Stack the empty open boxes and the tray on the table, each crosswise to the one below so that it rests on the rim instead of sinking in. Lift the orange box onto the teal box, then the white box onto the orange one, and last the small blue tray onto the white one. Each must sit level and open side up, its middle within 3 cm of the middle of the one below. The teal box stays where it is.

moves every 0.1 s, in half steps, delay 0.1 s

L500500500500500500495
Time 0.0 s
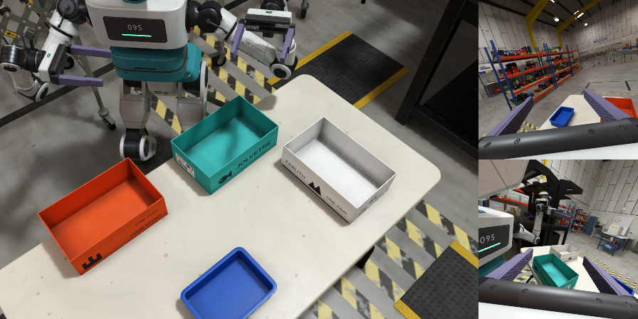C555 R407731491599513501502490400128e322786525 L517707475476507403404509525128e547776546

L498514487504498501500
L497534468509494502487
L493554448516490503500
L492570434520486504491
L491580425522484506500
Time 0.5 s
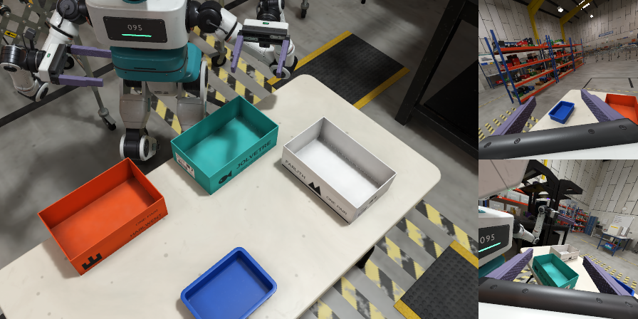C555 R407731491599513501502490400128e322786525 L516717464483517403402504518106e547776548

L490582424520482507492
L491580425519480506500
L491580425517480505492
L491580425517480505500
L491578425517478505492e502468459
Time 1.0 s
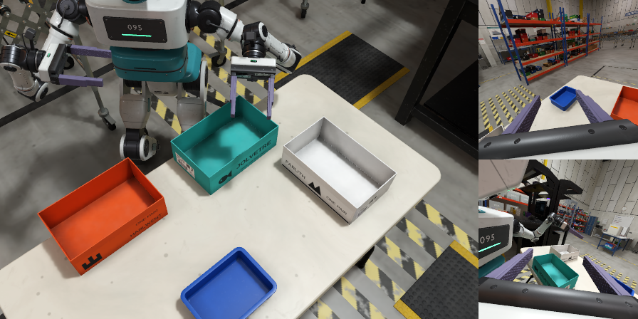C555 R407731491599513501502490400128e322786525 L514738445497533406400497502090e549772548

L494578425514478505500
L494578425514478505491
L491578425513476503500
L489576426510476504492
L490578427509474502500
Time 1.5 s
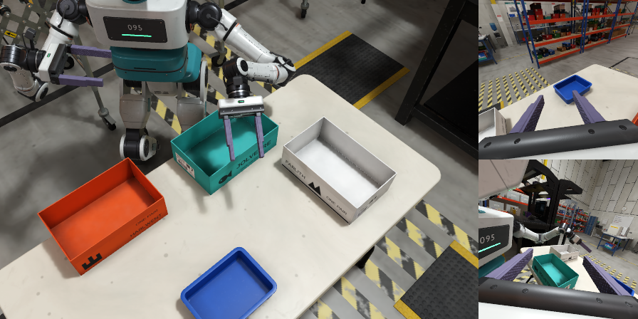C555 R407731491599513501502490400128e322786525 L512762423517546413403495478065e540774528

L490578427510474501492e440518436
L489576426510476501500e460482440
L490572427507476501500e475450443
L493572430504474501491e472438441
L493574430503474500500e455446436
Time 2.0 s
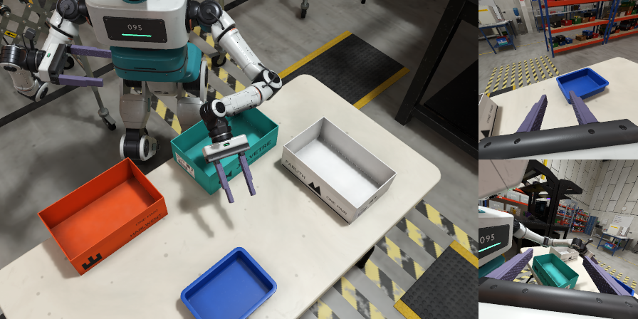C555 R407731491599513501502490400128e322786525 L509781405535553423410497457049e530771515

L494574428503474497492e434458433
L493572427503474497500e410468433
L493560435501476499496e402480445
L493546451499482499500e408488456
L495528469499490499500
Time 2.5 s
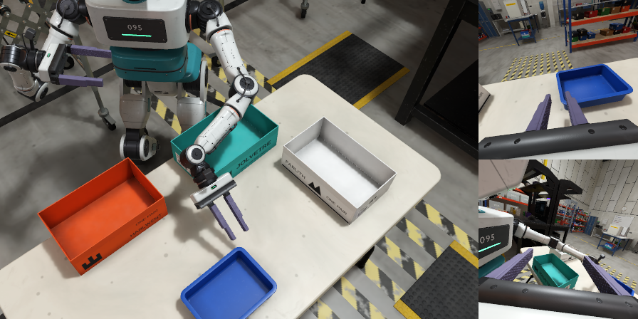C555 R407731491599513501502490400128e322786525 L508801385555553435424500435036e505760496

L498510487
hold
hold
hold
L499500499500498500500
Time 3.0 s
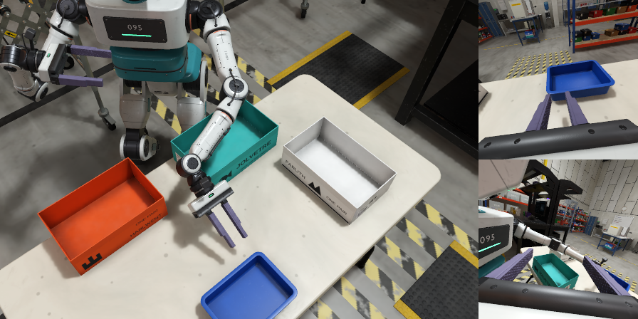C555 R407731491599513501502490400128e322786525 L507802384556553436424500435036e502760495

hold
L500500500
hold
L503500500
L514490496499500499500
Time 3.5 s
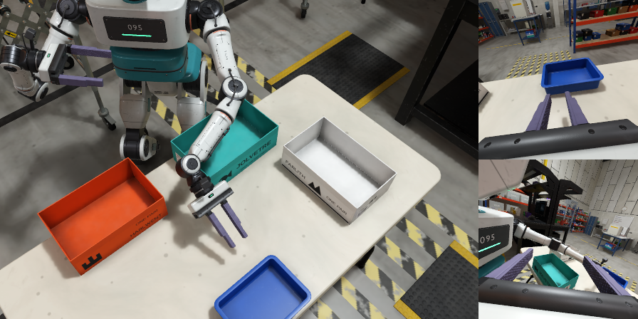C555 R407731491599513501502490400128e322786525 L507803384556553436425500434036e501760494

L531476495497500497500e523478501
L549464493496502496500e537464503
L562456491496502496500e540460506
L566454489496500496500e533456505
L562456491496500496500e529456504
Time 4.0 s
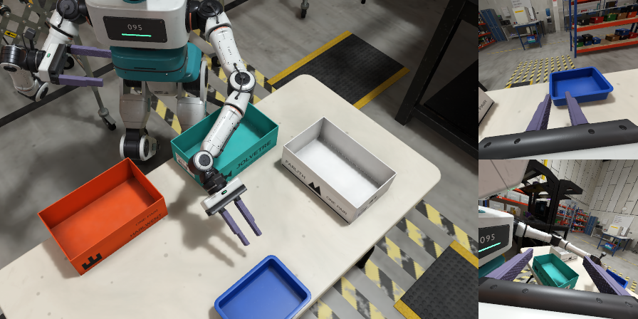C555 R407731491599513501502490400128e322786525 L521793381558548434425500434036e509751495

L552464493496500496500e521464503
L537474495e514474505
L518486498499500499500e506486500
hold
hold
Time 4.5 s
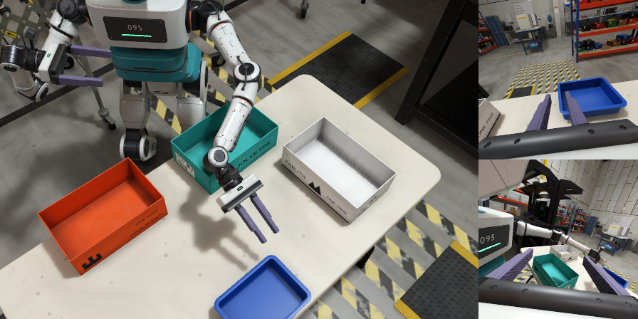C555 R407731491599513501502490400128e322786524 L529787380559545433425500434036e513745496

hold
L500500500
R500510500 L500510500
R500526500e499522504 L500526500e500524500
R500540500e500538503 L500540500e500540500
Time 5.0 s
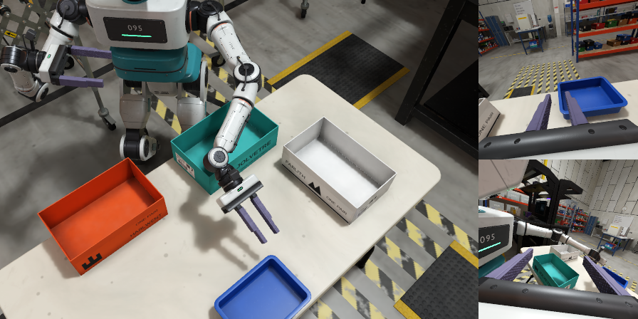C555 R407734491599513501502490400128e322789525 L529789380559545433425500434036e513747496

R500548500e500546503 L500550500e500546500
R500546500e500544503 L500546500e500544500
R500540500e500540500 L500540500e500540500
R500532500e500534494 L500532500e500534500
R500518500e501522490 L500516500e501524501
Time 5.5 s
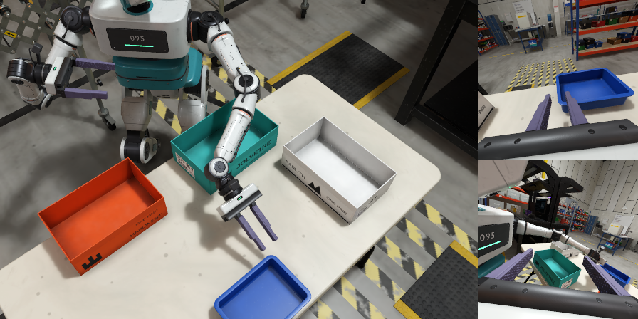C555 R407745491599513501502490400128e322800525 L529802380559545433425500434036e513759496

hold
hold
hold
hold
R500500500 L509514487
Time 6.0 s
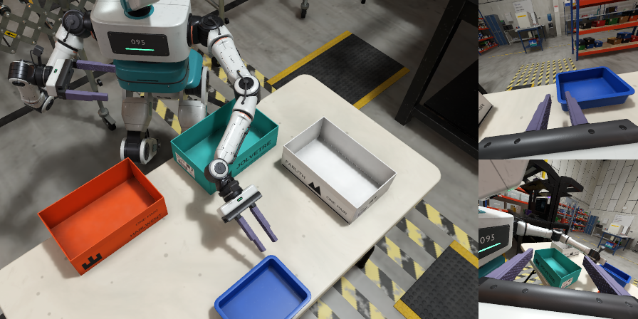C555 R407746491599513501502490400128e322801525 L529802380559545433425500434036e513760496

L520526475
L522532472
L521530473
L517526475
L514518478
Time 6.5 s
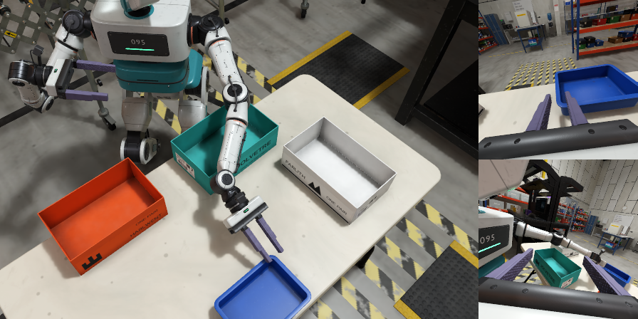C555 R407746491599513501502490400128e322801525 L535809373559546433425500434036e500766492

L508510488
hold
L501500501
L500500500500500500464
hold
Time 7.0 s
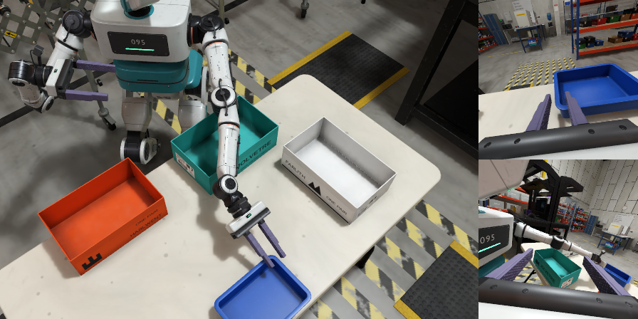C555 R407746491599513501502490400128e322801525 L536810372559545433425500434036e494767491

hold
hold
hold
hold
hold
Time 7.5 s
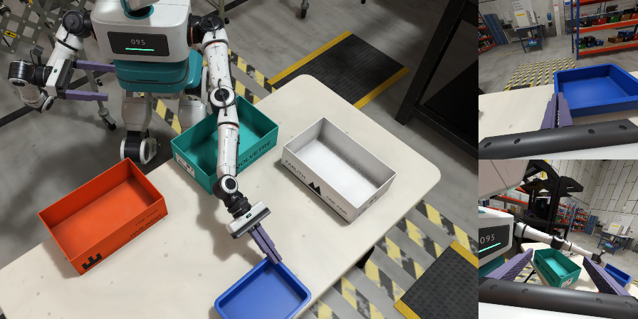C555 R407746491599513501502490400128e322801525 L536811372559545433425500434004e493767491

hold
hold
hold
L505500515501500501500
L510500533504500504500e602470524
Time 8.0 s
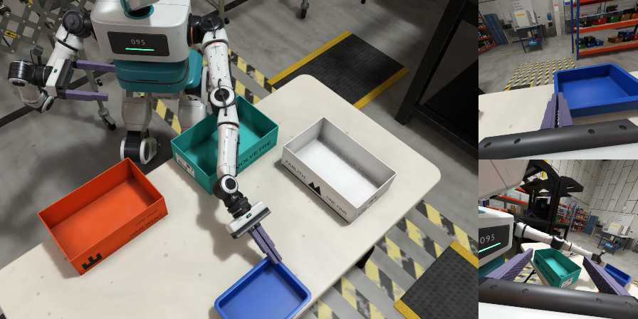C555 R407746491599513501502490400128e322801525 L536811372559545433425500434004e493767491

L517502553506500508500
L517502566509500508500
L520502574509498508500
L523502577509498508500
L522502578510498509500
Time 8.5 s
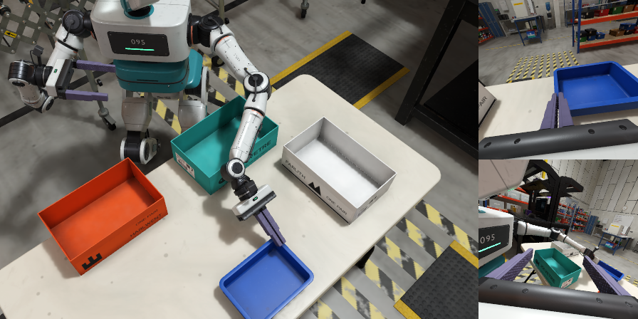C555 R407746491599513501502490400128e322801525 L541811390555554436424500435004e525759503

L522502578510500509500
L523502577512498508500
L523502577512498508500
L522502578510498509500
Re500500500 L522502578510498509500e544486555
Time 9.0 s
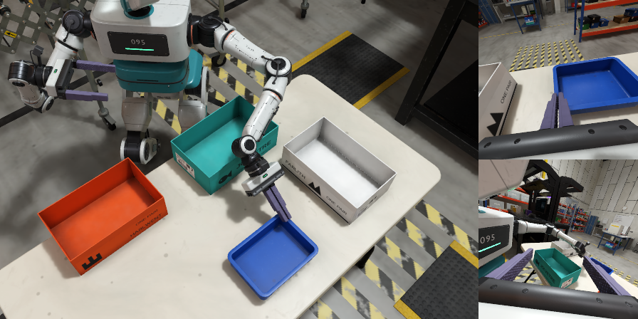C555 R407746491599513501502490400128e322801525 L546811411551564442425500434004e542756519

L521502575510500509500
L521502575510500509500
L520502574510498509500
L517502571510498506500
L515500561509498505500
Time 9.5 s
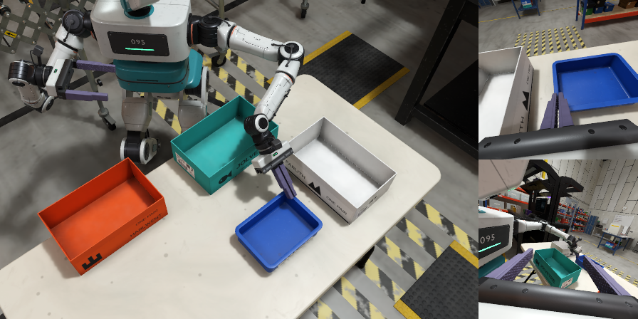C555 R407746491599513501502490400128e322801525 L551811432545572448425500434004e551755535

L514500547506500505532
L509500526504500504500
L503500511
hold
hold
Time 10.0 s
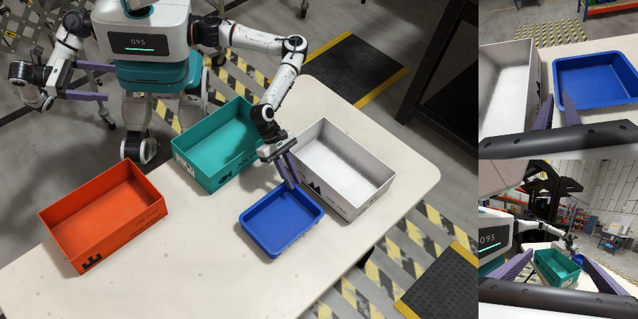C555 R407746491599513501502490400128e322801525 L553811439543575451425500434033e554755541

hold
hold
hold
R495502506503502508500 L485482516
R491502513509506516500 L466464532
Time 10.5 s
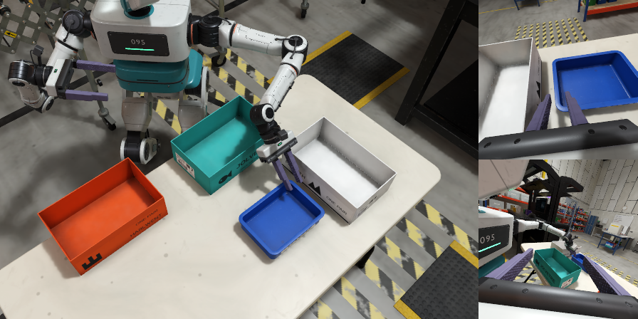C555 R407746491599516501502492400128e321800524 L552810440543575451425500434036e554755542

R484502521513508522500 L444450536504506501500
R482504524514510529500 L424450529510514501500
R480504525516512530500 L406456515514520499500
R480504525516514530500 L395464501516526500503e480474453
R479504524514516529500 L391470494517530502500
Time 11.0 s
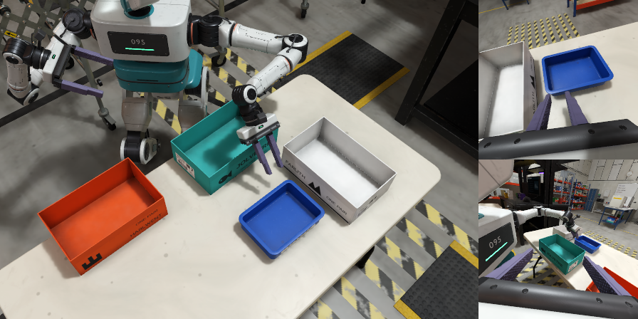C555 R402747497591541494492505400128e311785522 L530798446536580452416505446036e552751537

R480502525512516529500 L392470492517532502500
R479502524512516529500 L392472489517532502500
R477502525513518528500 L392472489514532502500
R477502525511520526500 L392472489511532502500
R477502525510520528500 L392474489510534504500e459474450
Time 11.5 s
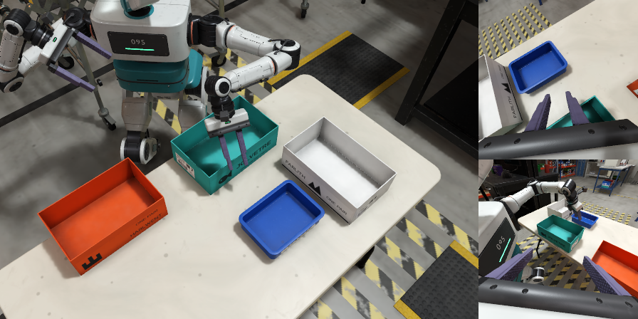C555 R396748504575564486472511405128e305767521 L500790443521587455404510475039e543745521

R476502524510522528500 L390476491510534504500e456472453
R476500524509524526500e493428502 L390478491510534504503e450474453
R476500524506524527500e489422512 L389482490507534504500
R476498524504524525500e488422519 L389486490506532505500
R476498524503524524500e490424523 L388492491504532504500
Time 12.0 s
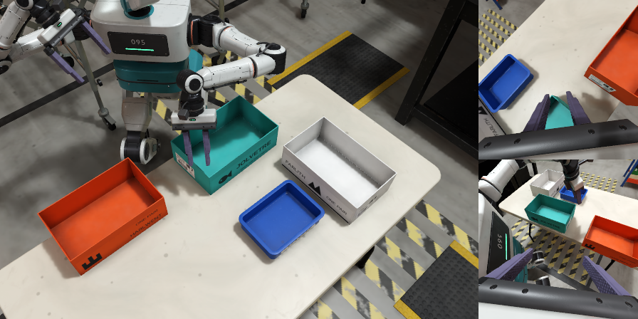C555 R390748510554581477451508413128e304751521 L473784441506591458400508505042e532739511

R474498523501524523500e496430523 L389496490504532504500
R478498518502520518500e500444518 L389498490503532505500
R485498514502514513500e502462513 L388504491500532506500
R493498507500508506500e502480507 L389508490499532504500
L389510490499530504503
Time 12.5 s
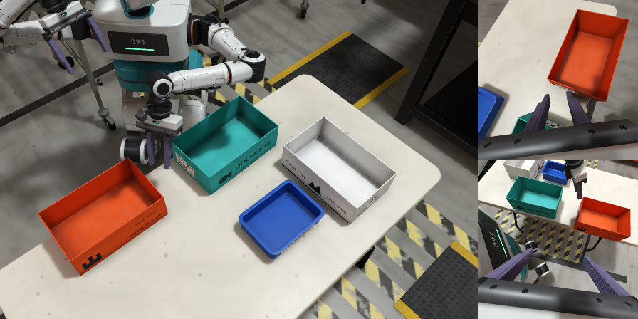C555 R385747515534589470434500425128e303734527 L439785438489592463407504538042e511737498

L389512490500530506500
L389514490498530506500
L389512490496528507500
L389512490496528507500
L390512491495528506500
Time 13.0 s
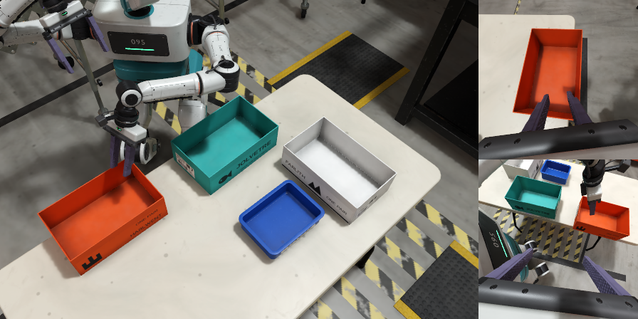C555 R385747515534589470434500425128e303734527 L408788435474591467421500562045e491741491

L395514492495528506500
L413510492495522506500
L439508494496516504500
L469502496
L491500498499502501500
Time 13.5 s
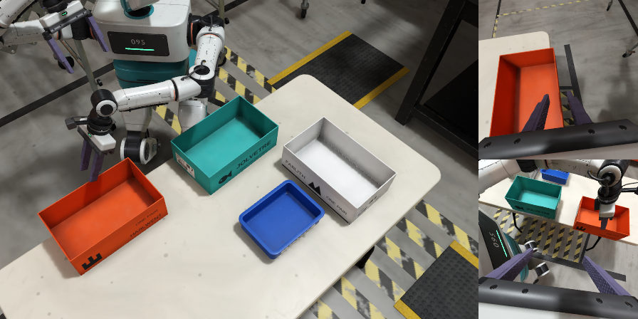C555 R385747515534589470434500425128e303734527 L387791434465589470434500575045e475744490

hold
hold
L496520496
L490544491
L482566487
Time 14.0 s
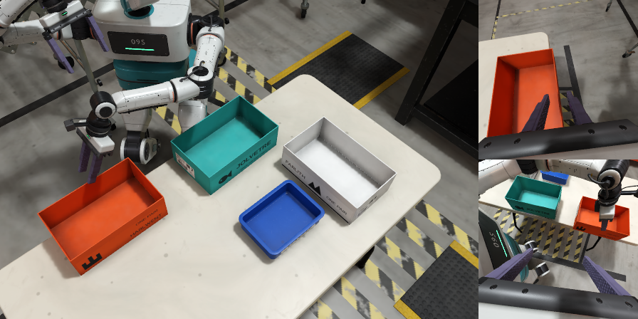C555 R385747515535589470434500425128e303734527 L386795433465589469434500575045e474746490

L482576484
L484570485
L487556488
L490542491
L493532493
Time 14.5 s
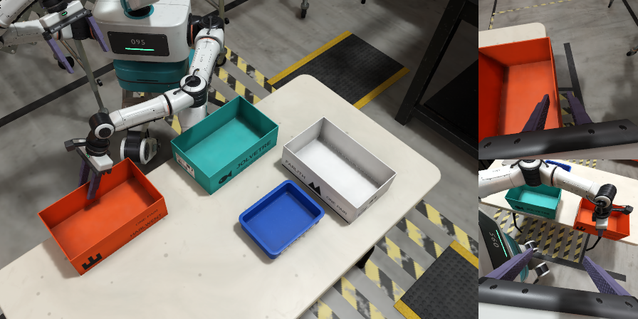C555 R385747515534589470434500425128e303734527 L382812429465589469434500575045e469755490

L496518496
hold
L500500500
L500500500500502500460
L500500500500502500460
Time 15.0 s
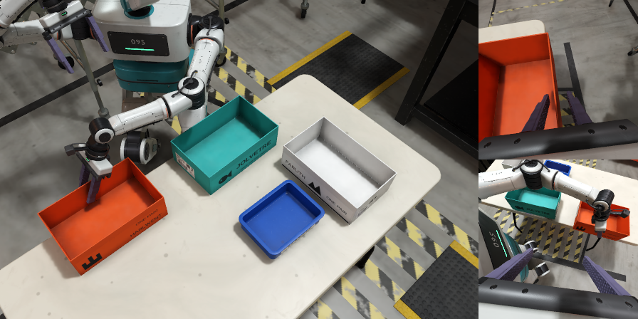C555 R385747515534589470434500425128e303734527 L381814429465589469434500575045e468756490

L500500500500500500460
hold
hold
L500498500500500500474
hold
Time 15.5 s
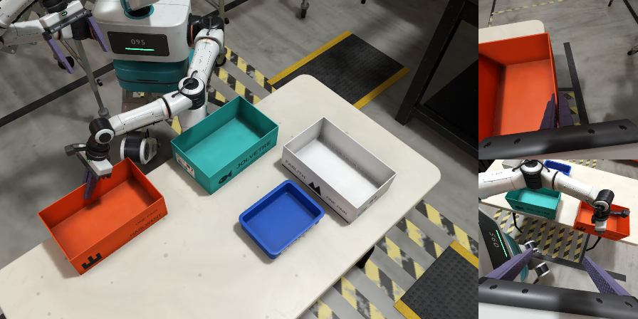C555 R385747515535589470434500425128e303734527 L382815429465589469434500575003e468756490

hold
hold
hold
L500498500
L500484500
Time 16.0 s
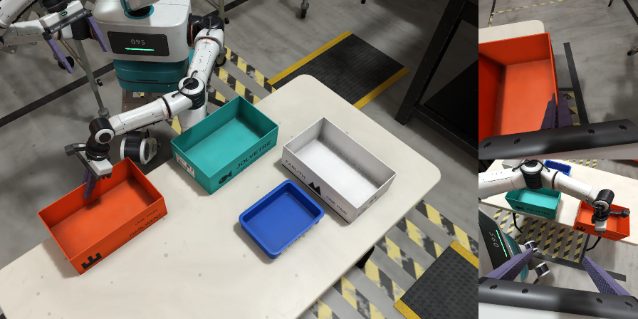C555 R385747515535589470434500425128e303734527 L381814429465589470434500575003e468756490

L500466500
L500452500
L500446500
L500452500496500499500
L501466501
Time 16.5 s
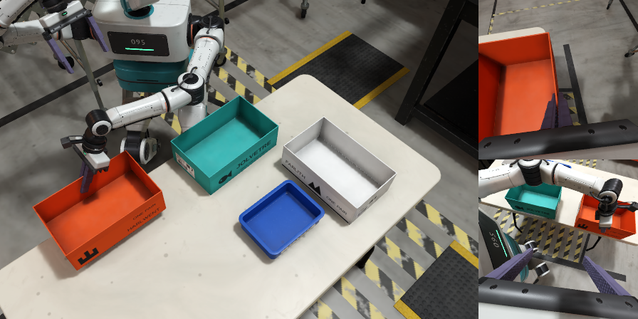C555 R385747515535589470434500425128e303734527 L381803429465588469434500575003e468750490

L501482501499500499500
hold
L499498499
hold
hold
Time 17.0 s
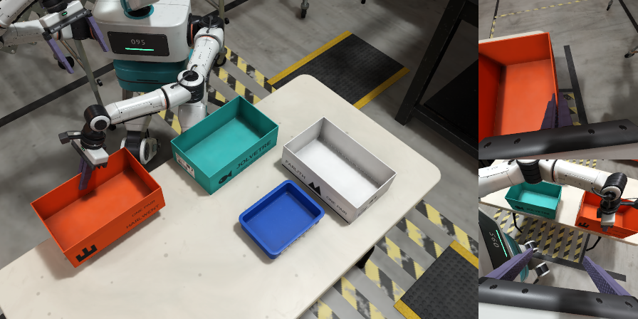C555 R385747515535589470434500425128e303734527 L382801429465588469434500575003e468749490

L503472500499492499500
L506444500499482499500
L510422501499474499500
L519418503499468499500
L532422507499466499500
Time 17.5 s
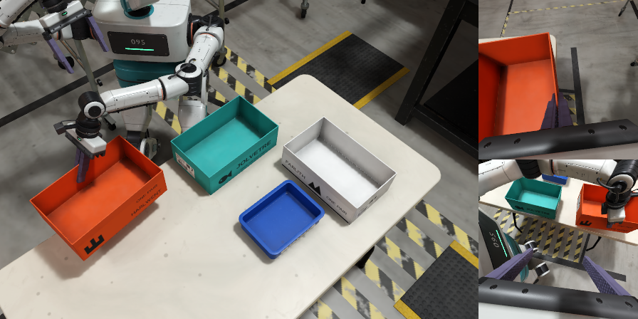C555 R385747515535589470434500425128e303734527 L384786429472588463421500561003e466740492

L542434513499466501500
L553448515500466500500
L561460519499466499500
L571474523499466499500
L581484526501466499500
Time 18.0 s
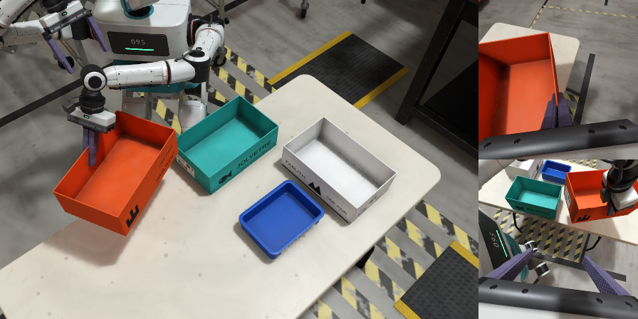C555 R385747515535589470434500425128e303734527 L399772434485588454405500531003e476730494

L587494529501466499500
L591500533501466499500
L594506536501464499500
L594506536501464499500
L594506536501466499500
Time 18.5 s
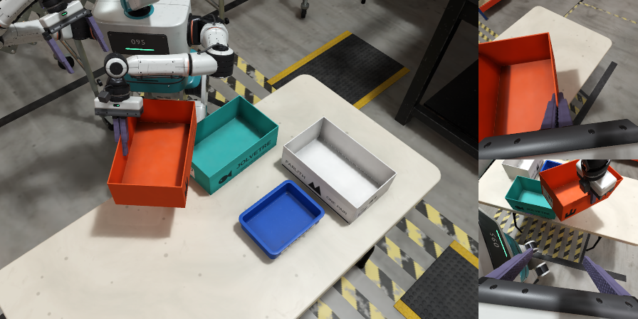C555 R385747515535589470434500425128e303734527 L424772443500588452400499498003e494727496

L594506536503466497500
L594506536503464497500
L594506536501464499500
L594504536501466499500e556482531
L596504537503466497500e553474537
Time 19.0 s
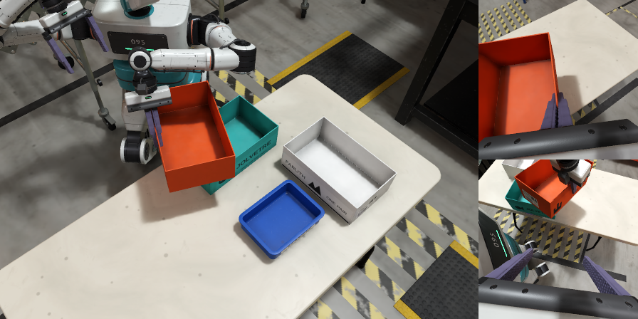C555 R385747515535589470434500425128e303734527 L450774452516588455406499465003e511726502

L594504538503464497500e551474540
L593508537501464499500e549480541
L592516538501466499500e549492538
L586526536503468497500e545494537
L561538525503476497500e531500525
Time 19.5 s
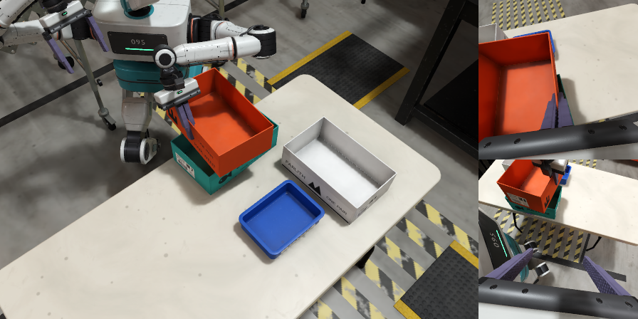C555 R385747515535589470434500425128e303734527 L475778462530588463423499436003e525722513

L533546514501486499500e517512507
L513542506e508514497
L503528503
L500512500
hold
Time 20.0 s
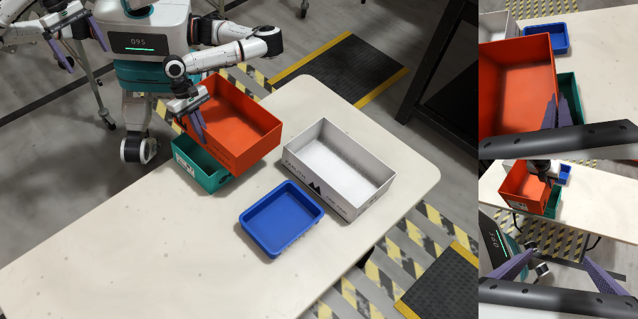C555 R385747515535589470434500425128e303734527 L479786464532588466427500431003e528725514

L500502500
hold
L500502500500500500540
L500500500500500500540
L500500500500500500540
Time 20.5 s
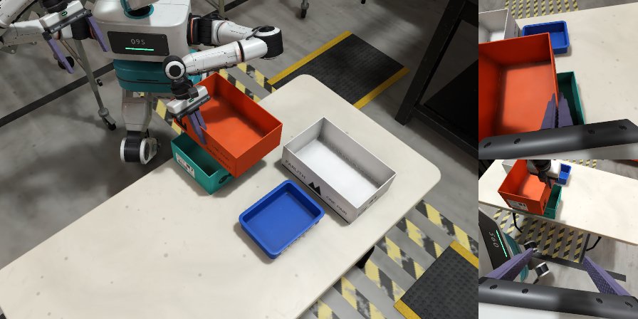C555 R385747515535589470434500425128e303734527 L479787464532588466427500431003e528725513

L500500500500500500540
L500500500500500500540
L500500500500500500527
hold
hold
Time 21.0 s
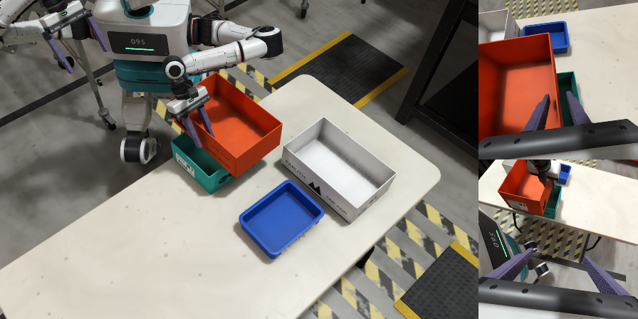C555 R385747515535589470434500425128e303734527 L479787464532588466427500431043e528725513

hold
hold
hold
hold
L495474506
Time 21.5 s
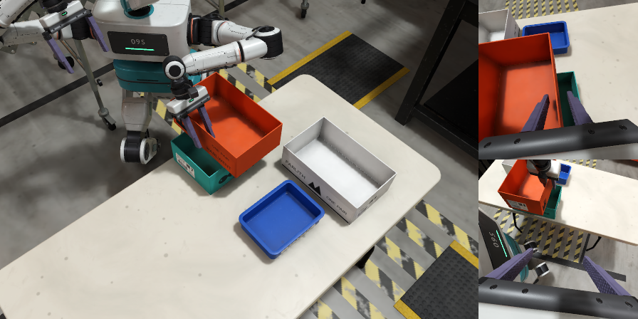C555 R385747515535589470434500425128e303734527 L479787464532588466427500431046e528725513

L488444513
L481418518e481450518
L484408518e477428535
L513414512e497442546
R500500500 L548430500e525484538
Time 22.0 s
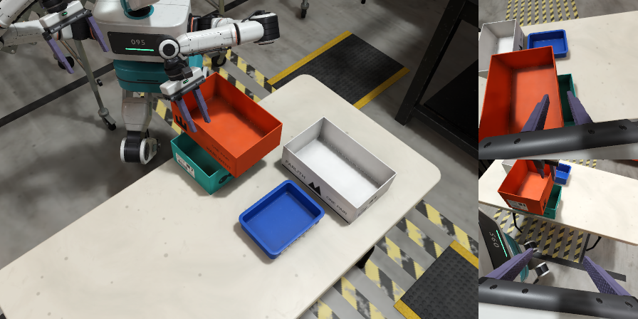C555 R385747515535589470434500425128e303734527 L476768468532588466427500432046e525715518

L580460485
L598486474500502500500
L604498470500502500500
L606500471
L603500471501500499500
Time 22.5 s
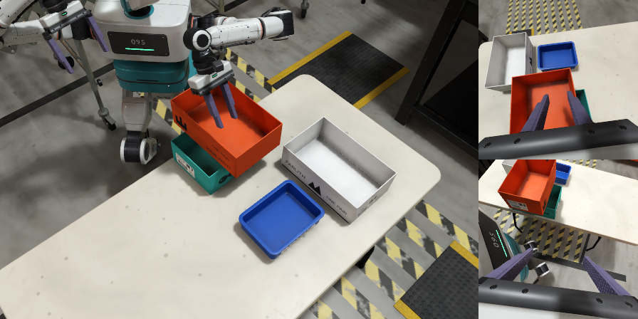C555 R385747515535589470434500425128e303734527 L503761462531589466426499432046e539721529

L603500471
L603504471e530528529
L602508473
L602512473500502500500
L600522471
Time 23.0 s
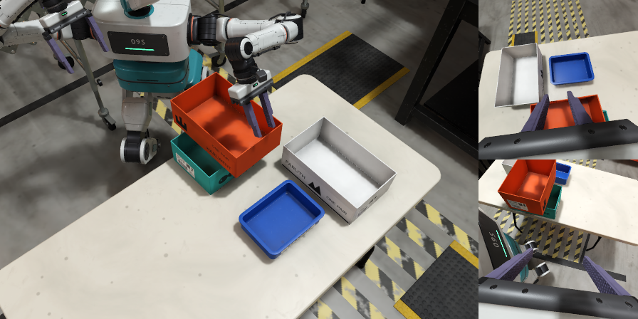C555 R385747515535589470434500425128e303734527 L529762455531589467426500433046e546728535

L597534472
L593544473
L586554475
L582562477
L572572479499502499500e509520511
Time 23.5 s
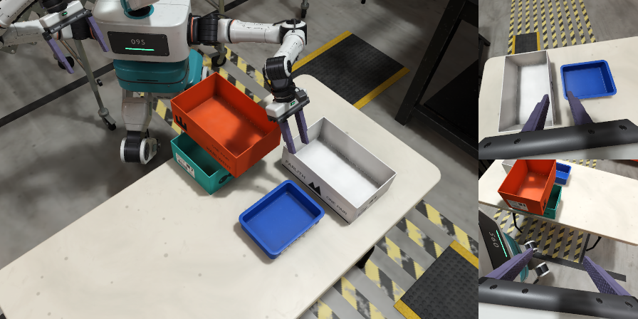C555 R385747515535589470434500425128e303734527 L555774448530589467426500433046e551737539

L564576482e508518509
L550562486e506520505
L535548491
L515524495
hold
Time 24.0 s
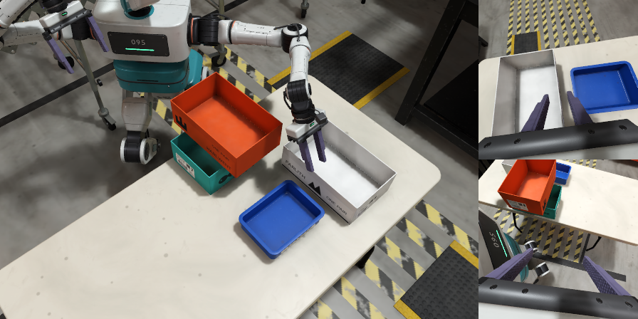C555 R385747515534589470434500425128e303734527 L569791444530589466425500434046e553743541

L499500499
hold
L500504500
L504520496501500501500
L508542491
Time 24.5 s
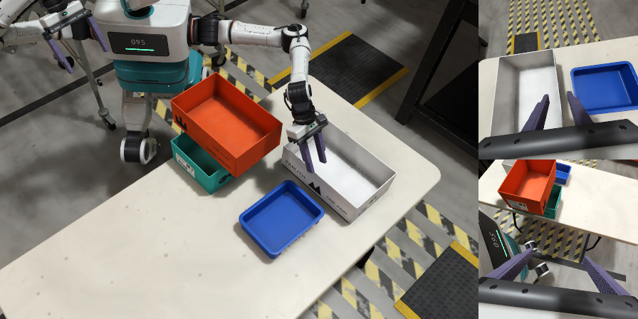C555 R385747515535589470434500425128e303734527 L569792444530589467425500434046e553743540

L512564484
L515574484
L513568485
L511556488
L508542488
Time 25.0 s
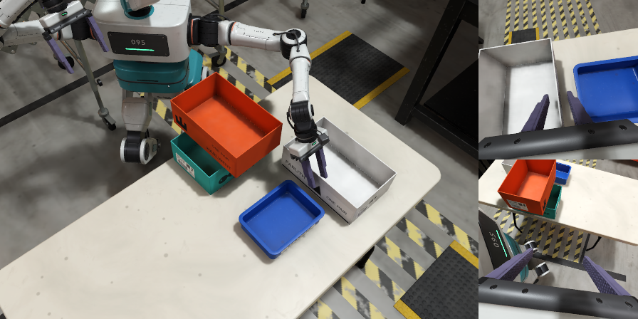C555 R385747515534589470434500425128e303734527 L573809440530590467425500434046e552746538

L507532493
L504518496
hold
hold
L499498501500500500460
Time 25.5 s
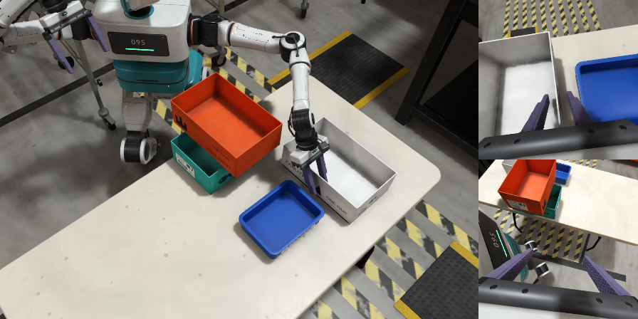C555 R385747515535589470434500425128e303734527 L574815439530589467425500434046e551747536

L500498500500500500460
L500500500500500500460
L500500500500500500460
L500500500500500500479
hold
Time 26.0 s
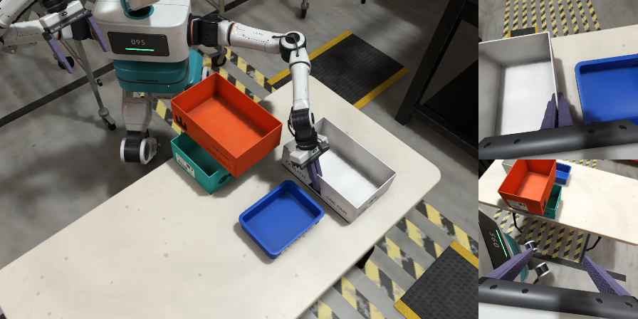C555 R385747515534589470434500425128e303734527 L574814439530589467425500434003e551747536

hold
hold
L500498500
L500484500
L500466500
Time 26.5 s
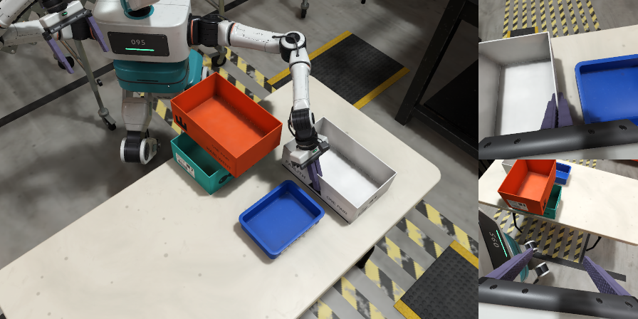C555 R385747515534589470434500425128e303734527 L574813439529590467425500434003e551747536

L500450500
L500446500e497480503
L499452501
L499466501
L500482500
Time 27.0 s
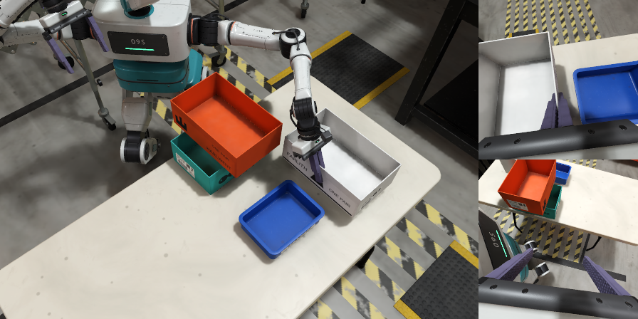C555 R385747515535589470434500425128e303734527 L574801439529590467425500434003e551744536

hold
hold
hold
L496474507500506497500
L492444515500512497500
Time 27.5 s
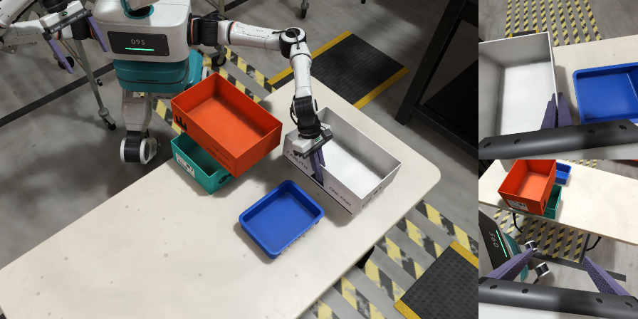C555 R385747515534589470434500425128e303734527 L573799439529589466424500435003e551743537

L487418523501518499500
L486406528503522500500
L485400529501522501500
L485400529500522500500
L483400531501524499500
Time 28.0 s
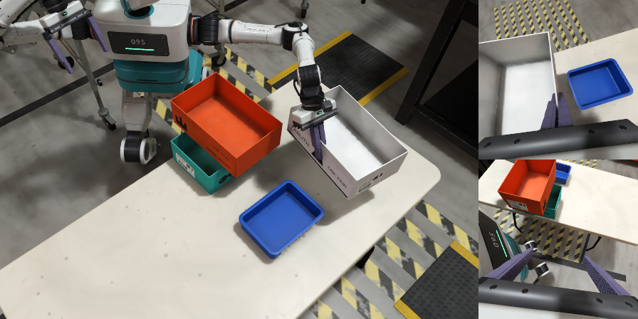C555 R385747515534589470434500425128e303734527 L570774446522589460413500451003e553741543

L479402532501524499500e496472507
L467406535501528499500e495470512
L453414541501530499500
L439430545501532499500
L426444547501536499500
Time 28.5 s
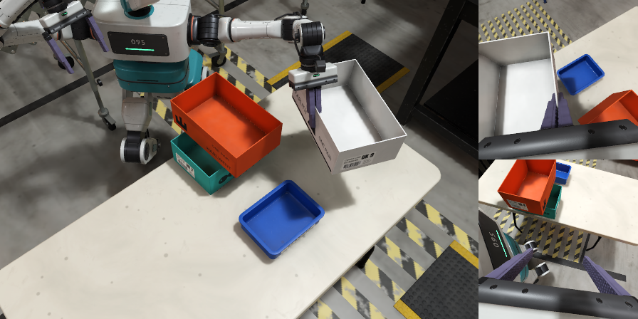C555 R385747515534589470434500425128e303734527 L561751456512589457404500474003e552736545

L416464549500536500500
L408480549501536501500
L402492550503536500500
L399502547501534499500
L399506547500534500500
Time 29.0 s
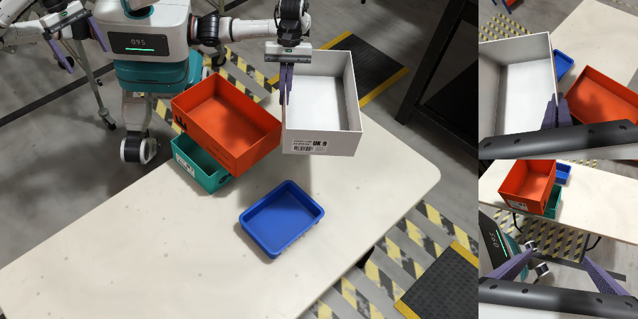C555 R385747515534589470434500425128e303734527 L534744470496589455401501511003e554738550

L401508548501534501500
L400508550501534501500e502500510
L400508550503534500500
L401506548501534501500
L399506547501534501500
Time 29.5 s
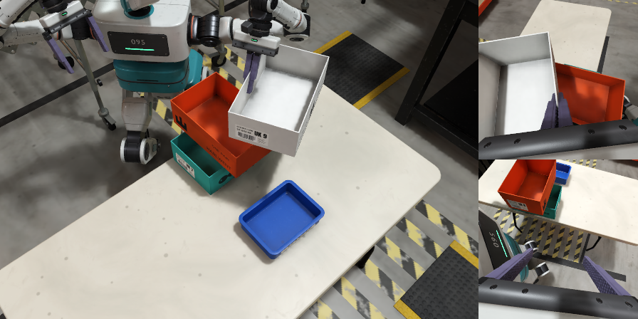C555 R385747515534589470434500425128e303734527 L507746484482589459409500542003e555738551

L400506550500534500500
L400508550500534500500
L401516548501534501500e496482496
L408528544501532501500
L433540534500522500500
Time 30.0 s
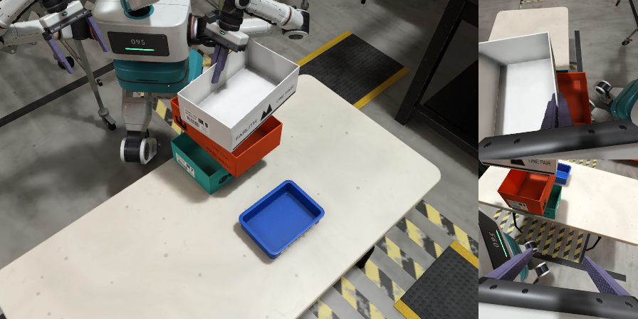C555 R385747515534589470434500425128e303734527 L483749496471590467425500566003e553735550

L461550519501512501500
L482542508501506501500
L495530503
L500514500
L500504500
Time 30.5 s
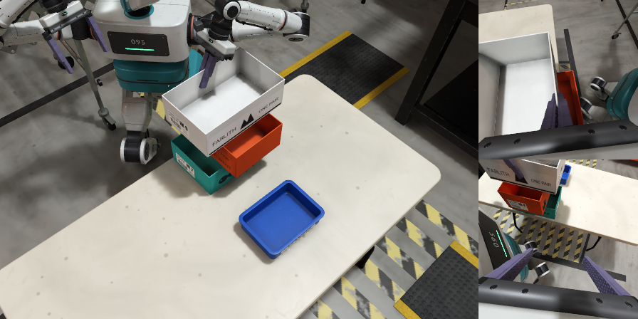C555 R385747515535589470434500425128e303734527 L475759500467589469432500573003e554737550

L500502500
hold
hold
hold
L501504499
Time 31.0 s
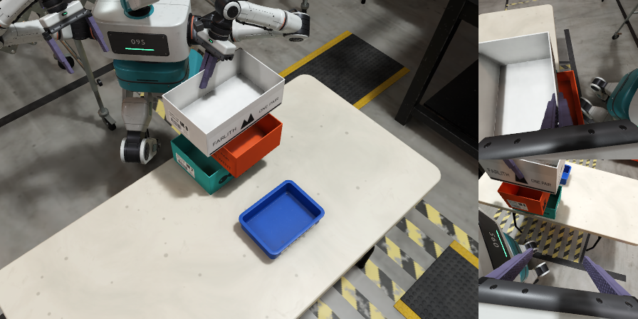C555 R385747515535589470434500425128e303734527 L475759500468590470431500573003e554737550

hold
hold
hold
L500500500
hold
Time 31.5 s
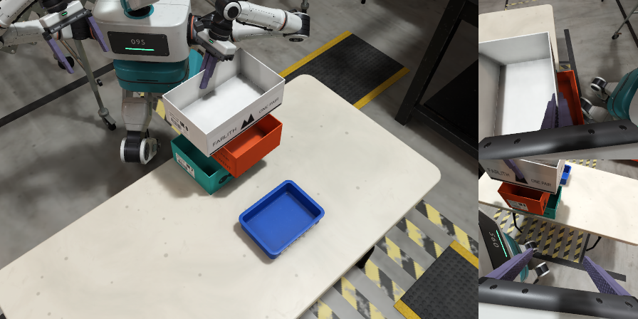C555 R385747515535589470434500425128e303734527 L475759500467590470431500573003e554738550

L500500500
hold
L500502500500500500540
L500502500500500500540
L500500500500500500540
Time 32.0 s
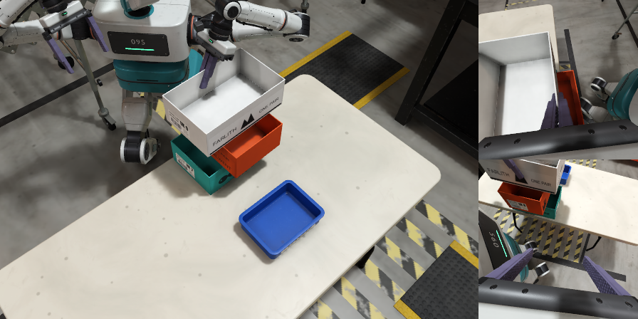C555 R385747515535589470434500425128e303734527 L475759500467590470431500573003e554738550

L500500500500500500540
L500500500500500500540
L500500500500500500529
hold
hold
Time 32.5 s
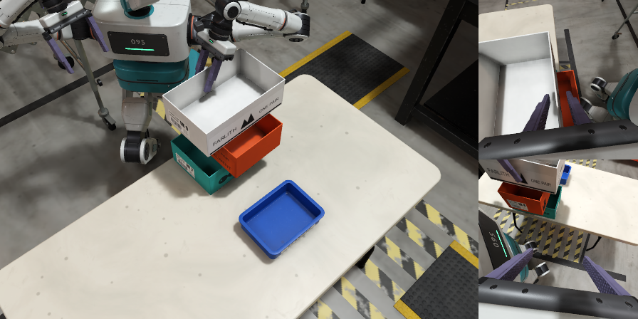C555 R385747515535589470434500425128e303734527 L475759500468590470431500573043e554738550

hold
hold
hold
hold
hold
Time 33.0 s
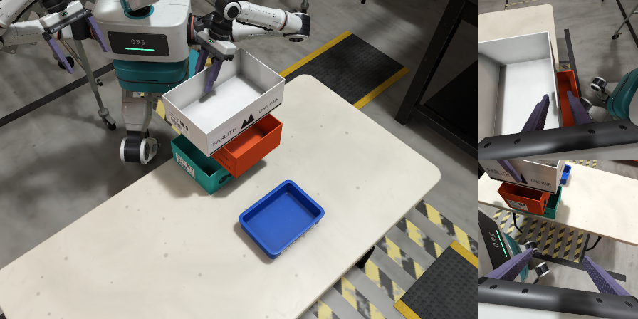C555 R385747515535589470434500425128e303734527 L475759500468590470431500573046e554738550

hold
L500498500
hold
L500498500
hold
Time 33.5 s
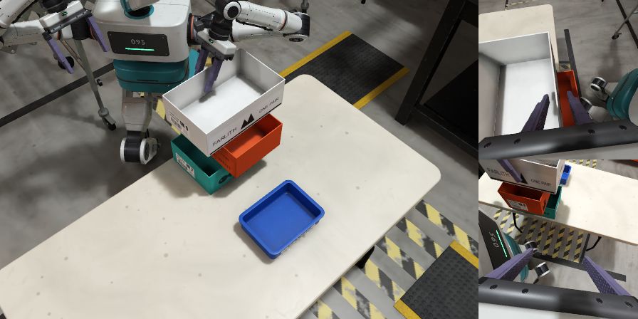C555 R385747515535589470434500425128e303734527 L475759500468590470431500573046e554737550

hold
L504476504
L510450509
L516428515
L521414516
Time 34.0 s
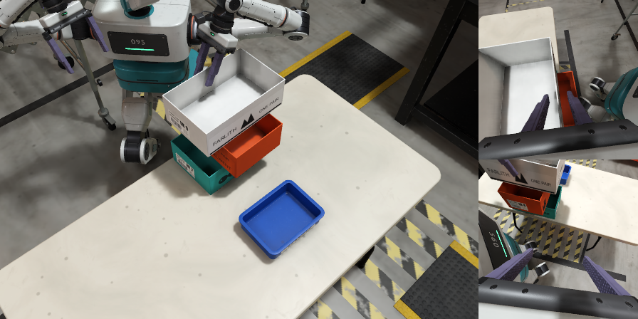C555 R385747515535589470434500425128e303734527 L477751501467590470431500573046e554735549

L534414501499500501500
L547428480
L560456454497500503500e497494500
L567482434497502503500e503506500
L572496425495502503500
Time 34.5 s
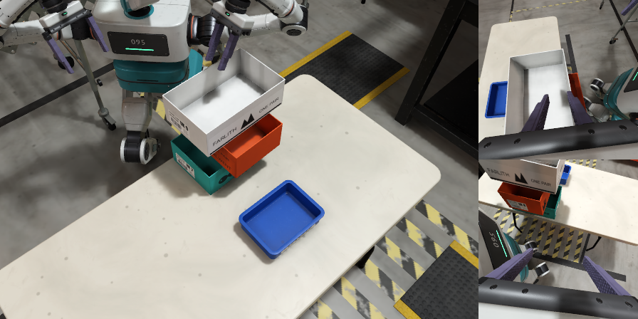C555 R385747515535589470434500425128e303734527 L489733496465588468432499573046e551730548

L571500424495500503500
L569500422495500503500
L569502422496500502500
L569506422496500502500
L569510422495500503500
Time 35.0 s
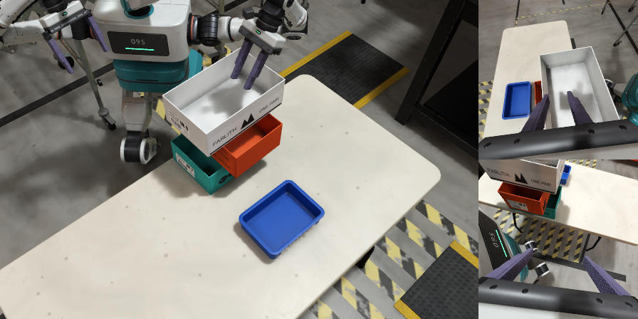C555 R385747515535589470434500425128e303734527 L510733473461586466433499574046e551731544

L568522424495500503500
L564534425496500502500e492498482
L558548431496500502500
L554560439496500502500
L548574446496500502500
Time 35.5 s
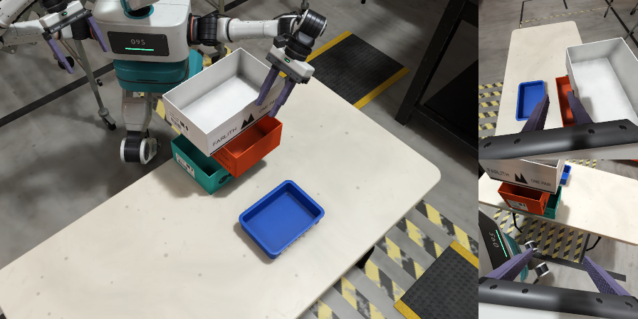C555 R385747515535589470434500425128e303734527 L527744454458583464434499575046e549732538

L540584455496500502500
L532590464
L527594473497500500500
L520598478497500500500
L517598481
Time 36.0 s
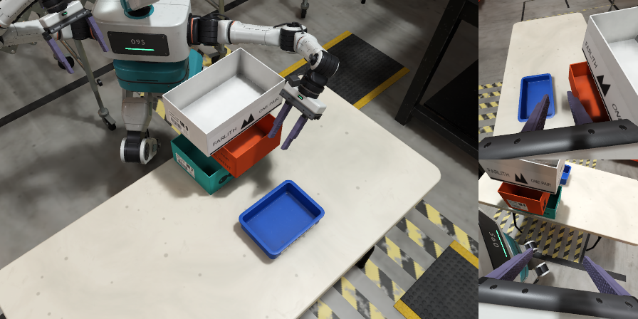C555 R385747515535589470434500425128e303734527 L536769445457582463435500576046e552742538

L516598482499500501500
L517598481e503518505
L519598482499500501500
L516590482
L515576486
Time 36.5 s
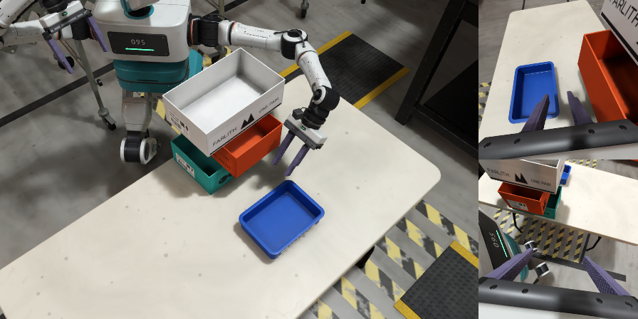C555 R385747515535589470434500425128e303734527 L540793441456581462435500576046e552747539

L509554490
L505528494
hold
hold
hold
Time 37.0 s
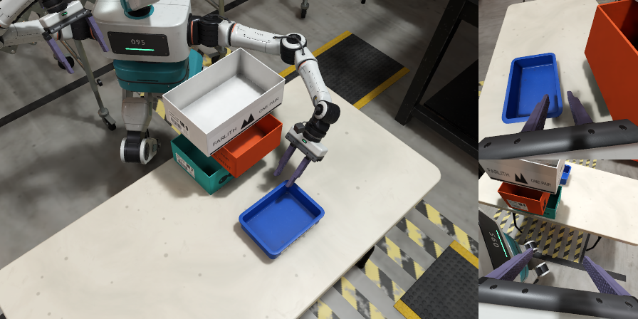C555 R385747515535589470434500425128e303734527 L542803439456581462435500576046e552750537

L493526493
L484552485
L478566480
L480564480
L485554484
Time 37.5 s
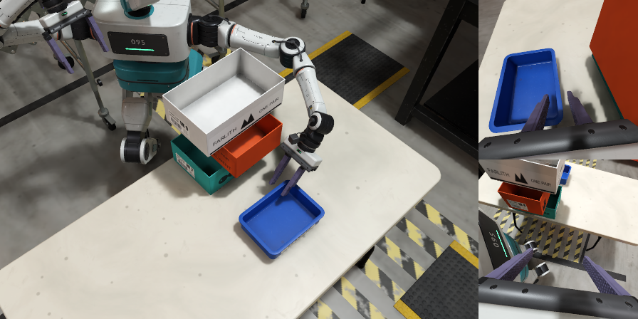C555 R385747515535589470434500425128e303734527 L538814435456581462435500576046e551752534

L488540489
L493520493
hold
hold
L501500501500500500460
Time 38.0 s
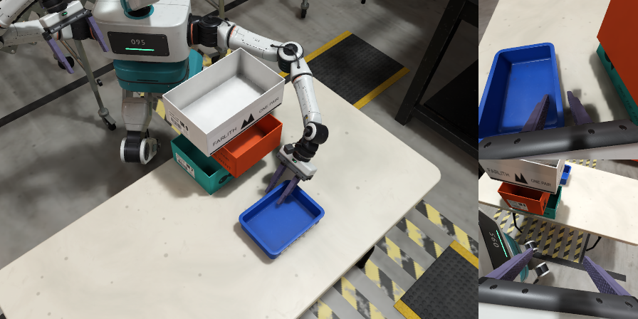C555 R385747515535589470434500425128e303734527 L536821433456581462435500576046e550754531

L500500500500500500460
L500500500500500500460
L500500500500500500466
hold
hold
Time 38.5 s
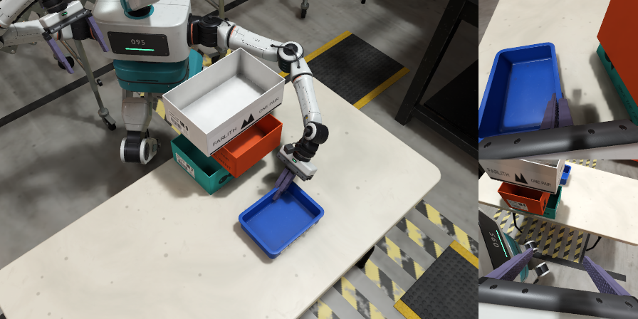C555 R385747515535589470434500425128e303734527 L536821433456581462435500576004e550754531

hold
hold
L500498500
L500484500
L500466500
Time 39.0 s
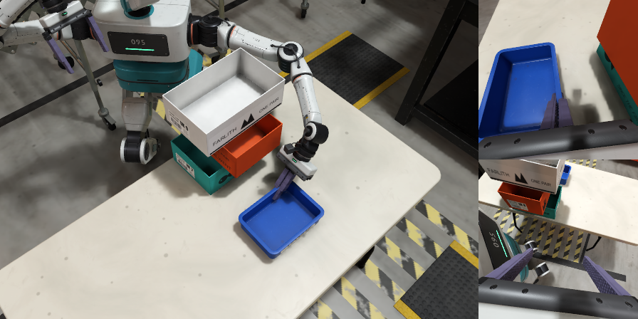C555 R385747515534589470434500425128e303734527 L536821434456582463435499576004e550754531

L499450499497500500500
L500444500
L500450500
L500464497
L500482497
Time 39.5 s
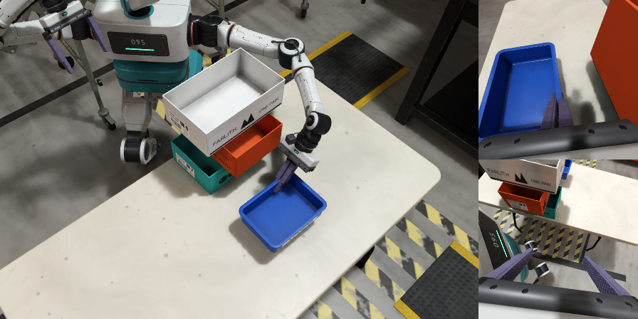C555 R385747515534589470434500425128e303734527 L536809433456581462435500576004e550751532

L500494500
hold
hold
L497470500497496500500e505488510
L495438503497490500500e508476521
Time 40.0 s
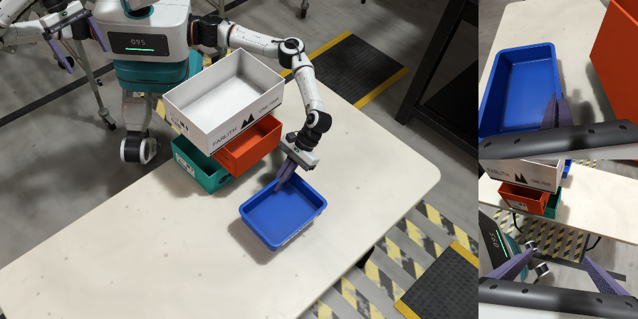C555 R385747515534589470434500425128e303734527 L536807433456581462434499575004e550751532

L492410506497486500500e510476522
L489398506499484499500
L486392506497484500500
L488390508499484501500
L491390508499482501500
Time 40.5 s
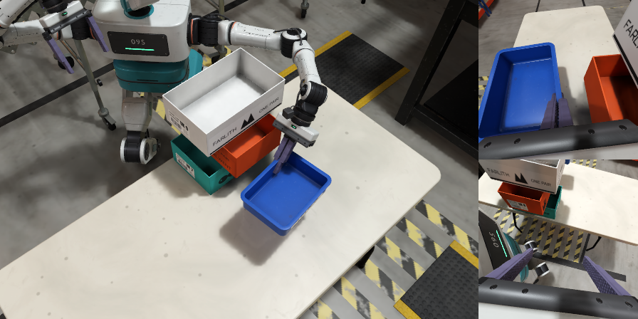C555 R385747515534589470434500425128e303734527 L533781435462581455424500565004e552745538

L488390505497482500500
L486390506497484500500e488456492
L488390508500484500500
L486392509499480499500
L482394511497478500500
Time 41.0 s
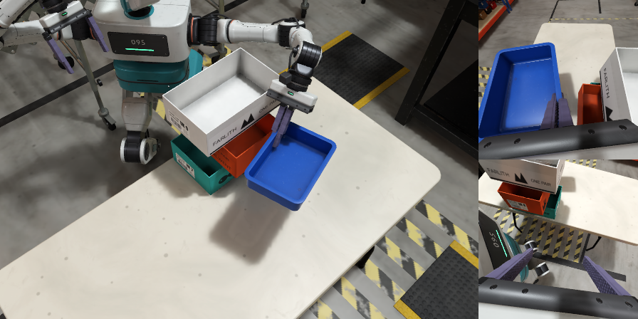C555 R385747515534589470434500425128e303734527 L530751437470581450414500550004e549734537

L471400517497474500500
L462410525499468499500
L452430533499466499500
L447450539497464500500
L443472540499464501500
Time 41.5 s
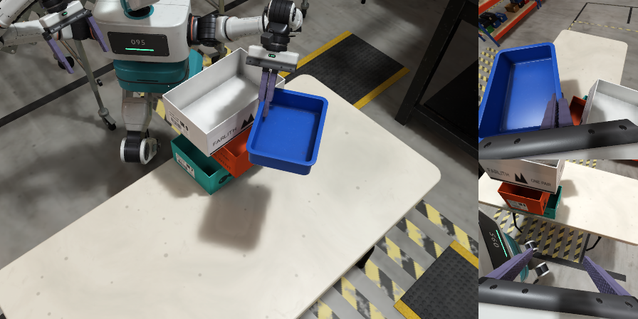C555 R385747515534589470434500425128e303734527 L519727445489581442402501519004e544722537

L440486540499464501500e491472513
L439498542500464500500
L439500545500464500500
L439502548500464500500
L438502546500464500500
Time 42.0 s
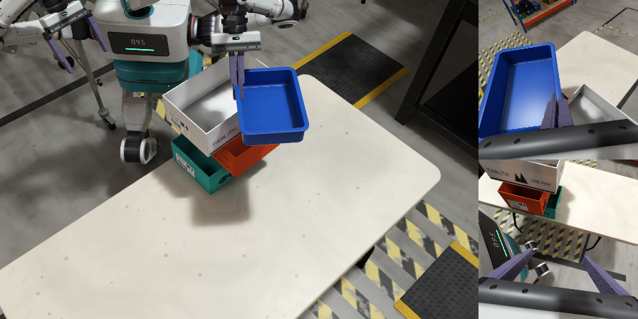C555 R385747515534589470434500425128e303734527 L502726457510581442401500483004e540714539

L438502546500462500500
L436502548499462501500
L436502548499464499500e446448495
L436504548500464500500e439446494
L436508548500464500500e434450493
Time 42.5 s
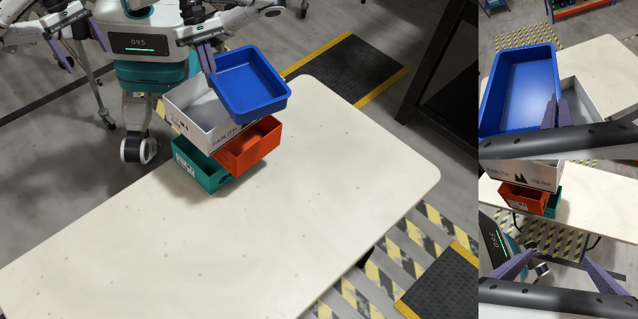C555 R385747515534589470434500425128e303734527 L484727470530581449414500449004e526700537

L442518547500464500500
L455536535500474500500
L473550521500484500500
L488546511
L495532503
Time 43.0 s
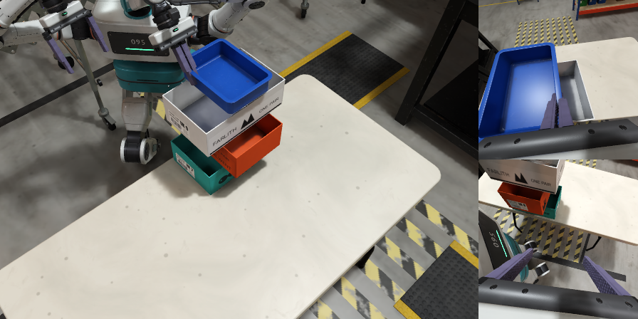C555 R385747515534589470434500425128e303734527 L474735478540581456427499432004e516695535

L500516500501500499500
hold
hold
hold
L501502499500500500540
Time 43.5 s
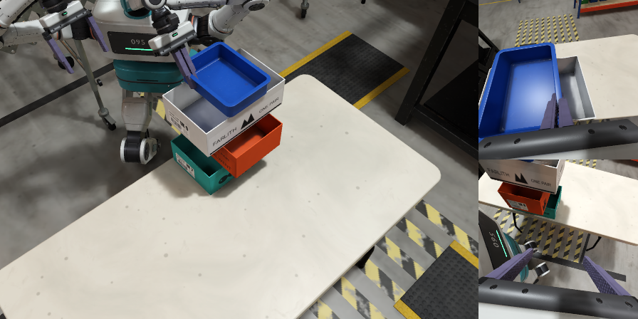C555 R385747515535589470434500425128e303734527 L474738479540581458427500431004e516695533

L501502499500500500540
L501502499499500499540
L500500500499500499530
hold
hold
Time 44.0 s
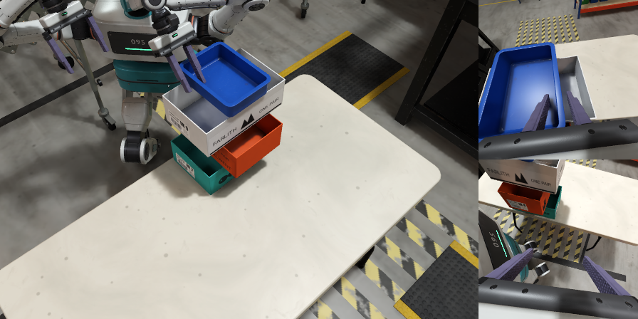C555 R385747515535589470434500425128e303734527 L474739479540581457427500431044e516695533

hold
hold
hold
hold
L493478507
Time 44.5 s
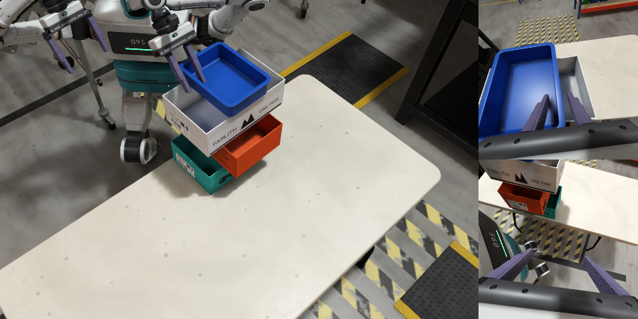C555 R385747515535589470434500425128e303734527 L474738479540581457427500431046e516695533

L487452515
L479428521500502500500
L476418524501504501507e467472525
L479426521504514501500e478476528
L482442514506526502515e493486523
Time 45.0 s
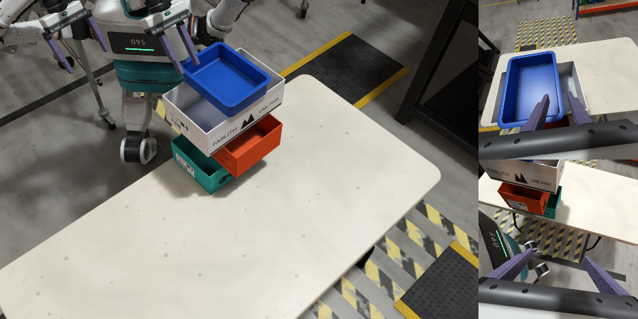C555 R385747515534589470434500425128e303734527 L469720484537582457424500435046e510689539

L489460506507530504500e508498512
L493474502507532504520e516506503
L494482498506534502500
L496482496506534502507
L494480498503534503500
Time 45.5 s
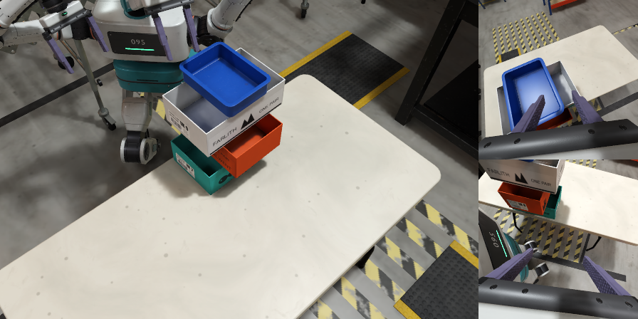C555 R385747515535589470434500425128e303734527 L466712485521586453408501462076e514691540

L496482499503532503504
L497486500501526501500
L496490499501518501500
L497494500500508500500
L500498500
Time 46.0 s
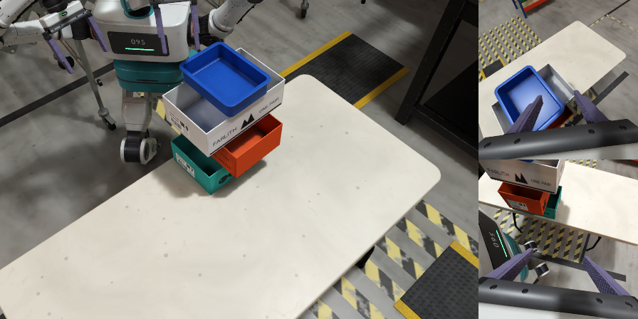C555 R385747515535589470434500425128e303734527 L465709484509587451402500482080e517693539

hold
hold
hold
hold
hold
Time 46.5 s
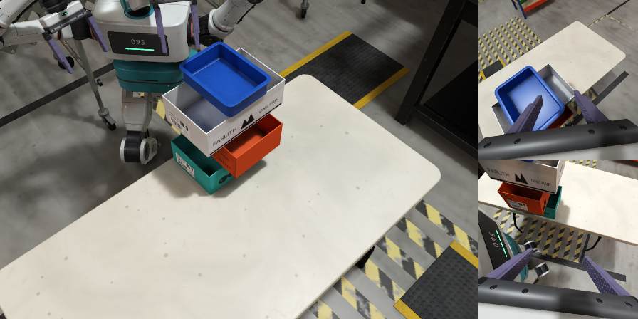C555 R385747515535589470434500425128e303734527 L465709484510587451402500482080e517693539

hold
hold
hold
hold
hold
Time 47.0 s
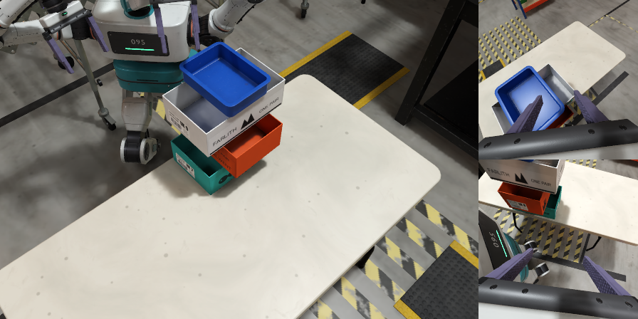C555 R385747515535589470434500425128e303734527 L465709484510587451402500482080e517693539

hold
hold
hold
hold
hold
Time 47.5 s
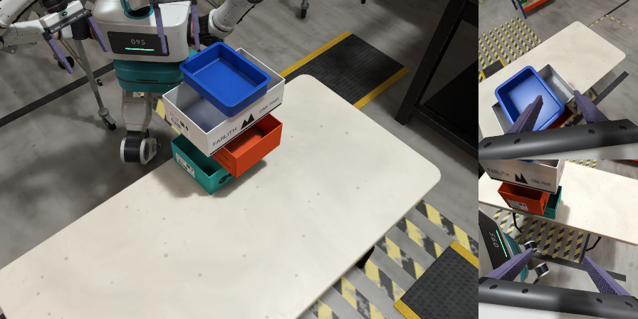C555 R385747515535589470434500425128e303734527 L465709484510587451402500482080e517693539

done
